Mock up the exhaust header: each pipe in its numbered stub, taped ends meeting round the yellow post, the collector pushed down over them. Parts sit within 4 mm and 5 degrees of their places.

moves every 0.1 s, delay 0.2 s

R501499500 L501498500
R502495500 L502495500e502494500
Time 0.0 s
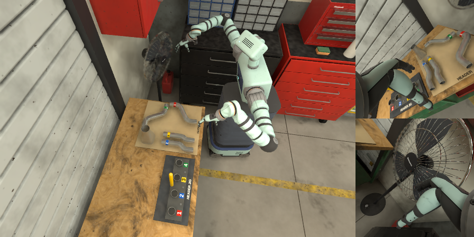C557 R511760588500600500400500499081t513490603i518589604m503590605e596718631 L546744403500600500600500500081t513510603i518411604m503410605e624736368

R502487501500500501500e500495500 L503487500500500501500e505484500
R503478501e500490500 L504479501e508472501
R503473500e499485499 L504474501e507466501
R502472500e498483498 L502472500e505465501
R500475500e498483498 L500474500e505466501
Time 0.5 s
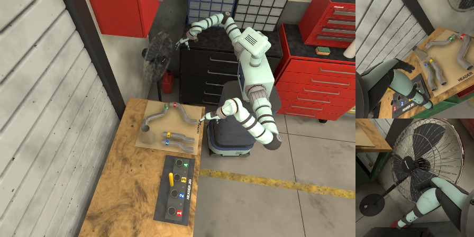C557 R512751588499600500400499499081t513490603i518589604m503590605e596713631 L547735403499600500600501500081t513510603i518411604m503410605e627726369

R499479500e498483498 L499478500e505468501
R499482500e499483498 L499481500e505470501
R500488500e499486498 L500487500e505473501
L500495500500500500500e502485501
R501499500500500499500 Le499495501
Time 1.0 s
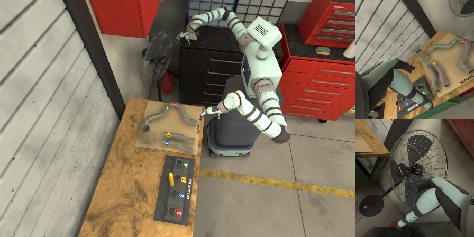C557 R511741588499600500400499499081t513490603i518589604m503590605e596704631 L546724403500600500600500500081t513510603i518411604m503410605e630708369

hold
L500497501500500500500
hold
hold
B500503500
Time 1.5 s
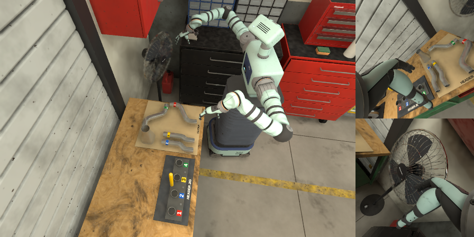C557 R511741588501600500400501499081t513490603i518589604m503590605e596704630 L546725403500600500600500500081t513510603i518411604m503410605e630707369

L502498500 B501509499
B503516497
R500498496 B504523496
B505530496
B506537495
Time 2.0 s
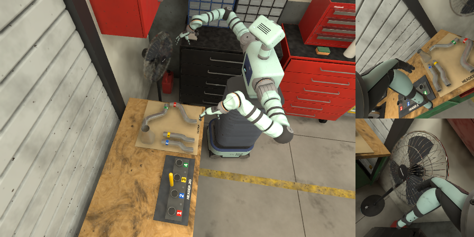C557 R511741584500600500400500500081t513490603i518589604m503590605e595704624 L544724398500600499600500500081t513510603i518411604m503410605e628707363

B508543494
B508547494
B509552493
B510557492
B511560491
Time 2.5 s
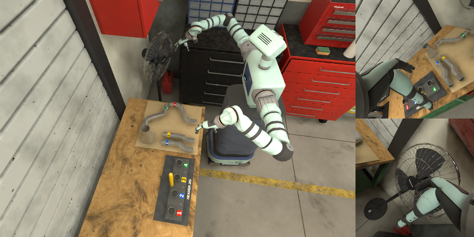C557 R508741562500600500400500502081t513490603i518589604m503590605e594704601 L538724375500600500600500497081t513510603i518411604m503410605e620707339

B511563491
B511566491
B512568490
B512569490
B512570490
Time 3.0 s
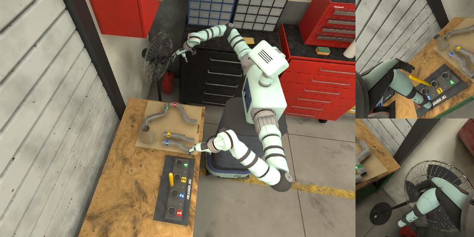C557 R504741530500600500400500506081t513490603i518589604m503590605e591704567 L527724343500600500600500494081t513510603i518411604m503410605e608707304

B512569490
B512568491
B511566491
B511564491
B511561491
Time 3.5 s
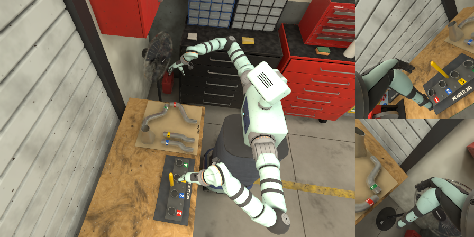C557 R498741497500600500400500510081t513490603i518589604m503590605e587704530 L514725309500600500600500490081t513510603i518411604m503410605e594707267

B510557492
B509552493
B508547494
B507543494
B506536495
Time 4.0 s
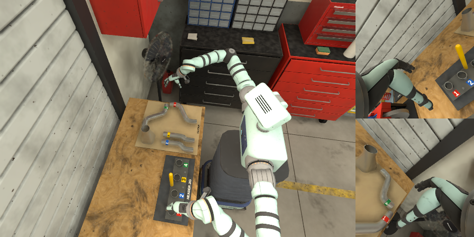C557 R492741470500600500401500513081t513490603i518589604m503590605e582703501 L503725282500600500599500487081t513510603i518411604m503410605e581707238

B505530495
B504524496
B503517498
B502509499
hold
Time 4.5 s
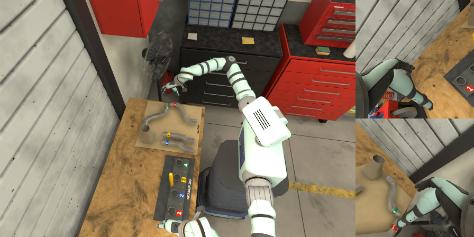C557 R489741457500600500401500514081t513490603i518589604m503590605e580703487 L497725268500600500599500486081t513510603i518411604m503410605e575707223

hold
hold
hold
hold
hold
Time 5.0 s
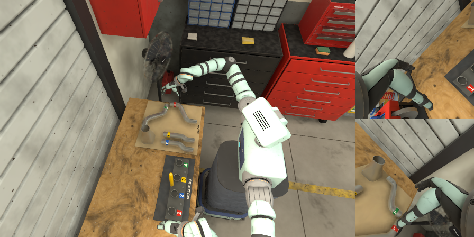C557 R490741458500600500401500514081t513490603i518589604m503590605e580703486 L497724269500600500599500485081t513510603i518411604m503410605e574707223

hold
hold
hold
hold
R501499497498500500500
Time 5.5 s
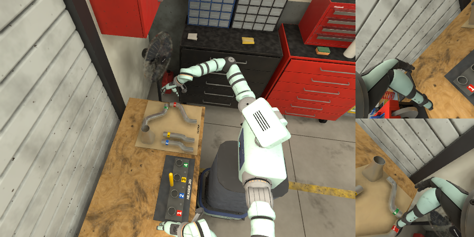C557 R489741457500600500401500514081t513490603i518589604m503590605e580703486 L496724269500600500599500485081t513510603i518411604m503410605e574707223

R499501491495500501500
R498503484490500502500
R497504477485500503500
R497504469480501503500e497508501
R497502463474502502500e496507500
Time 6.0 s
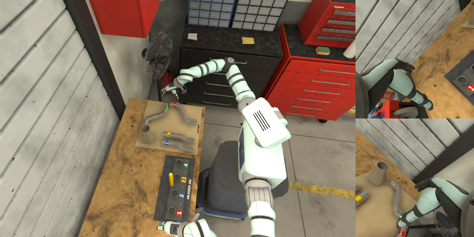C557 R488743450498599485401500514081t513490603i518589604m503590605e579706486 L496724269500600500599500485081t513510603i518411604m503410605e574707223

R497499458468503502500e496511500
R497495454463505501500e496513500
R497488453457507499500e496516500
R498481456451510496500e497518500
R497475463445512493500e498522500
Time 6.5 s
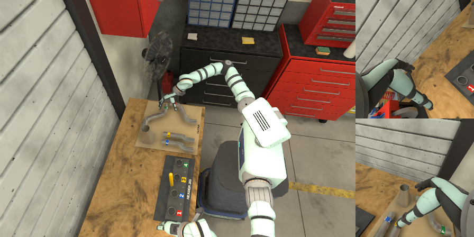C557 R485740424492571430402509520081t513490603i518589604m503590605e577712486 L496724269500600500599500485081t513510603i518411604m503410605e574707223

R495468474440515490500e500524500
R492467489436517487500e501525500
R488469506432519484500
R485476526428521481500
R485489544426524480500
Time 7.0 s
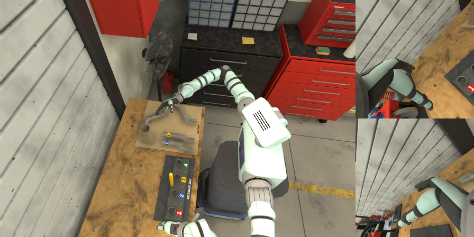C557 R480721413469470410416552512081t513490603i518589604m503590605e577724486 L496724269500600500599500485081t513510603i518411604m503410605e574707223

R488509559426526478500e510529498
R494529569425528478500e511528497
R497535566422527479500e506527495
R491515545417516483500e492521491
R481487517411504490500e478514488
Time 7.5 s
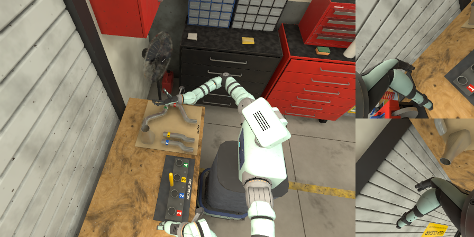C557 R473727448426438525434560455081t513490603i518589604m503590605e582739485 L497724269500600500599500485081t513510603i518411604m503410605e574707223

R479471495409495494500e471509486
R483465481410490495500e470506485
R490468476414490492500e473505485
R496499488429496483500e481511485
R503551509450504468500e494523486
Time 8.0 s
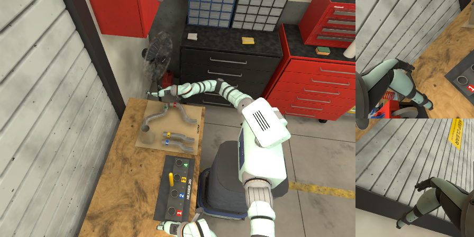C557 R463718447419537545442452434081t513490603i518589604m503590605e568744478 L496724268500600500599500485081t513510603i518411604m503410605e574707223

R515587519466506458500e503531486
R528590517475503457500e509534485
R539573519482500464500e513533485
R546555524487499473500e517531486
R548544526490498479500e519528487
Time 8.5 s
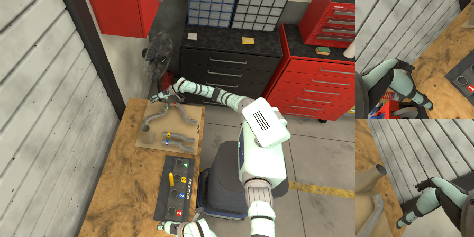C557 R475759453470596503408473471081t513490603i518589604m503590605e571760470 L496724269500600500599500485081t513510603i518411604m503410605e574707223

R547538524492496483500e519524488
R545533522493495486500e518520488
R540528519494496489500e516517490
R535523515496496492500e514513492
R529518512497497494500e512510493
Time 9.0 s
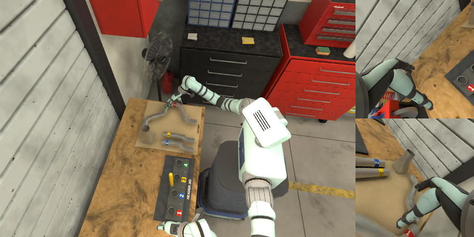C557 R501780465500599485406495467081t513490603i518589604m503590605e582774463 L497724269500600500599500485081t513510603i518411604m503410605e574707223

R522512509498498496500e509506495
R514508505499498497500e505504497
R507503503
hold
hold
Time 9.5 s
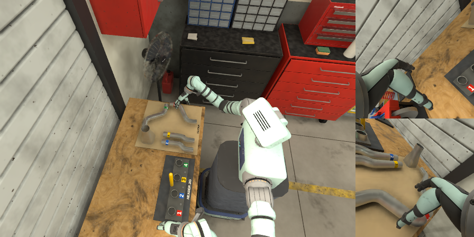C557 R511787469508598480407500463081t513490603i518589604m503590605e586778460 L497724269500600500599500485081t513510603i518411604m503410605e574707223

hold
hold
hold
R501498500
R502497500
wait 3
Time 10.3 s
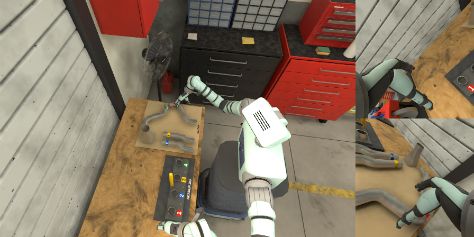C557 R511786469508598481407500463081t513490603i518589604m503590605e586777461 L496724269500600500599500485081t513510603i518411604m503410605e574707223

R500507500500501502500t500505501i500495501m500494500
R500515500500502503500t500511501i500489501m500489500
R500516500500500501500t500511501i500488501m500488500
R500513500500499499500t500512500i500489500m500488500
R500507500499499498500t500505500i500498500m500499500
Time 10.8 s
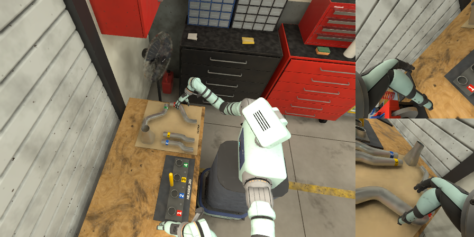C557 R511792469506598481407498464068t513499605i518579606m503580605e587780457 L496724269500600500599500485081t513510603i518411604m503410605e574707223

Rt500501500i500500499m500499500
Rt500502500i500500499m500499500
Rt500510500i500494500m500495500
Rt500502500i500497501m500498500
R502504500t500504500i500495501m500498500e498504493
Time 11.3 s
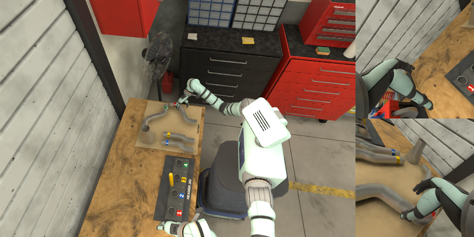C557 R511794469508598480407500463055t513506605i518574605m504574605e587780457 L496724269500600500599500485081t513510603i518411604m503410605e574707223

R502513498501500501500t500497500i500501500
R502518497
R503518497
R503516497
R502511497
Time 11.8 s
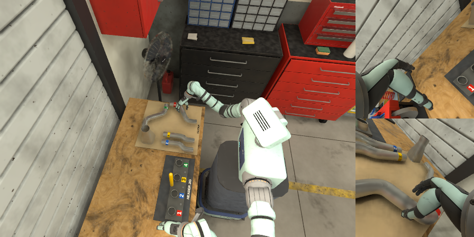C557 R511801468507598481407499463053t513507605i518572605m504573605e587783452 L496724269500600500599500485081t513510603i518411604m503410605e574707223

R501506498
hold
R501499500
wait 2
Rt500504500i500495500m500495500
hold
Rt500504500i500495500m500495500
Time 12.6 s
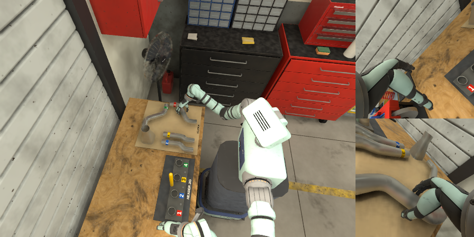C557 R512805467507598481407499463053t513507605i518572605m504572605e588785450 L496724269500600500599500485081t513510603i518411604m503410605e574707223

Rt500504500i500495500m500495500
Rt500504500i500495500m500495500
Rt500504500i500495500m500495500
Rt500504500i500495500m500495500
Rt500504500i500500499m500499500
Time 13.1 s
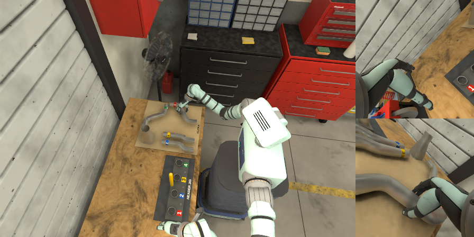C557 R512805467507598481407499464039t513513605i518564605m504564605e588785450 L496724269500600500599500485081t513510603i518411604m503410605e574707223

Rt499500500i500499500m500499500
Rt500508499i500495499m500497499
Rt501515497i500489498m500494498
Rt502521495i500486497m500492498
R501496500m500493498
R501490500t501521495i499486497m500492498
R501484494500500500500
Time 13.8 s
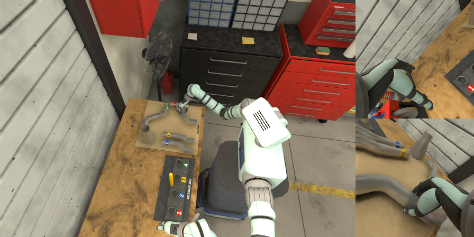C557 R512805467507598481407500464033t513516605i518561605m503561605e588785450 L496724269500600500599500485081t513510603i518411604m503410605e574707223

R501479483t502521495e500500499
R501475471e500502495
R500472461e500502496
R499472455e499502497
R499472454e496501498
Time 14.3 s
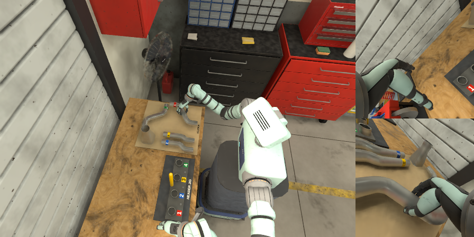C557 R511794455507598481407500464032t512516605i518560605m503561605e589785449 L496724269500600500599500485081t513510603i518411604m503410605e574707223

R499472453e493499498
R499472453499501500500e489498498
R498472453499503502500
R498473454498505503500
R498472453498505504500e482500489
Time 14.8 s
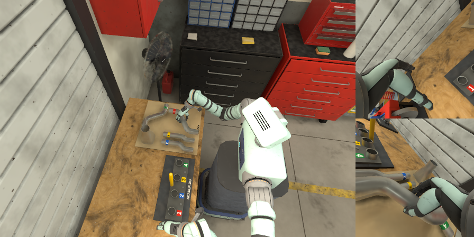C557 R510780429505598482406499466032t513516605i518560605m503561605e584785448 L496724269500600500599500486081t513510603i518411604m503410605e574707223

R498472453499505506500e479501483
R498473453500505507500e478500481
R498473453500504508500e476498479
R497473453500502509500e475497476
R497474453501502510500e476497473
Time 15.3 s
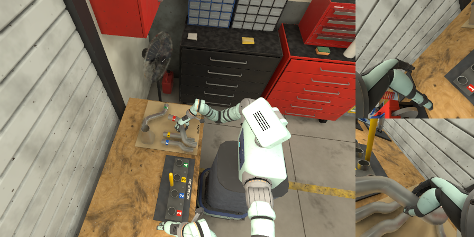C557 R508766402492598481404488475032t513516605i518560605m503561605e573784439 L496724268500600500599500486081t513510603i518411604m503410605e574707223

R497474453501501511500e474493480
R497475453501500512500e474488487
R497476454501499513500e472484491
R496476453502498514500e471481492
R496478453502497515500e470477493
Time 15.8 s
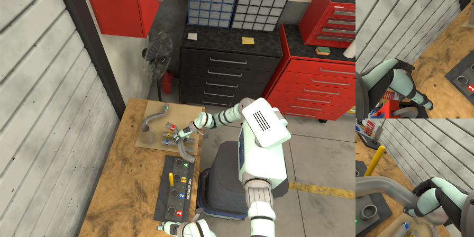C557 R504753376471594485408468476032t513516605i518560605m503561605e558778429 L496724268500600500599500486081t513510603i518411604m503410605e574707223

R495479453502496516500e470474494
R494481453502495517500e474475490
R494483454502495518500e474471492
R494486455502494518500e474467495
R493489458502493518500e478471492
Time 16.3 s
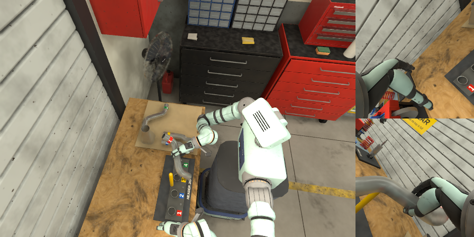C557 R500743349444582486424443468032t513515605i517560605m503560605e542764423 L496724268500600500599500485081t513510603i518411604m503410605e574707223

R492492460501493517500e484476490
R491497462501493517500e487480488
R492502464501493518500e490482489
R492508467501493517500e493487489
R492515472501493517500e496491491
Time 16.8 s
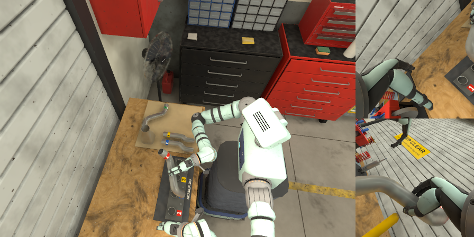C557 R494741325422560481452423458032t514515605i518560605m503560605e533752416 L496725268500600500599500486081t513510603i518411604m503410605e574707223

R492522477501492517500e498496493
R494526483501492517500e500500495
R495530490501492517500
R496531495501493516500
R498530498500493515500
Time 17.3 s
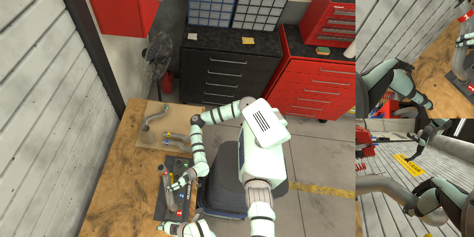C557 R490753312410532469486413452032t514515605i518560605m503560605e533751412 L496724268500600500599500485081t513510603i518411604m503410605e574707223

R500526500500493514500
R500522501501494512500
R500514501501496508500
R501505501t499522494i500488497
hold
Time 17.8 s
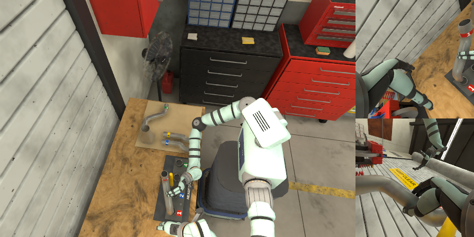C557 R489767311409511459512414451032t514515605i518560605m503560605e536755410 L496724268500600500599500485081t513510603i518411604m503410605e574707223

hold
hold
R502495502501497499500
R504493502502495497500
hold
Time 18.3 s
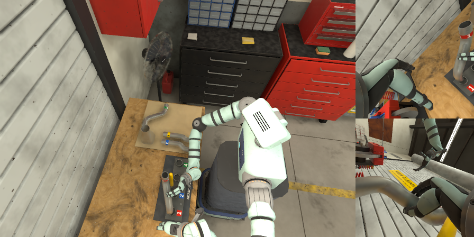C557 R490767311410511457513414451032t513515605i518559605m503560605e535755411 L496724268500600500599500485081t513510603i518411604m503410605e574707223

R502497501501499499500
R502497501
hold
R501498501
R501501501498501501500
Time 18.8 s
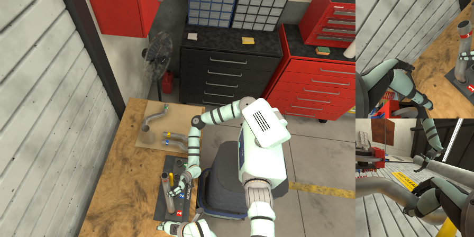C557 R490766311412515455512415449032t513515605i518559605m503560605e534753412 L496724268500600500599500485081t513510603i518411604m503410605e574707223

R502504500497501501500
R502506500
R501506501
R502505501
R502505501
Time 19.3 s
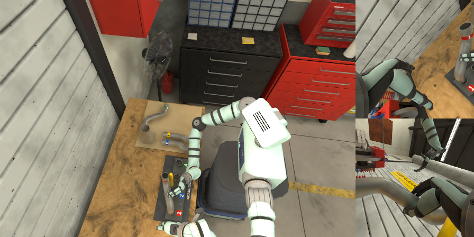C557 R490770311412513455512413451032t513515605i518559605m503560605e536756411 L496724268500600500599500485081t513510603i518411604m503410605e574707223

R502505501
R501504501
R501502501t502522494i499489497
hold
hold
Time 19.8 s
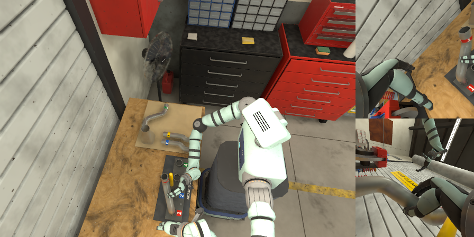C557 R490773311412513455512413451032t513515605i518559605m503560605e537758410 L496724268500600500599500485081t513510603i518411604m503410605e574707223

hold
hold
hold
R502497502
hold
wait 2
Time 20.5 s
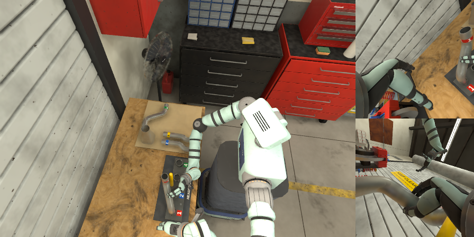C557 R490773311412513455512413451032t513514604i518559605m503560605e537758410 L496724268500600500599500485081t513510603i518411604m503410605e574707223

R502503500
R502508500
R502510501500501500500
R502509501500502500500
R502504501
hold
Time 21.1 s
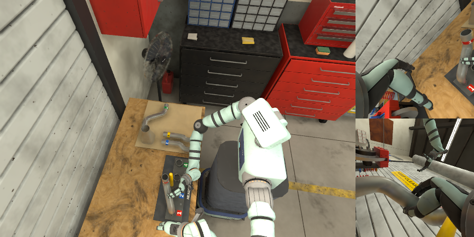C557 R491777311411513456511414451032t513514604i518559605m503560605e539761408 L496724268500600500599500485081t513510603i518411604m503410605e574707223

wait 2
R501499501t500512498i500494499m500497499
Rt500499500i500499500m500499500
Ri500501500m500501500
Rt500499500i500502500m500502500
Rt501500500i500503500m500503500
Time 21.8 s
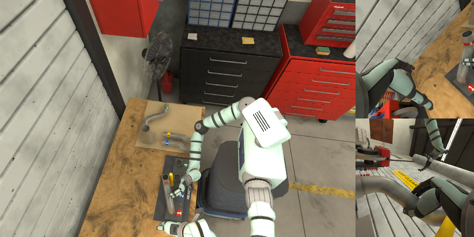C557 R491778311411513457511413451035t513512604i518560605m503560605e539761408 L496724268500600500599500485081t513510603i518411604m503410605e574707223

Rt501499500i500503500m500503500
Rt500494500i500509500m500509500
Rt500492500i500509500m500510500
Rt500495500
Rt500499500
Rt500502500i500502500
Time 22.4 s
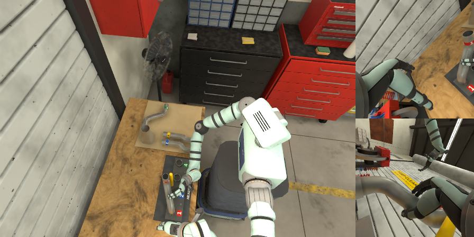C557 R491779311411513457511413451052t513505605i518570605m503570605e539761408 L496724268500600500599500485081t513510603i518411604m503410605e574707223

Ri500501500
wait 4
R503498502e498497499
R506497503
R511497505
R517496509
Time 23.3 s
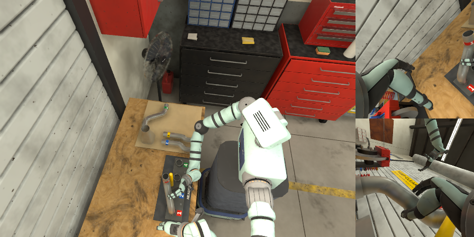C557 R491778311411513457511413451053t513507605i518572605m503572605e539760409 L496724268500600500599500485081t513510603i518411604m503410605e574707223

R520495511502502498500
R521493510506505493500
R521492510510507490500
R522491511511507489500e500500513
R522490511510507488500e501501509
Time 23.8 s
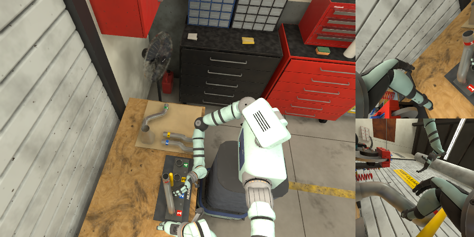C557 R501777316410523463502416445053t513507605i518572605m503572605e540762417 L496724268500600500599500485081t513510603i518411604m503410605e574707223

R521489512510507488500e503504507
R521488514510507488500e504505506
R520488516510506487500
R518487519509506487500
R516486522509506487500
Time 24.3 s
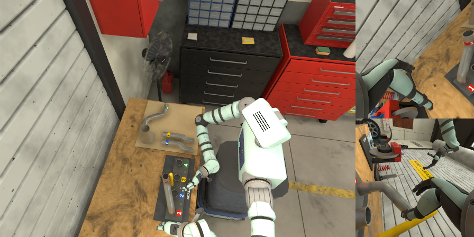C557 R512772323415549481476432431053t513507605i518572605m503572605e542764422 L496724268500600500599500485081t513510603i518411604m503410605e574707223

R513487525509506486500
R509489528508506485500e509510504
R505491532507505485500e508508507
R500494535507505485500e509507511
R496499537506504484500e508504515
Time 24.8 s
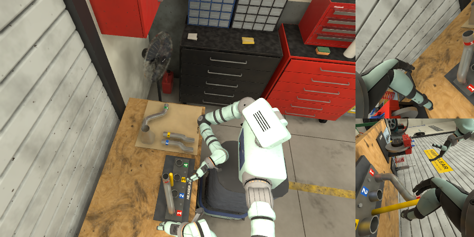C557 R520767337431572499453454425053t513507605i518572605m503572605e547769425 L496724268500600500599500485081t513510603i518411604m503410605e574707223

R493502538505503484500e506500521
R490506539505502483500
R488509540505500483500
R487512541504498483500
R486515541503496483500
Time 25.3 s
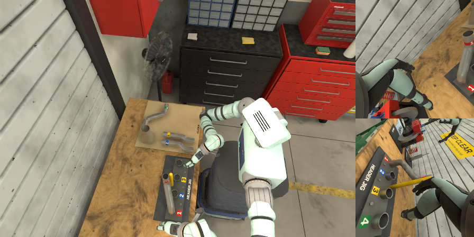C557 R517769358457590510439480423053t513507605i518572605m503572605e550768439 L496724268500600500599500485081t513510603i518411604m503410605e574707223

R485517540502494484500
R484518539501492485500
R485520538501490486500
R486521536501489488500
R487521533500487489500e510496512
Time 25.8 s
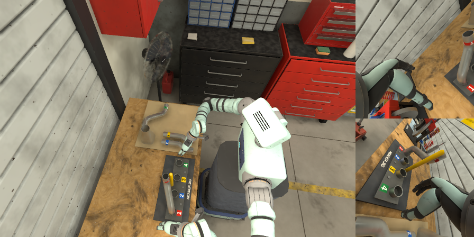C557 R509779381485598511446501416053t513507605i518572605m503572605e557761459 L496724268500600500599500485081t513510603i518411604m503410605e574707223

R488521531500486490500
R490521526500486493500
R492520521500487495500
R495514514500491496500
R499505506500496498500
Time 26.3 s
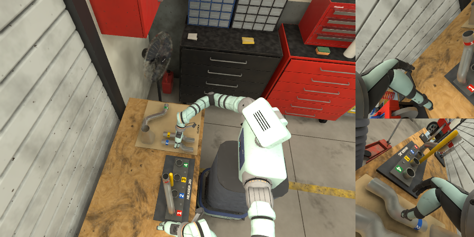C557 R503792397501600509470509405053t513507605i518572605m503572605e560759463 L496724268500600500599500485081t513510603i518411604m503410605e574707223

hold
hold
hold
hold
R501499500
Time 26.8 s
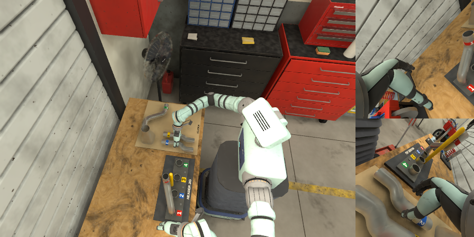C557 R502795400503600509476510403053t513507605i518572605m503572605e560759463 L497724268500600500599500485081t513510603i518411604m503410605e574707223

R500500500
hold
hold
hold
R502506502501499501500
R503514503
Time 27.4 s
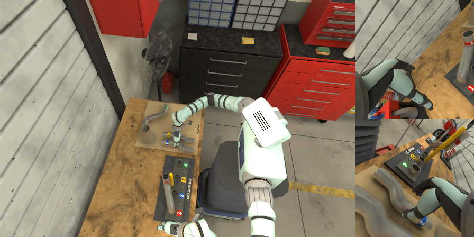C557 R501795399503600509476510403053t513507605i518572605m503572605e560760463 L496724268500600500599500485081t513510603i518411604m503410605e574707223

R503518503
R502518503
R501513503
R501508502
R501504501
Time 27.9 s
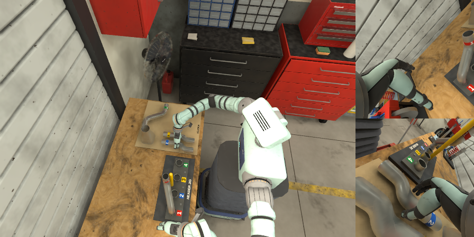C557 R502804401502599510477510403053t513507605i518572605m503572605e563764461 L496724268500600500599500485081t513510603i518411604m503410605e574707223

hold
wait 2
Rt500505500i500495500m500495500
hold
Ri500495500m500495500
Rt500504500i500495500m500495500
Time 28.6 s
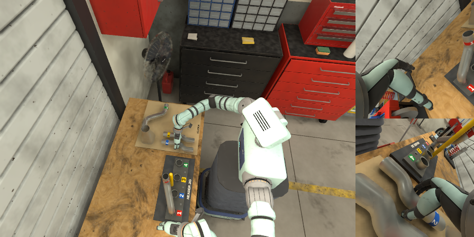C557 R502805401502599510477511403049t513509605i518570605m503570605e563764461 L496724268500600500599500485081t513510603i518411604m503410605e574707223

Rt500504500i500495500m500495500
Rt499504500i500495500m500495500
Rt499504500i500501500m500495500
Rt500504500i500502500m500495500
Rt500503500i500497500m500499500
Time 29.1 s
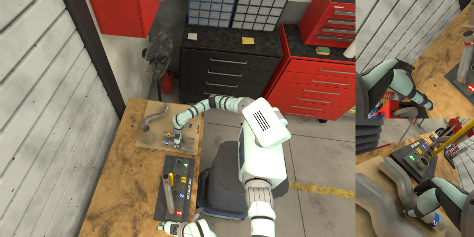C557 R502805401502599510476511403036t513514605i518563605m503563605e563764461 L496724268500600500599500485081t513510603i518411604m503410605e574707223

Rt501510498i500491499m500497499
Rt501518496i500487498m500494498
Rt502520495i499487497m500493497
R501495501t501521495i499486497m500491498
R501490500m501491498
R504483496500500504500
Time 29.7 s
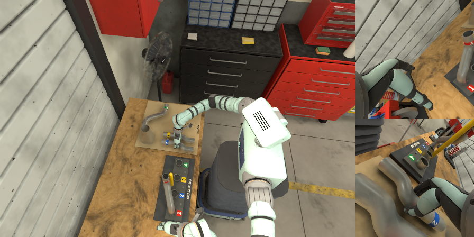C557 R502805401502599510476511403032t513517604i517561605m503562605e563764461 L496724268500600500599500485081t513510603i518411604m503410605e574707223

R508478488499499511500e506503503
R512476480499498515500e510510500
R514479474499499517500e511513495
R514481470498499519500
R514483467498499519500
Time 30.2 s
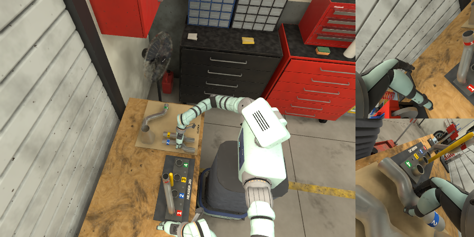C557 R505796394485598510477506403032t513516605i517561605m504561606e567767462 L496724269500600500599500485081t513510603i518411604m503410605e574707223

R513485467499501518500
R513486467500501518500
R512486467500502519500
R510486466500502519500
R509486466501503519500
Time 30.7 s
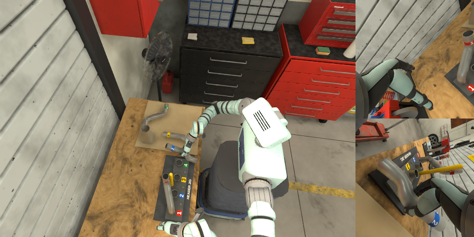C557 R511788376451587509475496403032t513516605i517561605m504561606e571778451 L496724268500600500599500486081t513510603i518411604m503410605e574707223

R508486466502503518500
R506486466503503518500
R504486466503504518500
R502485466503504518500
R501485466504504518500
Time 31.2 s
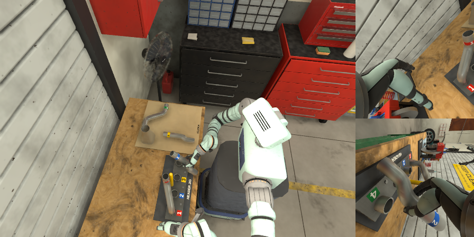C557 R513781356425565516472491404032t513516605i517561605m504561606e573787431 L496724268500600500599500486081t513510603i518411604m503410605e574707223

R498486467505505518500
R495486468505505518500
R492486470506504517500
R489486471506504517500e481489472
R487487474506504516500e472482477
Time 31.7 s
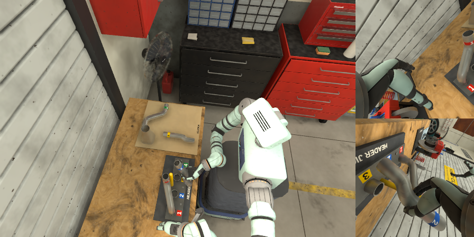C557 R511773338410534528466489406032t513516605i518561605m504561606e568786412 L496724268500600500599500486081t513510603i518411604m503410605e574707223

R484489478507504514500e467476481
R483493484507504512500e470476486
R486499490505503510500e476480491
R491501496503501507500e484487495
R496499500e493494499
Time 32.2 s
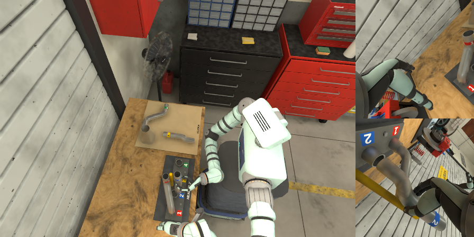C557 R502767325408505538461491408032t513516605i518561605m504561606e554775402 L496724268500600500599500485081t513510603i518411604m503410605e574707223

R500498501e498498499
Re500499499
hold
R501500501499500500500t502521495i500487497m499491497
R501502500497501499500e498498497
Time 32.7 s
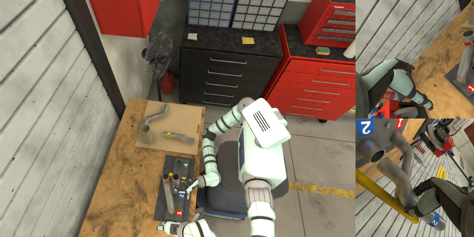C557 R500768325408500539461492408032t513516605i518561605m504561606e552774402 L496724268500600500599500485081t513510603i518411604m503410605e574707223

R501504499497501499500e497497497
R501506500498500500500e497497499
R501506501e496496500
R501505501e496496499
R501505501e497497499
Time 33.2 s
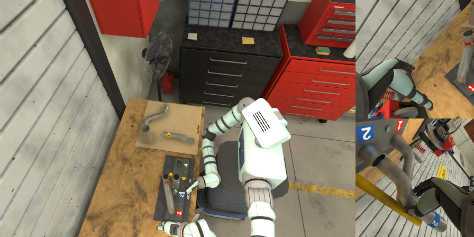C557 R500771324408503539461489409032t514516605i518561605m503561605e551773401 L496724268500600500599500485081t513510603i518411604m503410605e574707223

R501505501e497497499
R501505501e497497499
R500504500t502522494i500488497m501494498
hold
R500502499
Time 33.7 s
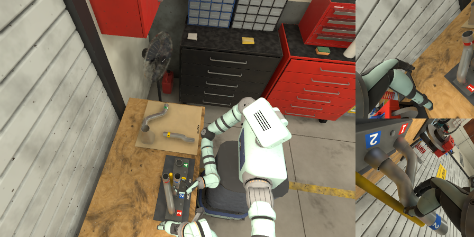C557 R500773325408502539461488409032t512515605i517560605m503559605e549771402 L497724269500600500599500485081t513510603i518411604m503410605e574707223

hold
hold
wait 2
R500495499e495495498
R500488499t505523494e490489498
R500483500e488486498
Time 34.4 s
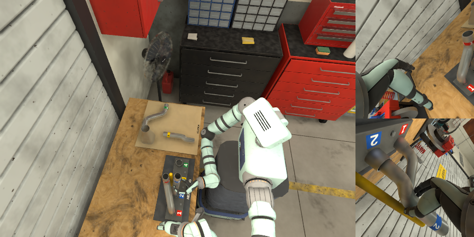C557 R500773324408502539461488409032t511515605i517560605m503559605e548770401 L497724269500600500599500485081t513510603i518411604m503410605e574707223

R502482501e489486498
R503488502e493492498
hold
Rt500522494
hold
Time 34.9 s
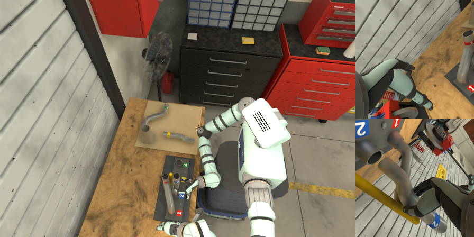C557 R500768324408503539461489409032t515516604i518560605m504560605e544766401 L496724268500600500599500485081t513510603i518411604m503410605e574707223

R500498500500501500500
R500500500501502497500e498496495
R500502500502503494500e496493494
R500504500
R500506501e497495498
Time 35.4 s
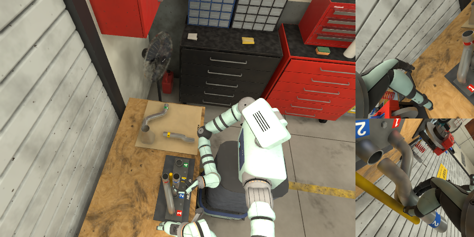C557 R500768324409505541459491409032t514516604i518560605m504560605e543764400 L496724268500600500599500485081t513510603i518411604m503410605e574707223

R501506501500500499500e496494499
R501505502e497496498
R502505501e499498498
R501505501
hold
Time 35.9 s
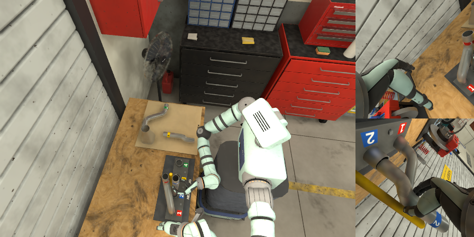C557 R499773324410507542457493410032t514516604i518560605m504560605e542763399 L496724268500600500599500485081t513510603i518411604m503410605e574707223

R502500501
hold
R501498501
hold
hold
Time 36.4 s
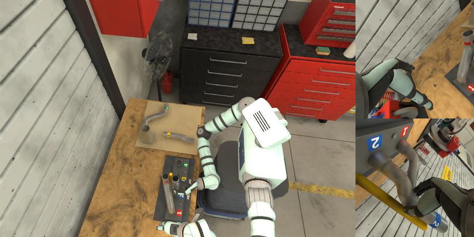C557 R499774324410508542457493410032t514516604i518560605m504560605e543763399 L496724268500600500599500485081t513510603i518411604m503410605e574707223

hold
R502497502
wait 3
R501503500
R501508501500499501500
R500509502500493501500
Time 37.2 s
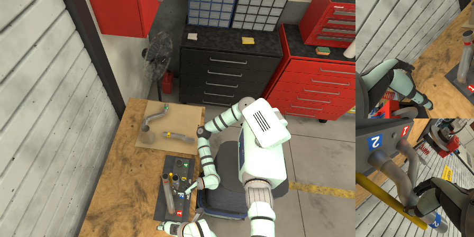C557 R499774324410508542457493410032t514516604i518560605m504560605e543763399 L496724268500600500599500485081t513510603i518411604m503410605e574707223

R498508503500487500500
R497505504500485499500
R498500504500486500500
R500498503500491500500e489485510
hold
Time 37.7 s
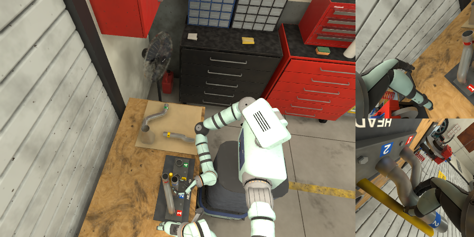C557 R498779324403507525475493403032t514516604i518561605m504560605e537758408 L496724268500600500599500485081t513510603i518411604m503410605e574707223

Rt499522494
hold
Rt499516497i500490498m500495499
Rt500506499i500497499m500498499
Rt500499500i500501500m500501500
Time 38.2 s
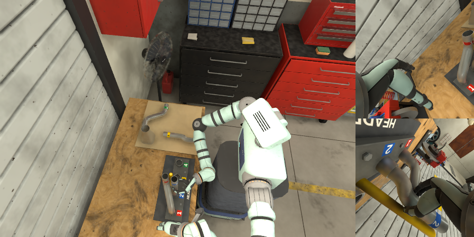C557 R498779324402507520480493402032t514516604i518561605m504561605e536756409 L496724268500600500599500485081t513510603i518411604m503410605e574707223

R501499501t500499500i500501500
Rt500499500i500502500m500502500
Rt500498500i500502500m500503500
Rt500495500i500506500m500506500
Rt499492500i500509500m500509500
R501498501t499494500
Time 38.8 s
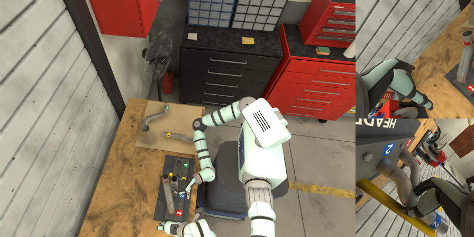C557 R498779325402507520480493402038t514513605i518564605m504564605e536756409 L496724268500600500599500485081t513510603i518411604m503410605e574707223

Ri499504500
hold
hold
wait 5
R505498500
R509498499
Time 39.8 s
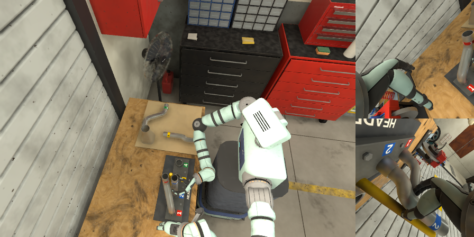C557 R498779325402507520480494402053t513506605i518572606m504572605e536756409 L496724268500600500599500485081t513510603i518411604m503410605e574707223

R515497498
R522496498500500499500
R527491502501503493500
R529486508503505487500e510514499
R525483518503506485500e510514505
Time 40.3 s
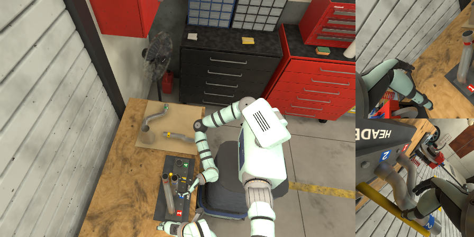C557 R505778324403510520479494402053t513506605i518572606m504572605e539761408 L496724268500600500599500485081t513510603i518411604m503410605e574707223

R519482526503507485500e512517510
R514483533502507484500e515519513
R509485537501506483500e517520515
R505489539500506484500e518519516
R503492541500507484500e519518515
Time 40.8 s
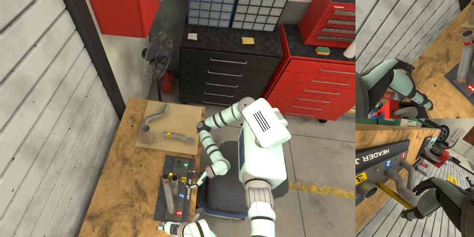C557 R517771337413537532469507405053t513506605i517572606m504572605e546770414 L496724268500600500599500485081t513510603i518411604m503410605e574707223

R500495543499506483500
R497498544498505483500
R496501544498505483500
R494503544497505483500
R492505545496504483500
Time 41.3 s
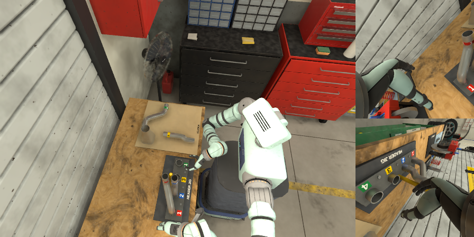C557 R517769360432563537464516408053t513506605i517572606m504572605e557779424 L496724268500600500599500485081t513510603i518411604m503410605e574707223

R491508544496503484500
R491510544495502484500
R490512543494501483500
R489513542494500484500
R489515541494499484500e510495525
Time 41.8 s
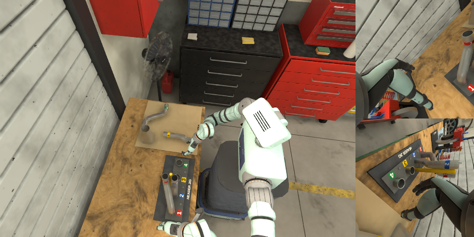C557 R513775383458585533466519408053t513506605i517572606m504572605e565779439 L496724268500600500599500485081t513510603i518411604m503410605e574707223

R489516539493498484500e510496520
R488518538493497485500e507496516
R488520536493496486500e504496512
R490521532493496486500e501495509
R492521525494496488500
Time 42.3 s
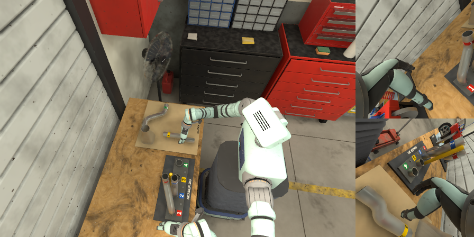C557 R507785405485597520476516404053t513506605i517572606m504572605e569777450 L496724268500600500599500485081t513510603i518411604m503410605e574707223

R494519518495496491500
R498510510497497495500
R500502503
hold
hold
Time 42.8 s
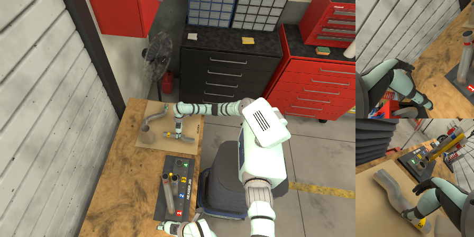C557 R504794415502600509485509402053t513506605i517572606m504572605e569775452 L496724269500600500599500485081t513510603i518411604m503410605e574707223

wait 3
R501499500
hold
hold
R501499501
hold
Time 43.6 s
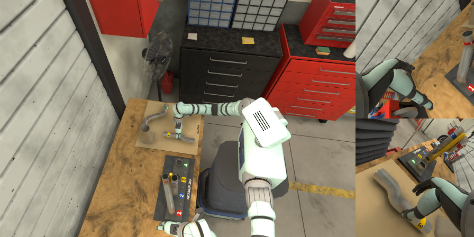C557 R504795414501600510485510402053t513506605i517572606m504572605e568775452 L496724268500600500599500485081t513510603i518411604m503410605e574707223

R501503501
R501511502501500500500
R501517503
R502519503
R502516503e506509490
R501511502
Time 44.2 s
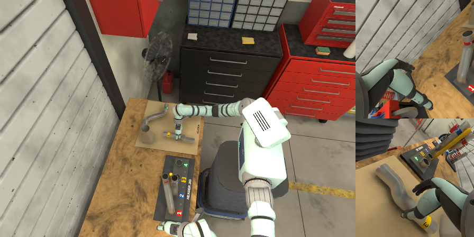C557 R504802415502599511485511402053t513506605i517572606m504572605e571778450 L496724268500600500599500485081t513510603i518411604m503410605e574707223

R501506501
hold
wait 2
Rt500505500i500496500m500495500
hold
Rt500505500i500496500m500495500
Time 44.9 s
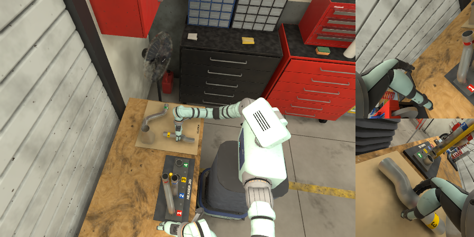C557 R504805416502599511485511402053t513506605i517572606m504572605e572780447 L496724268500600500599500485081t513510603i518411604m503410605e574707223

Rt500504500i500495500m500495500
Rt499504500i500495500m500495500
Rt499504500i500495500m500495500
Rt500504500i500494500m499500500
Rt500504500i500494500m500501500
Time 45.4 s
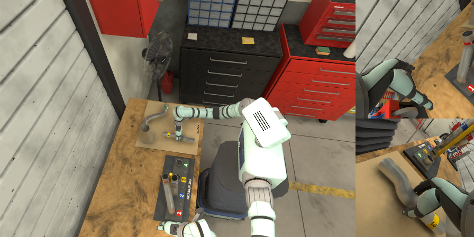C557 R504805416502599511485511402039t513513605i517564606m504564605e572780447 L496724268500600500599500485081t513510603i518411604m503410605e574707223

R501499501t500501500i500499500m500499500
Rt501508498i500495498m500496499
Rt501516496i500490497m500493498
Rt502521495i500486497m500493498
R501495500t501519495
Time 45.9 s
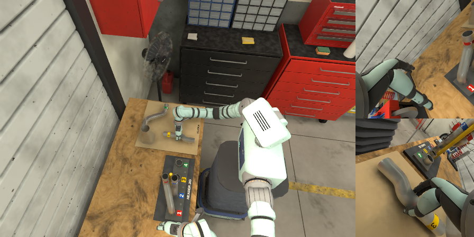C557 R504805416502599511485511402033t513516604i518561605m503562605e572780447 L496724268500600500599500485081t513510603i518411604m503410605e574707223

R501490500t501520495i499486497m500492498
R502485495498498503500
R505483484494494507500
R507483477492491510500
R506483475491490512500e506510485
R504483474490490512500e504511482
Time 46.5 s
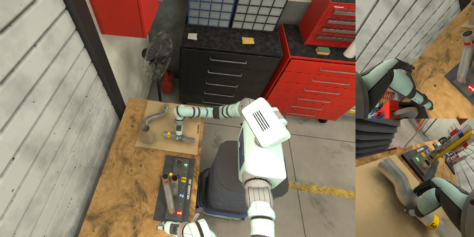C557 R505800411494600505490505401032t512517604i517561605m503561605e573781447 L496724269500600500599500485081t513510603i518411604m503410605e574707223

R503484475490490512500e503509483
R502485476491489512500e502508483
R502485477491490512500
R502485477491490512500
R501485478491489512500
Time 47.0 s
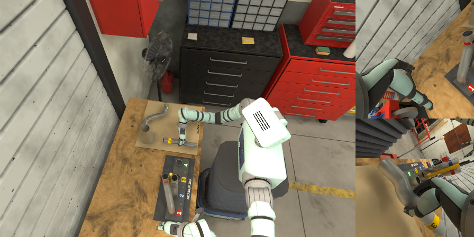C557 R505792396472595485511487401032t512516604i517561605m503561605e575786437 L496724268500600500599500486081t513510603i518411604m503410605e574707223

R500485478491489512500
R500485479490490512500e499501492
R500486480491490512500e499500498
R500487480491490513500e497499499
R499487480491490513500e496499499
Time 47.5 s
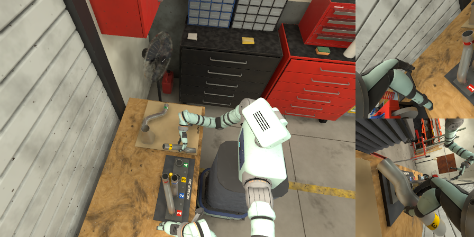C557 R504784383457582462535476409032t513516604i517561605m503561605e575787431 L496724268500600500599500486081t513510603i518411604m503410605e574707223

R499487481491490512500e494497499
R499487481491489512500e493497499
R498487482491489512500e491496501
R497488482491490512500e490495503
R497488482491490512500e489495500
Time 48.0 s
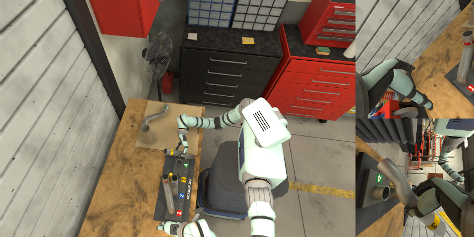C557 R503777370449562440558473423032t513516604i517561605m503561605e571786431 L496724268500600500599500485081t513510603i518411604m503410605e574707223

R498488483491490513500e488494498
R497489483491490513500e487493496
R497489482491489512500e485492496
R497489482491489512500e484491495
R496490483492490513500e483490495
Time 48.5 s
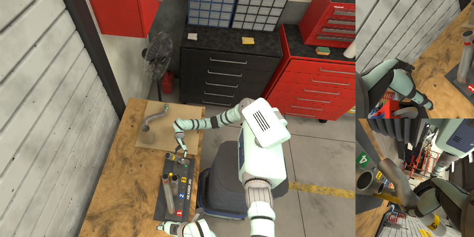C557 R500771359452538421578478441032t513516604i517561605m503561605e564782430 L496724268500600500599500485081t513510603i518411604m503410605e574707223

R495491483492490513500e481488497
R495492483491490512500e480487493
R495493482491490512500
R495497484492490512500
R496502487493491511500
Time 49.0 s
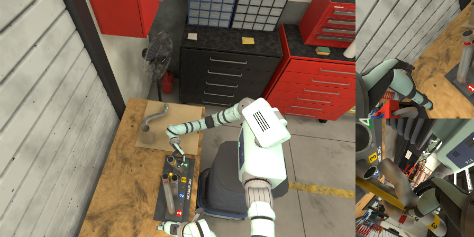C557 R497766348463513408592490462032t513516604i517561605m503561605e554776425 L496724268500600500599500486081t513510603i518411604m503410605e574707223

R498503492495494508500
R500501497
hold
R502498502500500500500t499520495m501494498
hold
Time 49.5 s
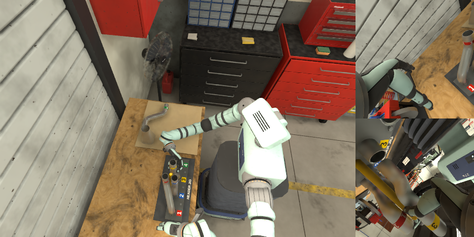C557 R496767343473500404596500473032t513516604i517561605m503561605e550774420 L496724268500600500599500485081t513510603i518411604m503410605e574707223

hold
R501500500502501500500
R501502499503502500500
R502504500
R502506501
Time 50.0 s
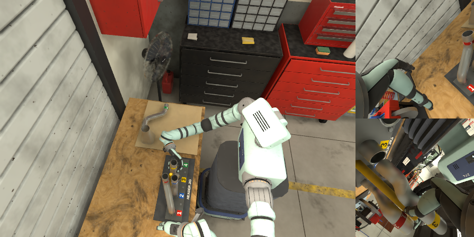C557 R496768343472502404596501472032t512516604i517561605m504562605e551774420 L496724268500600500599500485081t513510603i518411604m503410605e574707223

R502506501
R502505501
R501505501
R501505501t502520495
R501504500
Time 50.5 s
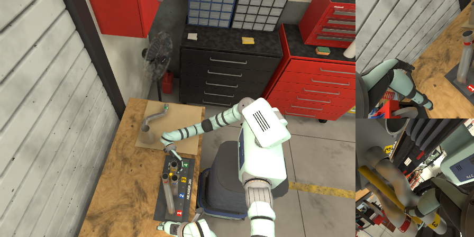C557 R496772342472502404596501472032t511517604i517561605m504562605e552775419 L496724268500600500599500485081t513510603i518411604m503410605e574707223

Rt506519495
R500502501
Rt508520495
R501501501
R501495501
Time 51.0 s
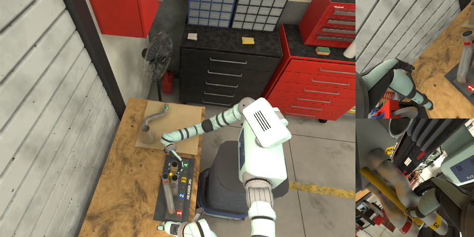C557 R496773342472502404596501472032t508517604i517561605m504562605e552775419 L497724268500600500599500486081t513510603i518411604m503410605e574707223

R501488501t509520495m499493498
R501483500
R502483501t502520495m499494499
R503489501
R502495501
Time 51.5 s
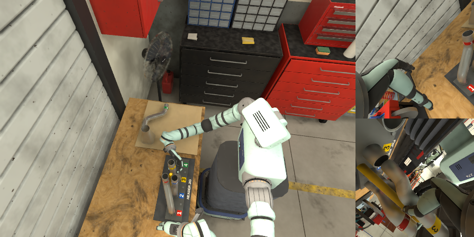C557 R496768342472503404596501472032t516516604i517561605m503560604e551774420 L496724268500600500599500485081t513510603i518411604m503410605e574707223

R501497501t498520495m501496499
hold
R501498501500500501500
R502498501501500503500
R502497501503500506500
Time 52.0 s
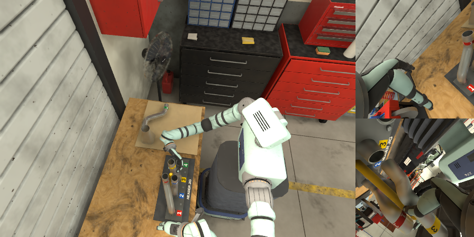C557 R496767342472503404596501472032t514516604i517561605m504561605e551774420 L496724268500600500599500485081t513510603i518411604m503410605e574707223

R501497500504501507500
R501498500503501507500
hold
hold
hold
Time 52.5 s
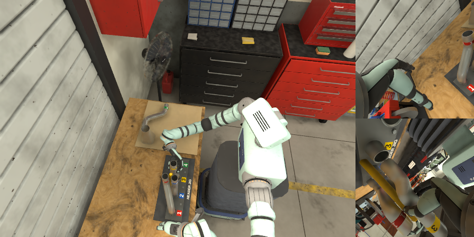C557 R496767342470505405595513471032t514516604i517561605m504561605e551774421 L496724268500600500599500485081t513510603i518411604m503410605e574707223

Rt499520495i500486496m500494498
hold
R503497501
hold
hold
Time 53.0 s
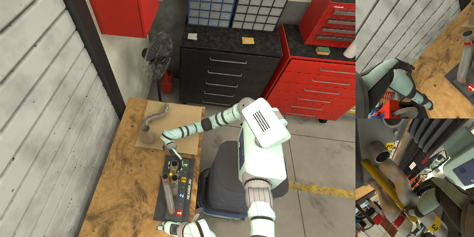C557 R496767342470505405595513471032t513516604i518561605m504561605e551774421 L496724268500600500599500485081t513510603i518411604m503410605e574707223

hold
R501499501499500498500
R501499501498500495500
R500499501498500494500
R500499501498500494500
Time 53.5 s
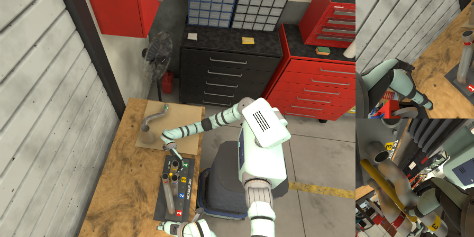C557 R496767342470504405595510471032t512516604i518561605m504561605e551774421 L496724268500600500599500485081t513510603i518411604m503410605e574707223

hold
R502499501500500499500
R502498501
hold
R501498501
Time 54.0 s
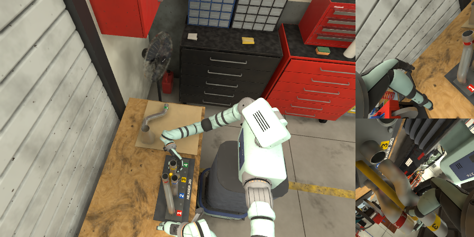C557 R496767342471505404596503471032t512516604i518561605m504561605e551774420 L496724268500600500599500485081t513510603i518411604m503410605e574707223

R501501501
R501504501500500499500
R502506501
R502507501
R501506501
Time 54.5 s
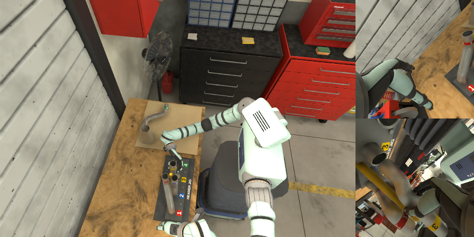C557 R496769342471505404596502471032t512516604i518561605m504561605e551774420 L496724268500600500599500485081t513510603i518411604m503410605e574707223

R501505501
R501505500
R502505500
R502502501
Rt502520495
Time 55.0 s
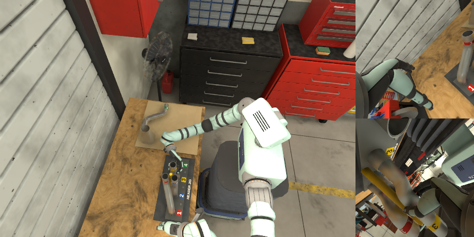C557 R496774342471505404596502471032t512516604i518561605m504561605e552775419 L496724268500600500599500485081t513510603i518411604m503410605e574707223

hold
hold
R501503501
R501508501
R501509501
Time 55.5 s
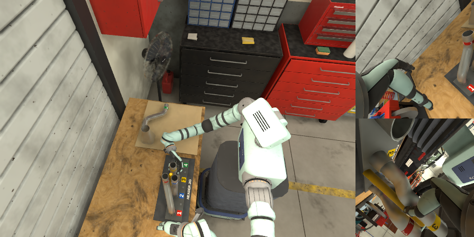C557 R496775342471505404596502471032t513516604i518561605m504561605e552775419 L496724268500600500599500485081t513510603i518411604m503410605e574707223

R502508501
R502504501
hold
hold
R501499501t501515497i499490498m500496499 L504505506502508501500t500498501i500502501m500503500
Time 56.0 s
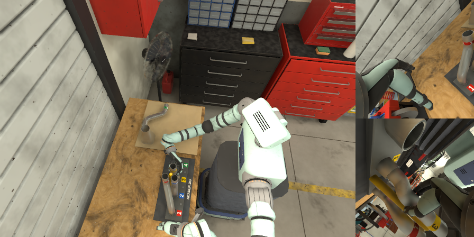C557 R496779342471505404596502471032t513516604i518561605m504561605e553776418 L496724268500600500599500485081t513510603i518411604m503410605e574707223

Rt500505500i500496500m500498500 L507512512503515501500t500492501i500508501m500508500
Rt500499500i500501500m500501500 L509515513504518501500t500489501i500511501m500512500
Rt500499500i500501500m500501500 L510516512504518502500t500488500i500512500m500512500
Rt500499500i500502500m500502500 L510516513504518503500t500498500i500499500m500501500
Rt500498500i500502500m500503500 L510516515504518503500t500491500i500505500m500503500
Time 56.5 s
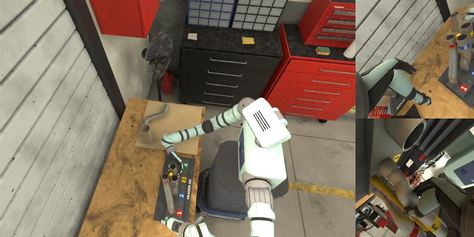C557 R496779342471505404596502471036t512514604i518562605m504562605e553776418 L499731273498600505592504461065t513499605i518423606m504422605e576717221

R502498504t500495500i500506500m500506500 L511516517503518503500t500496500i500504500m500505500
R504498509t500493500i500509500m500508500 L511516519503517503500t500496500i500503500m500505500
R506498515m500507500 L510516520503517504500t500499500m500501500
R507497520500501499500 L511516522503518505500t500490500i500505500m500502500
R508495523500504493500 L511516524503517506500t500499500i500501500m500501500
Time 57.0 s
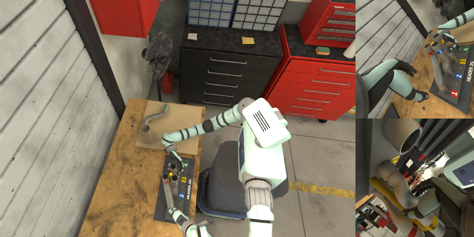C557 R497779346471505405596502471050t512508605i518571606m504570605e554777421 L504741283495599513573512433055t513494605i518425606m504427605e577730222

R510493524499507487500 L510516526503517507500t500498500m500502500e494530508
R510491524498509485500 L510516528502517508500t500504500i500500499e492530510
R509491524498509485500 L509517530501516508500t500503500i500501500e491527511
R509490525499510485500 L509517534500515509500e489525512
R509490525499511485500 L509518537499515510500e487525514
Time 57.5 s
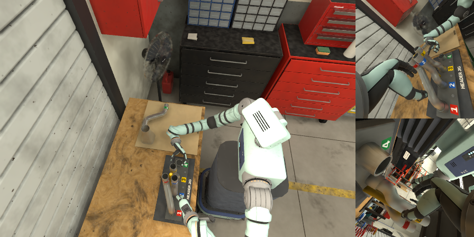C557 R501776359460512409589481458053t512507605i518572606m504572605e565782432 L509751298486597520545524414051t513492605i518428605m504428605e574746226

R509491524498511486500 L508519539497514511500e483525517
R508490525498512487500 L507520541495512512500e480525519
R507490525499512487500 L505521543493510513500e476524523
R507490525499513487500 L503521544491509513500e472523527
R507491525498514488500 L501521543489506513500e470522532
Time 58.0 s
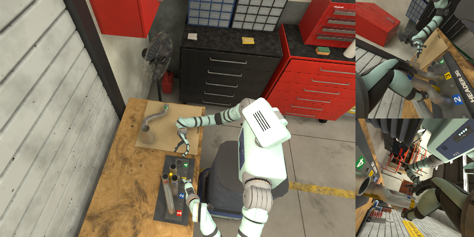C557 R505772373445524420569458440053t512507605i518572606m504572605e579786442 L512763320470594517517523404052t513493605i518428606m504428605e563760237

R507491525498514489500 L499522541488504512500e470522536
R506490525498514489500e523498517 L495524536486502511500
R505490525498514490500e522497517 L492526530485500510500
R504490525499515490500e522497513 L490524520486499509500
R504490525499516490500e522496512 L489521510487498507500
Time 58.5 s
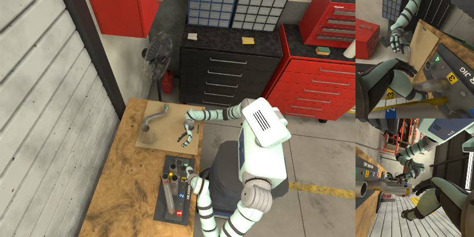C557 R507768388432536436539444427053t512507605i518572606m504572605e593785451 L509777340451587498506501400052t513493605i518428606m504428605e548771256

R504490524498515491500e521495511 L494512503492499503500
R503491524498515492500e519495511 L499503500
R502492524498516492500
R501492524498517492500
R500492524498517493500
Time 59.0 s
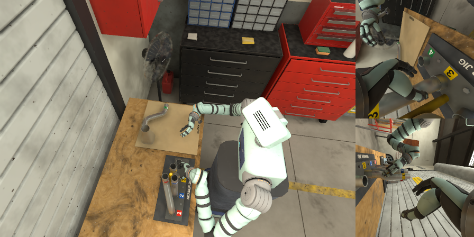C557 R508763402423548458505438422053t512507605i518572606m504572605e604782458 L506783343446583487508489401052t513493605i518428606m504428605e546773262

R500492523497516494500
R500495514498509497500
R500498503500503499500
hold
hold
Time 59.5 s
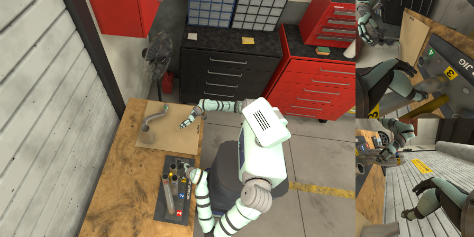C557 R508761412420554473482436425053t512507605i518572606m504572605e610780461 L506783343446583487508489401052t513493605i518428606m504428605e546773262

hold
hold
hold
R501499498 L502498499
hold
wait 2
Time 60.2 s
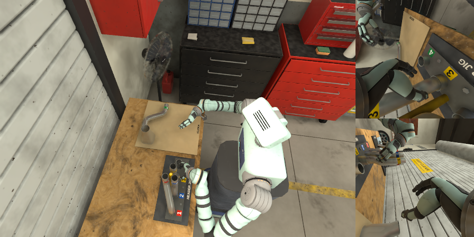C557 R508761412420554473482436425053t512507605i518572606m504572605e609780460 L506783343446583487508489401052t513493605i518428606m504428605e546773262

R499496511499507497500
R498494522497515494500
R497493525496517494500e505506491
R496493524497517495500
R495495524497518494500
R494495524496518494500
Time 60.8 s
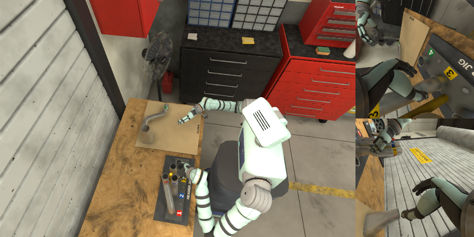C557 R506759421421559487463435434053t512507605i518572606m504572605e611782458 L506783343446583487508489401052t513493605i518428606m504428605e546773262

R493496523495517495500
R492497523495517495500
R490497522495518495500e482512479
R489498521495517496500e479511478
R488499521495517496500
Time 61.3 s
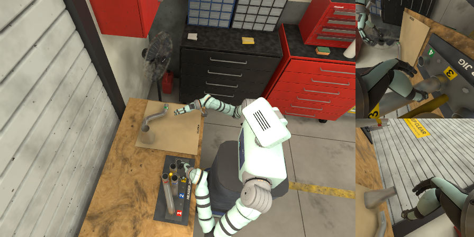C557 R502758435427568507437436456053t512507605i518572606m504572605e605787449 L506783343446583487508489401052t513493605i518428606m504428605e546773262

R487500520495517495500
R486501519494517495500
R485502518493517496500
R484503517493517496500
R483505515493516496500e474499485
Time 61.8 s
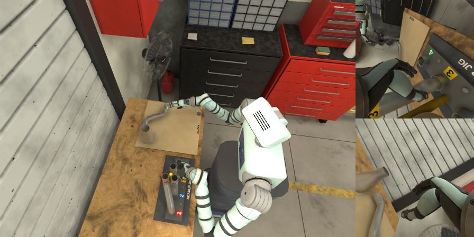C557 R495759448437575521422439487053t512507605i518572606m504572605e592790439 L506783343446583487508489401052t513493605i518428606m504428605e546773262

R482506514493516496500e476496492
R482507513492516496500e477494496
R482508511492516496500e478493497
R482509510492516496500e478493498
R482511508491515496500e478492498
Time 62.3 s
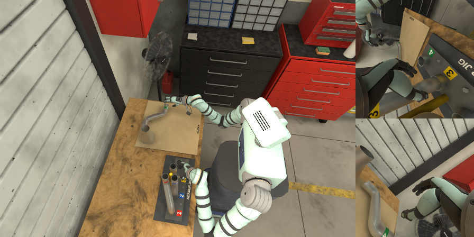C557 R485764456451583526419446522053t512507605i518572606m504572605e579788435 L506783343446583487508489401052t513493605i518428606m504428605e546773262

R482512507490515496500e478491499
R483512507490515496500e479490498
R484513506490514496500e480490499
R485514504489514496500e480489499
R485514503489514496500e480489499
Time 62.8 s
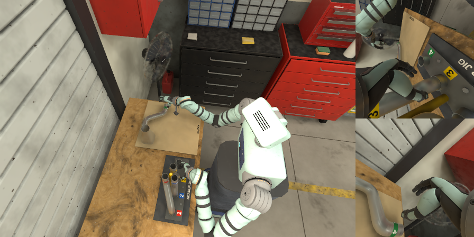C557 R475772461465591522426459554053t512507605i518572606m504572605e567783434 L506783343446583487508489401052t513493605i518428606m504428605e546773262

R486515502489513497500e481488498
R488516502488513497500e482489495
R490516501487513496500e483488498
R490517500487512496500e483487500
R491517500488512496500e485487502
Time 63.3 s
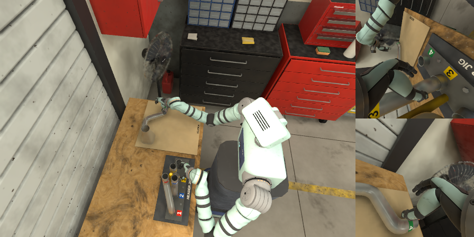C557 R467781462476597508441480578053t512507605i518572606m504572605e557777432 L506783343446583487508489401052t513493605i518428606m504428605e546773262

R493518499487512496500e486487501
R495518499486512496500
R496517498487510497500
R498510498492506498500
hold
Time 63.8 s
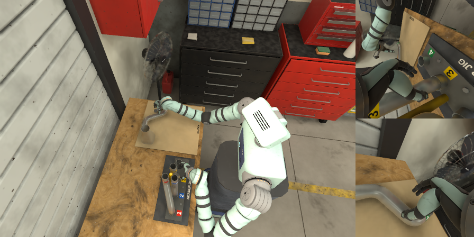C557 R463793461484598487461506592053t512507605i518572606m504572605e549770431 L506783343446583487508489401052t513493605i518428606m504428605e546773262

L501498500
hold
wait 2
R501498501
hold
R501498501
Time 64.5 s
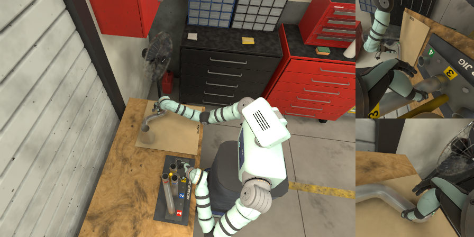C557 R463794461484597483464511593053t512507605i518572606m504572605e549770431 L506783343446583487508489401052t513493605i518428606m504428605e546773262

hold
hold
hold
R499507498 L495507498501500501500
R498516496500499500500 L490515497
R498519495 L490514497
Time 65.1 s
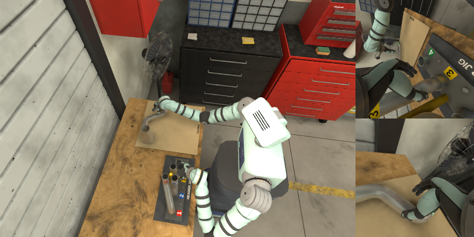C557 R462795461484597483464510593053t512507605i518572606m504572605e549770431 L506783343446583487508490401052t513493605i518428606m504428605e547774261

R498518496 L492511498500500501500
R499513498 L495508499
R500508499 L498504499
R500503499 L500501499
R501500499
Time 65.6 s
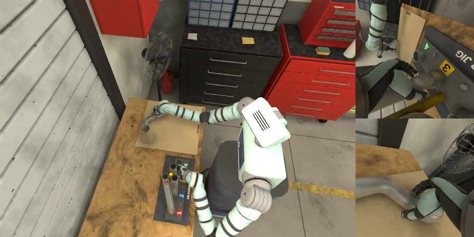C557 R461804459485597483463511592053t512507605i518572606m504572605e549770431 L501790341445582487508490401052t513493605i518428606m504428605e550775260

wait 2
Rt500503500i500498500m500497500 Lt500498500i500501500m500503500
Rt500505500i500496500m500495500 Lt500496500i500504500m500505500
Rt500505500i500496500m500495500 Lm500505500
Rt500505500i500495500m500495500 Lt500496500i500503500m500505500
Rt500504500i500495500m500495500 Lt500496500i500505500m500505500
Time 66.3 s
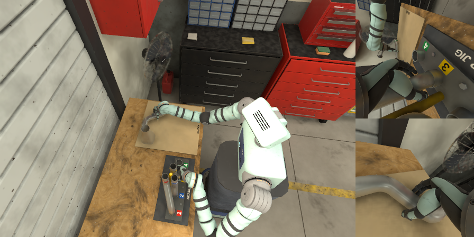C557 R461805459485597483463511592047t512510605i518570606m504569605e550771431 L500791341445582487508490401047t513491605i518430606m504432605e550775260

Rt500504500i500495500m500495500 Lt500496500m500505500
Rt500504500i500495500m500495500 Lt500496500i500506500m500505500
Rt500504500i500494500m500495500 Lt500496500i500506500m500505500
Rt500499500i500494500m499500500 Lt500499500i500506500m500501500
Rt500505499i499497499m500499499 Lt500497499i500503499m500502499
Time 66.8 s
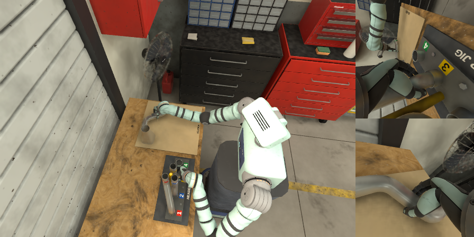C557 R461805459485597483463511592035t513515605i518563606m504562605e549771431 L500791341445582487508490401036t513486605i518437606m504438606e550775260

Rt501513497i499493498m500496498 Lt501488498i500507498m500504498
Rt502522495i499489497m500493498 Lt501481496i500512497m500507498
R501497500i500488497 L501498500500499500500t501479495i500513497m500507498
R501492500t502521495i500487497m500492498 L501498501500492500500t501479495i499514497m500508498
R502485500500499501500 L501498501500485500500
R503478500500493503500 L501498501500482500500
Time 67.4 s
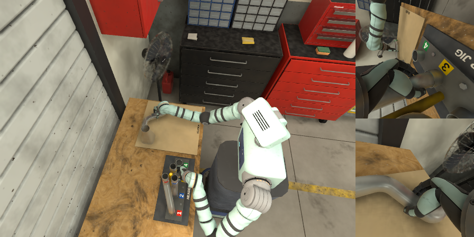C557 R461805459485597483463511592032t513516604i518561605m503561605e549770431 L500791341445582486511490401032t513484604i518439605m504439605e550776261

R505473500499486505500 L501498501500482500500i500514496
R508470499498483506500 L501498501500482501500
R510471498498483507500e513507512 L501498501500481501500
R512474496497484508500 L501498500500481500500
R514475494497484508500 L501498501500482500500
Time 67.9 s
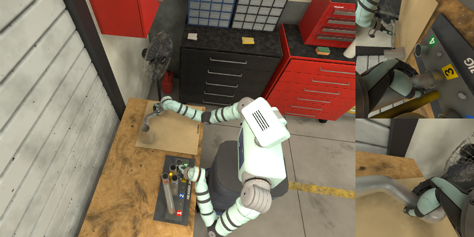C557 R463793459481596477444509583032t513516604i518561605m503561605e554774434 L500791341453582469543491410032t513484604i518440605m503440605e553783274

R514477491497484509500 L501498501500482500500
R515478489497484510500 L501498500500482500500
R515480488496485510500 L501498500499482500500
R515481486496485511500 L501498501499482500500
R515483484496486511500 L501498500500482501500
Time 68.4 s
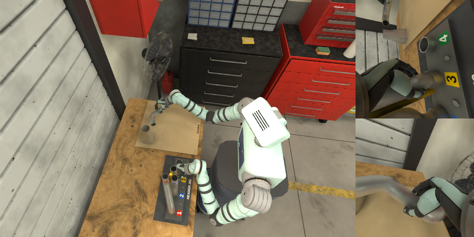C557 R469781454474590466421500562032t512516604i518561605m503561605e563779437 L500791341467583454572490431032t512484604i518440605m503440605e558789290

R515485482496486511500 L501498500500482501500
R514486480496486512500 L501498500500482500500
R513487479496487513500 L501498500500482500500t503479495
R512489479495487513500 L501498500499482500500e499497523
R512490479495487513500 L501499500499482500500e494495518
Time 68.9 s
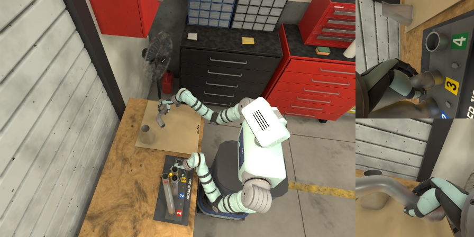C557 R476774444466581452409485539032t512516604i518561605m503561605e572784437 L500791341485583446591490460032t512484604i518440605m503440605e563791306

R511491478496488514500e516508496 L500499500500484500500e495495515
R510492477497489514500e518506502 L501498500500488500500
R510493477497489515500e516506500 L502498500500491500500e497497510
R509494478497488515500e514505500 L502498500500493500500
R508494478497489515500e512503502
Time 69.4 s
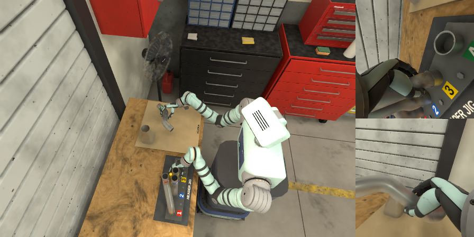C557 R481770432459568439409463520032t512516604i518560605m503561605e581789435 L500791341502582443599490489032t513484605i518439605m503439605e562789313

R508494478497490515500e510503497
R507495477497489515500e508503498
R507496477498489515500e506502499 L501499500
R506496478498490516500e504501500
R506497478499491516500e501501498
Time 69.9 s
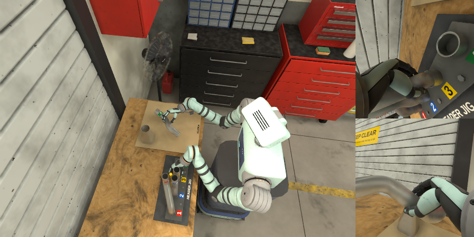C557 R485768419455552427421438504032t512516604i518560605m503561605e587790435 L500791341504582443599490493032t513483605i518439605m503439605e562789314

R505497478499491516500e499500498
R504497478499491516500e495500496
R504497478500491516500e493499496
R504497478501491516500e492498500
R504498479501491516500e490497500
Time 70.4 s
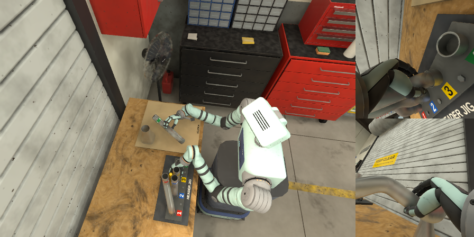C557 R487767407455536418444418494032t512516604i518560605m503560605e586791433 L500791341504582443599490493032t513483605i518439605m503439605e561788314

R504498481501492515500e489497499
R503497488501495509500e492498500
R502498496500498503500e496499501
hold
hold
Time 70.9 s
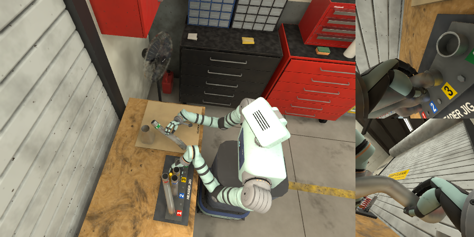C557 R488766398459527413466407487032t512515604i518560605m503560605e583790433 L500791341504582443599490493032t513483605i518439605m503439605e561788314

hold
hold
hold
R502498499
hold
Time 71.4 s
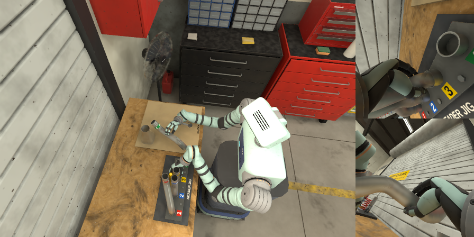C557 R488767398459527413466407487032t512515604i518560605m503560605e583790433 L500791341504582443599490493032t513483605i518439605m503439605e561788314

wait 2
Lt501490498i499508499m500504499
Lt500499500i500501500m500501500e496499498
Lt500501500i500499500m500499500
Lt500502500i500499500m500499500
Lt500502500i500498500m500498500
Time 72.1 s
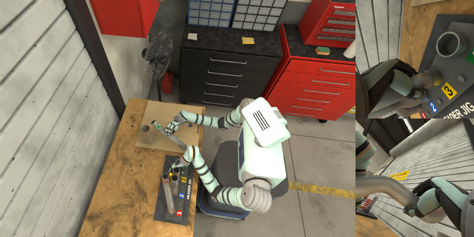C557 R488767398459527413466407487032t512515604i518560605m503560605e583790433 L500791341504582443599490493035t513485605i518437606m503438606e561788314

Lt500503500i500498500m500498500
Lt500507500i500492500m500491499
Lt500507500i500492500m500491499
hold
Lm500498500
hold
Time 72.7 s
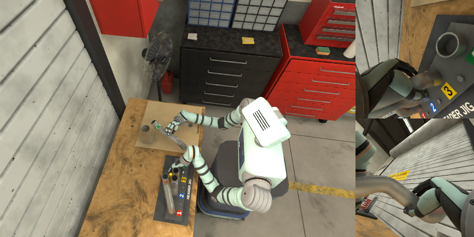C557 R488767398459527413466407487032t512515604i518560605m503560605e583790433 L500791341504582443599490493050t513492605i518429606m503429605e561788314

hold
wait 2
Le495499497
hold
L501497501
L501493502e495497503
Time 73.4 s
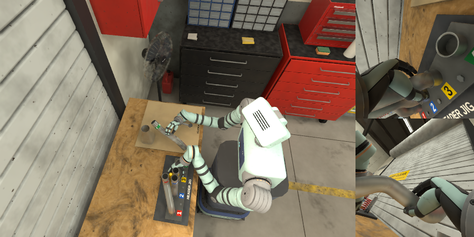C557 R488767398459527413466407487032t512515604i518560605m503560605e583790433 L500791341504582443599490493053t513493605i518428606m503428605e560788313

L501489505e493495507
L500484509e494494514
L501484510500504501500e493495509
L502488508500511502500e488497491
L502491505500516503500
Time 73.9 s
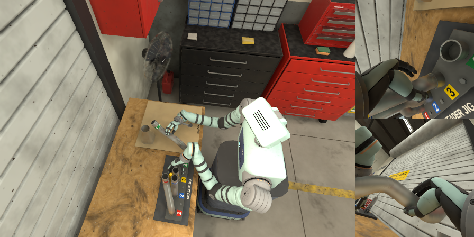C557 R488767398459527413466407487032t512515604i518560605m503560605e583790433 L500785345502582443599490490053t513493605i518428606m503428605e557786317

L503492504500518503500e488500478
L503493504500518503500e490500478
Rm501494499 L503494506500518504500
L504495507501518504500
L505497507501518505500
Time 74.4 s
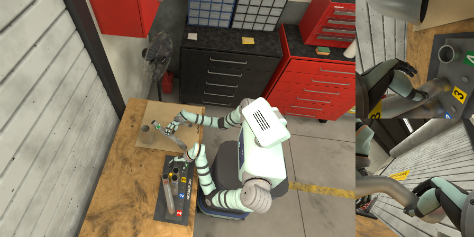C557 R488767398459527413466407487032t512515604i518560605m503560605e583790433 L500782349478581446591497458053t513494605i518428606m503428605e551785305

L505499506501517505500
L506500506501517505500
L507502505501517506500e477480465
L508505504502517507500e478477464
L509506502502517507500e482478465
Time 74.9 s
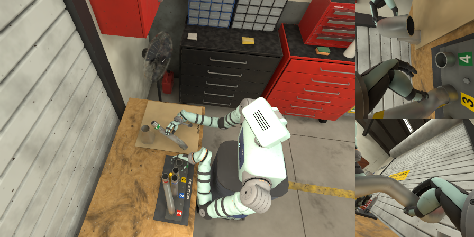C557 R488767398459527413466407487032t512515604i518560605m504560605e583790433 L502782353453578458572506430053t513494605i518428606m503428605e540778288

L510506499501517507500e485478467
L510505498501516508500e488477469
L511505497501516509500
L512505497501516509500
L512504497501515510500
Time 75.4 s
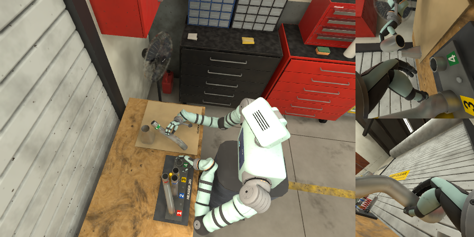C557 R488767398459527413466407487032t512515604i518560605m504560605e583790433 L507785354431569478544517412053t513494605i518428606m503428605e532767271

L513503497501515510500
L513502498500515511500
L513500499500514511500
L514500500499514512500e496486491
R500498494501498504500 L513500501498514513500e495487494
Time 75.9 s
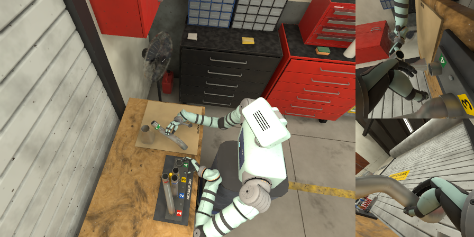C557 R488767397459527413466407487032t512515604i518560605m504560605e583790433 L513787354415553501513523404053t513494605i518428606m503428605e532758261

R498500484501494510500 L512500502498513513500e496490496
R497500477502492514500 L512499503498512513500e496492499
R497500476503492515500 L512499503497511513500e495493500
R499500478503493516500 L512498503496511514500
R501499479503493516500t503522494 L512498504495511515500
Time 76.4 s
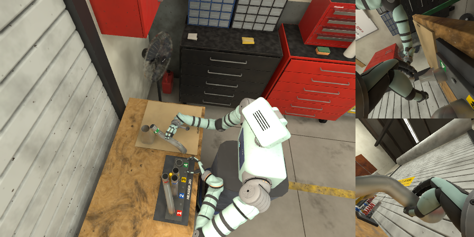C557 R487767389464522410486403482032t512515604i518560605m504560605e575788428 L519787356407531521484518403053t513494605i518428606m503428605e530753259

R502498481504492516500 L513498507494510515500
R502497482505492516500 L515497509494509514500
R503497482505493515500 L512497508495506511500
R504497483505493515500 L506498504497503505500
R505496484506493515500
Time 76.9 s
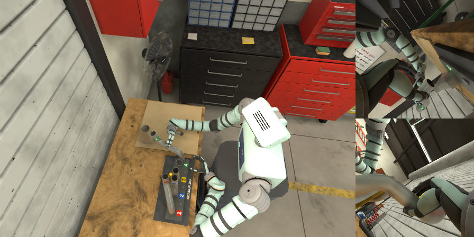C557 R487768378470519406519405475032t514515604i518560605m504560605e565784424 L526785360407509535465501406053t513494605i518428606m503428605e527753262

R505496485506493515500 L501498500500500500500
R505496490504494511500
R503497496502497505500
hold
hold
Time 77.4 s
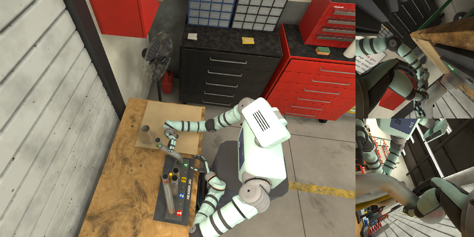C557 R489767371476521405542414471032t514515604i518560605m504560605e559780423 L526785360407509536464500407053t513494605i518428606m503428605e526752263

hold
hold
hold
Rt500522495m499494498
hold
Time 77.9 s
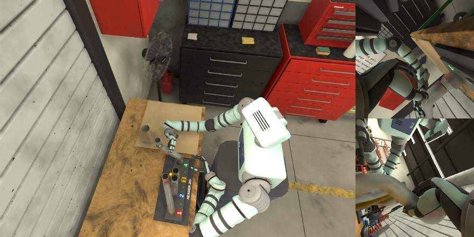C557 R489767371476521405542414470032t514515604i518560605m504560605e559780423 L526785360407509536464500407053t513494605i518428606m503428605e526752263

hold
R501501501500501502500
R501504502499502504500
R501503502
hold
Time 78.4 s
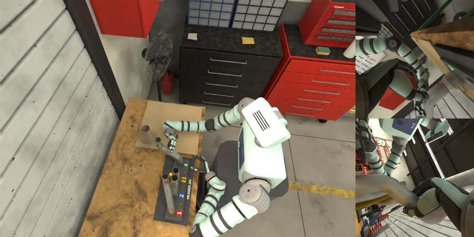C557 R489768371474520405544415470032t514515605i518559605m503559605e559781423 L526785360407509536464500407053t513494605i518428606m503428605e526752263

hold
hold
R502498501
R503500502
R503501502
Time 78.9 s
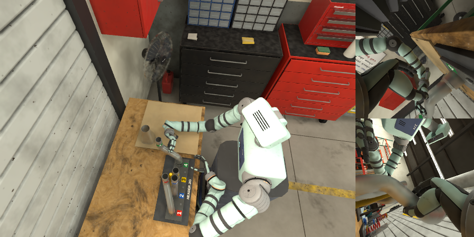C557 R489769372474519405544415470032t514515605i518559605m503559605e560781423 L526785360407509536464500407053t513494605i518428606m503428605e526752263

R502502501
R501503501
R501504500t499522494i500490497m501495498
R501505500
R502504500
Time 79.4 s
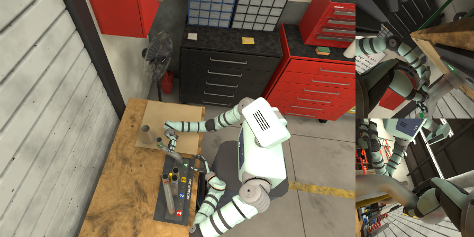C557 R489772372474519405544415471032t513515605i518559605m503559605e560781423 L526785360407509536464500407053t513494605i518428606m503428605e526752263

R502501500
hold
hold
R501503501500500501500
R501508501
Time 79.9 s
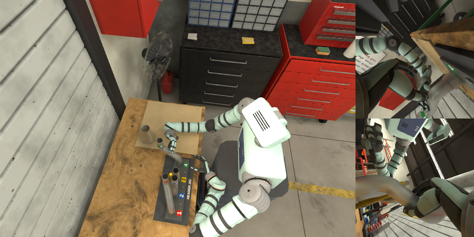C557 R489773372474519405544415470032t513515604i519560605m504560605e560781422 L526785360407509536464500407053t513494605i518428606m503428605e526752263

R501509500 L501499500
R501508500
R501504501
R502500501
hold
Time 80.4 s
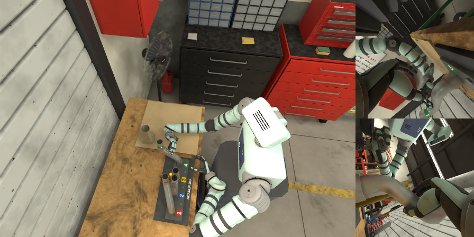C557 R489779372474519405544415471032t513515604i519560605m504560605e559780422 L526785360407509536464500407053t513494605i518428606m503428605e526752263

hold
R501499500t499517497i499492499m500495499 L490499506500495500500e497503508
Rt500506500i500497500m500498500 L478500510499491501500e496505513
Rt500499500i500501500m500501500 L474500509e493497509
Rt500499500m500501500 L474499506498501501500
Rt500499500i500502500m500502500 L476498502498506501500
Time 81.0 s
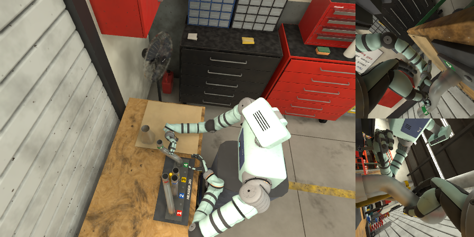C557 R489779372474519405544415471034t513514605i518561605m503560605e559780422 L519786362405508528471499404053t513494605i518428606m503428605e525753266

R502497501t500499500i500503500m500503500 L481497499498508501500
R503497504t500496499i500506500m500506500 L490498499499505500500
R504497508t500493499i500509500m500509500 L497498500
R505496514m500508500
R506495519501501500500t500497500i499505500
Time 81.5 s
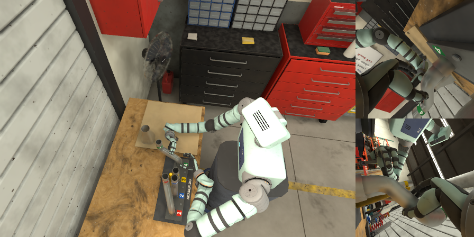C557 R490778373474519405545416470044t513509604i518566605m503565605e560781423 L509786363407508536463497407053t513494605i518428606m503428605e521744265

R505495519504506502500t500500501
R503495516508511504500
R500496514510513505500t500501500
R496497513510513505500
R493498512510514505500e511504507
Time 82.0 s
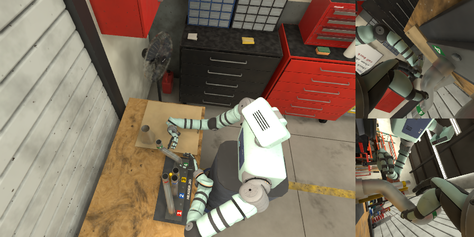C557 R491777383462526411544420458054t513506605i518572605m503572605e567785428 L509785363407508536463497407053t513494605i518428606m503428605e521744265

R492498512510514505500e511503512 L501499500
R492499512510513505500e509502512
R491499511511513505500e508502507
R491499510511514505500e508501506
R490499509510514505500e507502503
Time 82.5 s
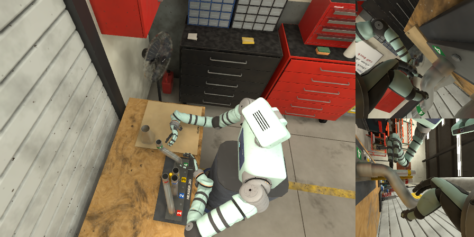C557 R485777390438538431536435433053t513506604i518572605m503572605e573786433 L509786363407508536463497407053t513494605i518428606m503428605e521744265

R490499509510513505500
R490499509511513505500
R489499509511514505500
R489499509510514505500e503501499
R489499508510513505500e503500504
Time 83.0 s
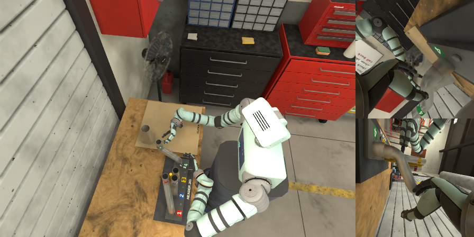C557 R478778396420543458521454414053t513506604i518572605m503572605e576788433 L509786363407508536463497407053t513494605i518428606m503428605e521744265

R489499508511513505500e501500500
R488499509511514505500e500501495
R488498509511514505500e499501497
R488499509511513505500e499500500
R488499509511513505500e498499501
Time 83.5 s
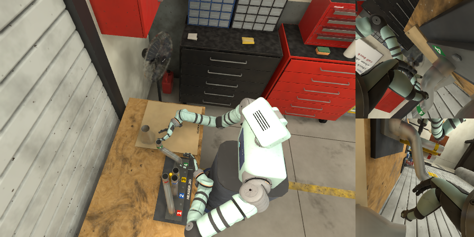C557 R471778402409540489500474403053t513506604i518572605m503572605e577788433 L509786363407508536463497407053t513494605i518428606m503428605e521744265

R487499509511514505500e497499499
R487500508511513505500e496499496
R487500508511513505500e494500492
R487500507510513504500e494500489
R492500504506508503500
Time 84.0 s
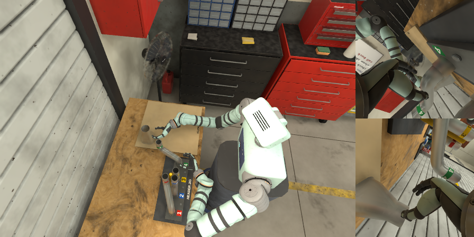C557 R463778408407530520477494403053t513506604i518572605m503572605e576788431 L509785363407508536463497407053t513494605i518428606m503428605e521744265

hold
hold
hold
hold
hold
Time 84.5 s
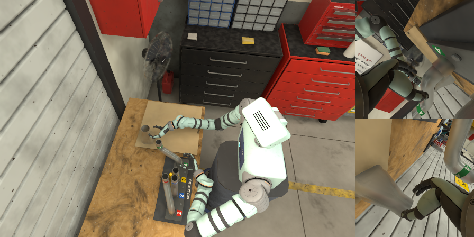C557 R460778410408525531468500405053t513506604i518572605m503572605e575788429 L509786363407508536463497407053t513494605i518428606m503428605e521744265

hold
L501499501
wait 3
Rt500495500i500505500m500506500 L491499502501502498500
Rt500491500i500510500m500510500e499498507 L482499504501503497500e493487503
R501498500 L483499506
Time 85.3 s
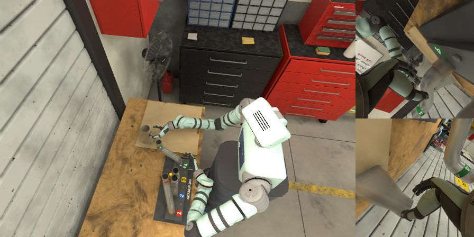C557 R460778410408525531468500405055t513505604i518573605m503573605e575788429 L508786364408509538462498407053t513494605i518428606m503428605e521743265

R500499501e497497509 L487500506500501499500
R493501503500499500500i500501500 L491500504500500499500
R485502506 L495499503
R482503507 L498499501
R483504506 L500499500
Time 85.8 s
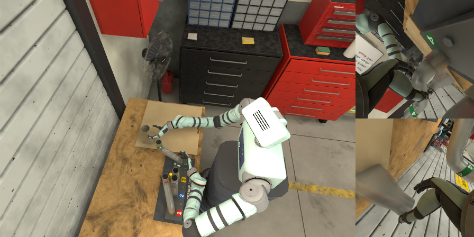C557 R456779412408525530469500405072t513497604i518582605m503582605e572785435 L501786367409511539461499408053t513494605i518428606m503428605e518740267

R488502504
R492500503
hold
hold
R501499500
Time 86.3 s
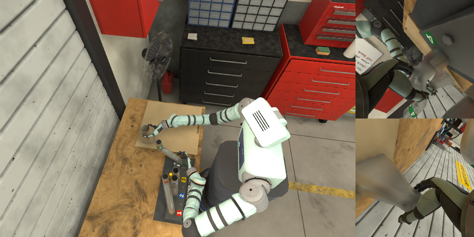C557 R450781414408525530469500405072t513497604i518582605m503582605e566782437 L500786367409511539461499408053t513494605i518428606m503428605e518740267

hold
Rt500504500i500497500m500497500 Lt500498500i500502500m500503500
Rt500506500i500495500m500495500 Lt500495500i500504500m500505500
Rt500506500m500495500 Lm500505500
Rt500506500i500495500m500495500 Lt500496500i500504500m500505500
Rt500506500i500495500m500495500 Lt500496500i500505500m500505500
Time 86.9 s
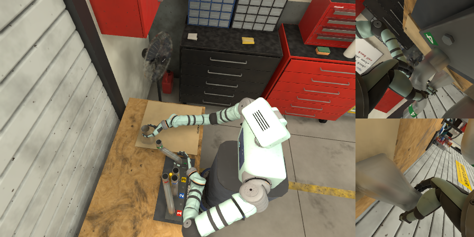C557 R450781414408526530469500405063t513502604i518577605m503577605e566782437 L500786367409511539461499408046t513490605i518431606m503432605e518740267

Rt500506500i500495500m500495500 Lt500496500i500505500m500505500
Rt500505500i500495500m500495500 Lt500496500i500505500m500505500
Rt500505500i500501500m500501500 Lt500496500i500506500m500505500
Rt500509500i500494500m500497500 Lt499500500i500506500m500505500
Rt501520497i500488499m500494499 Lt500499500i500502500m500501500
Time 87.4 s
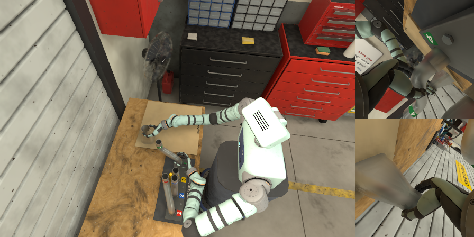C557 R450781414408526530469500405053t513508604i518573605m503573605e566782437 L500786367409511539461499408035t513486605i518438606m503439606e518740267

Rt502527495i500481498m500489499 Lt500489498i500506498m501503499
Lt501477495i500512497m501506498
R501497499t502528494i499480497m500488498 L501498500500499500500t502471492i499517495m500509497
R501492500 L501498500500492500500
R502485499500499499500 L501498499500485500500t502472491i499519494m500511496
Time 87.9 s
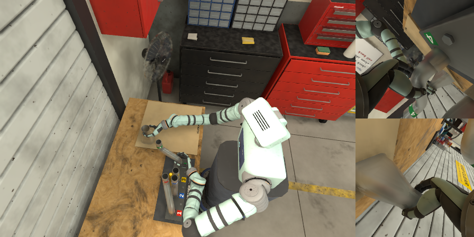C557 R450781414408526530469500405049t513510605i518571605m503572605e566782437 L500786367408511538461499408032t513484605i518440605m504440605e518741267

R504475496499497496500e491493503 L501498499500482500500
R506466491497494493500e486488506 L501498499500481501500m501510497
R509458483495491490500e481483510 L501498499500481501500
R511457479495490489500t499529493m500490498e478480510 L502498499501482500500
R509471486497493493500 L502498499501482500500
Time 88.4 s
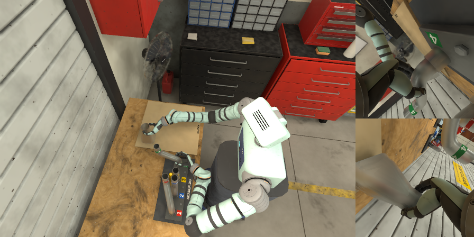C557 R452768410409536521477499403049t515509605i517571605m503571605e561777440 L500786366401511507493499400031t513484605i518440605m504440605e523755273

R504488495 L502498499500481500500e516530520
L502498500500481501500
L502498500500481501500
Rt498529494 L502498500501482500500
L502498499501482500500
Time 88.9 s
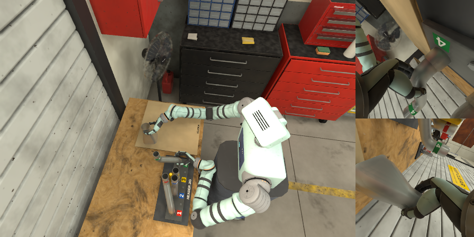C557 R454761406411542514483498401049t515510605i517571605m503571605e557773442 L500786364405511472528499404031t513484605i518441605m504440605e532771283

L503498500500481501500
L503498500500481501500e520518529
L503498500501482501500
L502498501501482501500
L502498500500482500500
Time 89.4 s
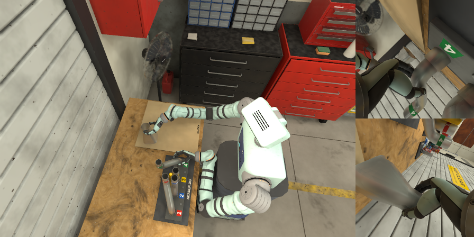C557 R454761406411542514483498401049t513509605i517571605m503571605e557774442 L501786362420511441559499420031t513484605i518440605m504440605e544782297

L502498500500483500500
L502498501501485501500
L502498501501487501500t503472491
L502498500500490500500e505499517
L502498500500494500500
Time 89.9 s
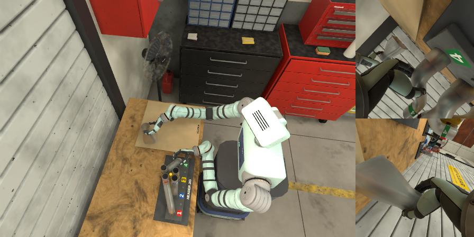C557 R454761406411542514483498401049t513509605i517571605m503571605e557774442 L501787362442511419581499442031t513484605i518441605m504440605e554786311

L502498501501497501500
hold
hold
hold
hold
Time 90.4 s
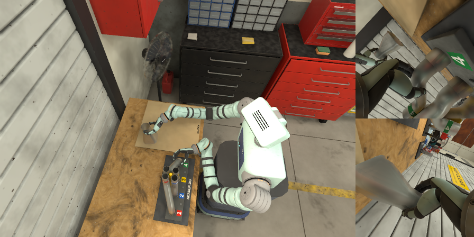C557 R454761406411542514483498401049t513509605i517571605m503571605e557774442 L502786361448511416585499447031t513484605i518440605m504440605e555786314

hold
R501498498
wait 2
R502497499
hold
R502497499 Lt503478495i499514497m500508498
Lt501492499i500505499m500503499
Lt500501500i500499500m500499500e494497500
L501498500t500501500
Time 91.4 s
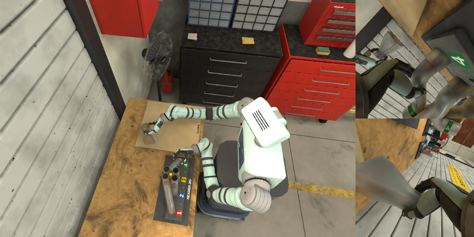C557 R453762406411542514483498401049t513509605i517571605m503571605e557774441 L502786362447511416585499447032t513484605i518440606m503440605e555786314

Lt500501500i500498500m500498500
Lt500502500i500498500m500498500
Lt500505500i500495500m500494500
Lt500509500i500489500m500490500
Lt500506500i500491500m500492500
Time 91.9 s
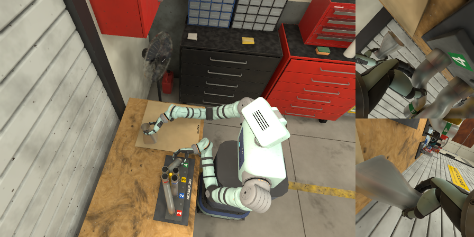C557 R454762406411542514483498401049t513509605i517571605m503571605e557774441 L502786362447511416585499447038t513487605i518437606m503437606e554785314

Li500495500
hold
hold
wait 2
Le496497500
L503498502
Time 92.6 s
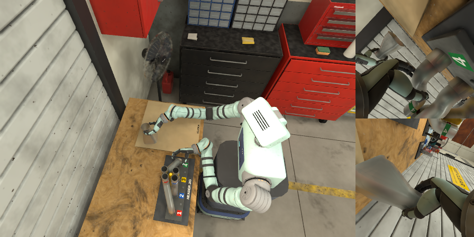C557 R454761406411542514483498401049t513509605i517571605m503571605e557774441 L502786362447511416585499447054t513494605i518427606m503428605e554785314

Rt499529493i500482498m501491499 L505498506e498497507
L509497511e498496512
L512493513e498496513
L512480503500504502500
L511467488500507503500
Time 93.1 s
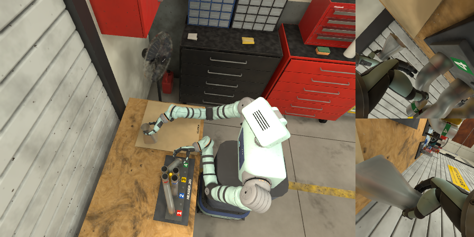C557 R454762406411542514483498401049t512510605i518571605m504572605e557774441 L505785367447511416585499447054t513494605i518427606m503428605e553784319

L513461475500505503500
L514462468500501501500
L515465469500496499500e511507491
L514470474500492498500e518508502
L509482485499494498500e513505505
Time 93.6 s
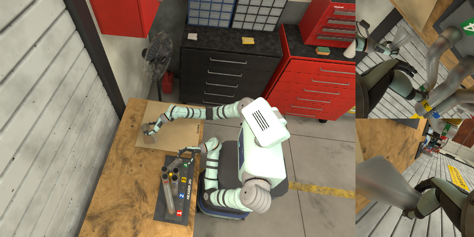C557 R453761405411542514483498401049t512510605i518571605m504572605e557774441 L512766355442511419581501442054t513494605i518427606m503428605e553786310

Rt501528493m500489498 Le504501503
L501498498
L501499498500499501500
hold
R503496497500499499500
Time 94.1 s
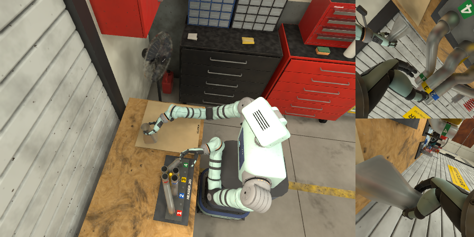C557 R453762406411542514483498401049t512510604i518571605m504572605e557774441 L514762351447511416585499447054t513494605i518427606m503428605e556787311

R507489490499496497500t502528494 L501498499
R512481481497493494500
R517473474496490492500
R520467471495488492500
R522464471494486493500
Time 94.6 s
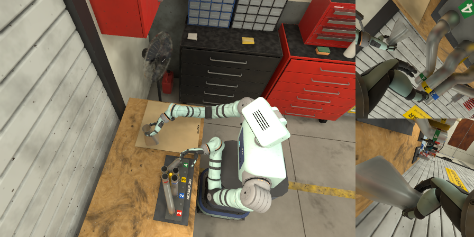C557 R458755398413550504493495400049t513510604i518571605m504571605e553769443 L514762351447511416585500447054t513494605i518427606m503428605e556787311

R523463472494485493500e484481501
R522464473494484495500
R520466472493483496500
R518468472492483497500
R516470472493483499500
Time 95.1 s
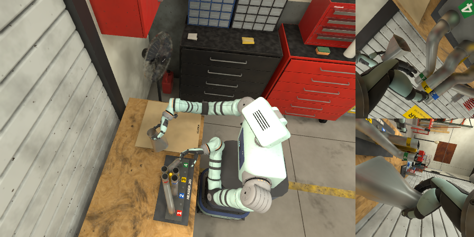C557 R470737382423558474520483403049t513509604i518571605m504571605e545759444 L514762351447511416585500447054t513494605i518427606m503428605e556787311

R514472471493483500500t502529494m499490499
R512475471493483501500
R511477472493484502500
R510478471494484502500
R509480471495483503500
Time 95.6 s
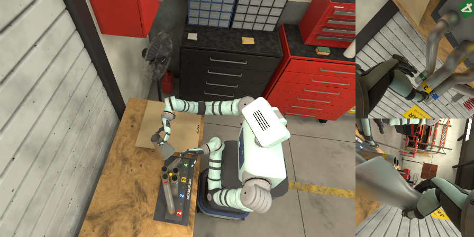C557 R477724366436552444549472418049t513509604i518571605m503571605e538753437 L514762351447511416585500447054t513494605i518427606m503428605e556787311

R508483472495483503500
R507485472495484504500
R506486472495484505500
R506488473495484504500
R505491473496484504500e490481479
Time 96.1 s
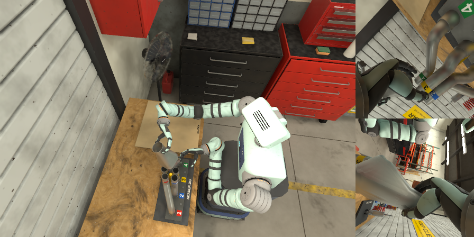C557 R481715349454542421574469441049t513509605i518571605m503571605e531746424 L514762351447511416585500447054t513494605i518427606m503428605e556787311

R504496474497485505500e491480478
R503500477497486505500e493482475
R503505483498488505500
R502509490498490504500
R502505497
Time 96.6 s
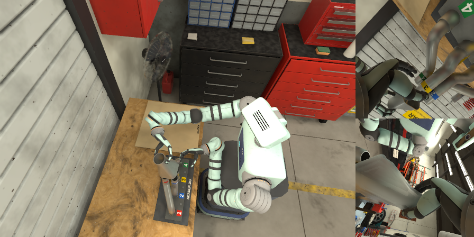C557 R483715335476533409590474466049t514509605i518571605m503571605e528737412 L514762351447511416585500447054t513494605i518427606m503428605e556787311

R502500500
R502498501501500500500
hold
hold
hold
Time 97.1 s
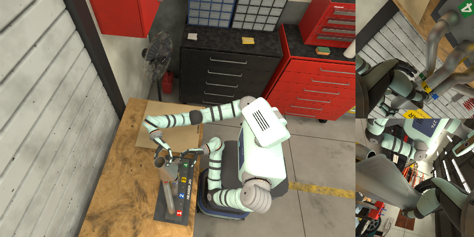C557 R483717334480532408592475471049t514509605i518571605m503571605e527736410 L514762351447511416585500447054t513494605i518427606m503428605e556787311

hold
hold
R502498501
hold
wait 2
R501500500499500502500
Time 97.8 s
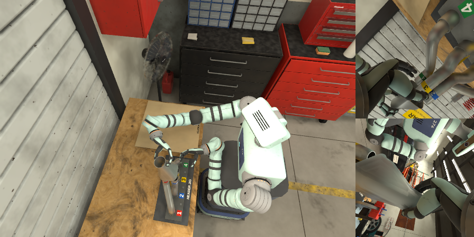C557 R483717335480533408592475471049t514509605i518571605m503571605e527736410 L514762351447511416585500447054t513494605i518427606m503428605e556787311

R501501500498499504500
R502500500
hold
hold
hold
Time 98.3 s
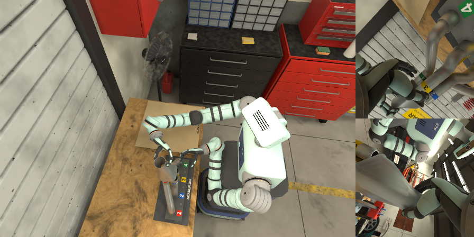C557 R483718334479530407593478472049t514509605i518571605m503571605e528737410 L514762351447511416585500447054t513494605i518427606m503428605e556787311

R502501501499501501500
R502505501
R501507500
R501506500500500498500
R505502499499500497500
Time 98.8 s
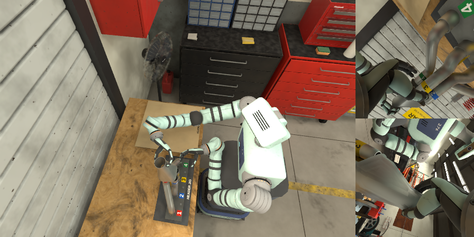C557 R483720335478529407593479471049t514509605i518571605m503571605e528739410 L514762351447511416585500447054t513494605i518427606m503428605e556787311

R508499499
R510499499500499500500
R511498499500499502500
R514499498501499506500
R516501498502499510500
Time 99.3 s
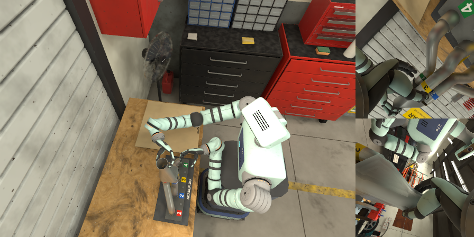C557 R486721334479529407593478472049t511509604i518570605m504571606e530743410 L514762351447511416585500447054t513494605i518427606m503428605e556787311

R515504498501499511500
R513506498501499509500
R508505498501499505500t506529494m501490498
hold
hold
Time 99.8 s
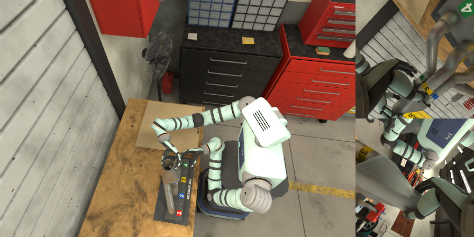C557 R492723333476527407596494473049t509509604i517570605m503571606e531747412 L514762351447511416585500447054t513494605i518427606m503428605e556787311

hold
R499500501500500498500t508530494
R496497502500500495500
R494495502500500493500
R494494501499501493500
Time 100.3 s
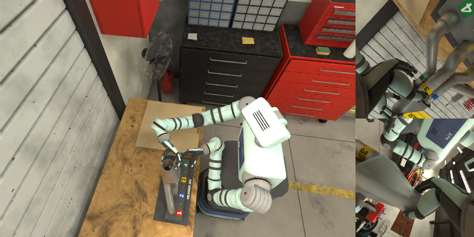C557 R491723333477528407596491473049t511509605i518570605m504571605e531746412 L514762351447511416585500447054t513494605i518427606m503428605e556787311

R497494500
R501496500
hold
hold
R504499500501500502500
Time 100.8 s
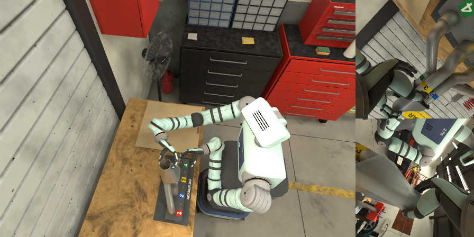C557 R489722334478528407595485473049t514508605i518570605m505570605e530745411 L514762351447511416585500447054t513494605i518427606m503428605e556787311

R507500499501500504500t505530493m499491498
R509502498501500505500
R508503499501500505500
R508503499501499504500
R507504499501499503500
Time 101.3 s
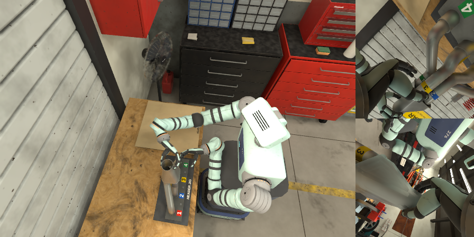C557 R491723333475528407596493472049t514509605i519570605m504571605e531747412 L514762351447511416585500447054t513494605i518427606m503428605e556787311

R505502499500500502500
hold
R502498500
hold
hold
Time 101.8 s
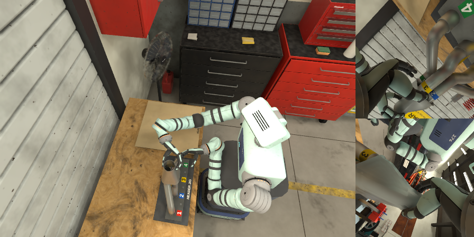C557 R492725333474528407596497472049t514509605i519570605m504571605e532748412 L514762351447511416585500447054t513494605i518427606m503428605e556787311

R503500499501500500500
R504502498503502500500
R505502498502505500500e501504508
R506502498501507501500e503506513
R505503499500505500500e502504511
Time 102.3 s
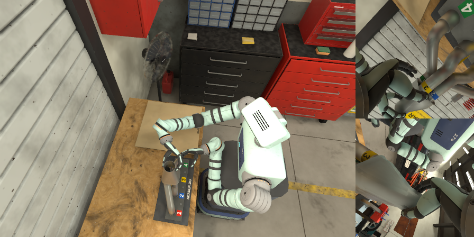C557 R493726332471530409595499469049t514509605i519570605m504571605e532749414 L514762351447511416585500447054t513494605i518427606m503428605e556787311

R503503500e501501508
Re499498506
hold
hold
hold
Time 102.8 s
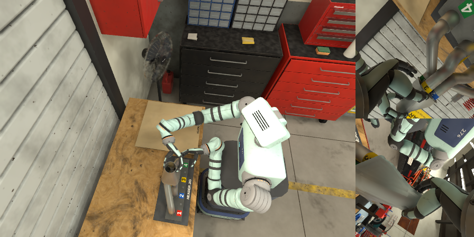C557 R493728332466530411593500465049t513509604i518570605m504571605e532750418 L514762351447511416585500447054t513494605i518427606m503428605e556787311

R503499499500500500500t503516498i499491499m500495499
Rt501500500i500499500m500499500
Rt500499500i500501500m500501500
Rt500499500i500502500m500502500
Ri500503500m500503500
R501498500t501499500i500504500m500504500
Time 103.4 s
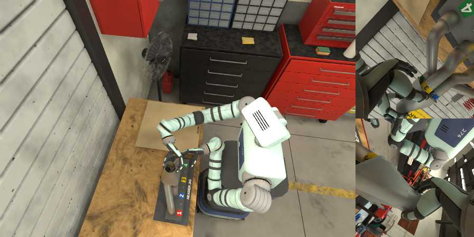C557 R494728332466530411593500464054t512505604i518571605m504571605e533750418 L514762351447511416585500447054t513494605i518427606m503428605e556787311

Rt501493500i500508500m500508500
Rt501489500i500510500m500510500
Ri500506500m500506500
Rt500498500
Rt499502500
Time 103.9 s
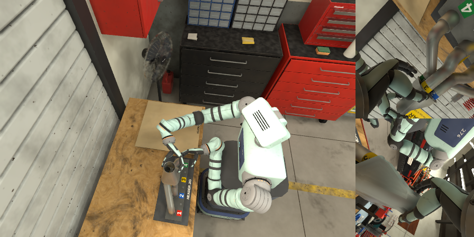C557 R494728332466530411593500465075t513494604i518582606m504581605e533750418 L514762351447511416585500447054t513494605i518427606m503428605e556787311

Rt499503500i499500500
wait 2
R502498502
R503497505
R505496510
R508494516
R509492519
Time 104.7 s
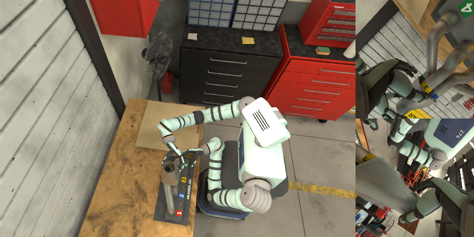C557 R495727334466530411593500464072t513497604i517582606m504582605e533750420 L514762351447511416585500447054t513494605i518427606m503428605e556787311

R509491521
R511494520499500501500
R514498517497500502500
R515499515
R514498514501499499500
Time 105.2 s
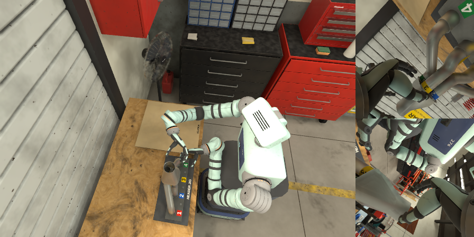C557 R500725345465528410593500464072t513497604i517582606m504582605e536753429 L514762351447511416585500447054t513494605i518427606m503428605e556787311

R510497510503499498500
R504498504
hold
hold
hold
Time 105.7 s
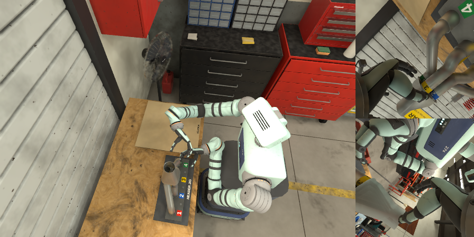C557 R504724350466530411594500465072t513497604i517582606m504582605e537754434 L514762351447511416585500447054t513494605i518427606m503428605e556787311

hold
hold
hold
hold
hold
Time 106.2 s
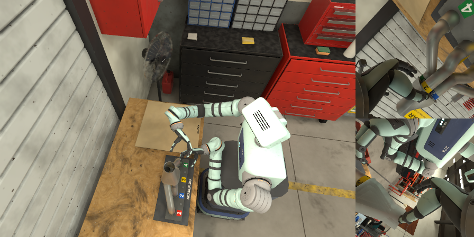C557 R504724350466530411594500465072t513497604i517582606m504582605e537754434 L514762351447511416585500447054t513494605i518427606m503428605e556787311

hold
hold
hold
hold
hold
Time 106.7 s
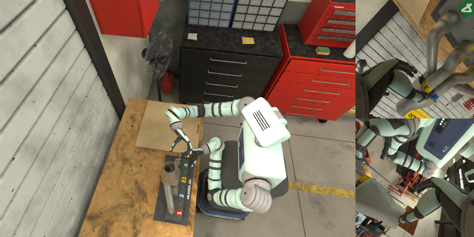C557 R504724350466530411594500465072t513497604i517582606m504582605e537754434 L514762351447511416585500447054t513494605i518427606m503428605e556787311

done
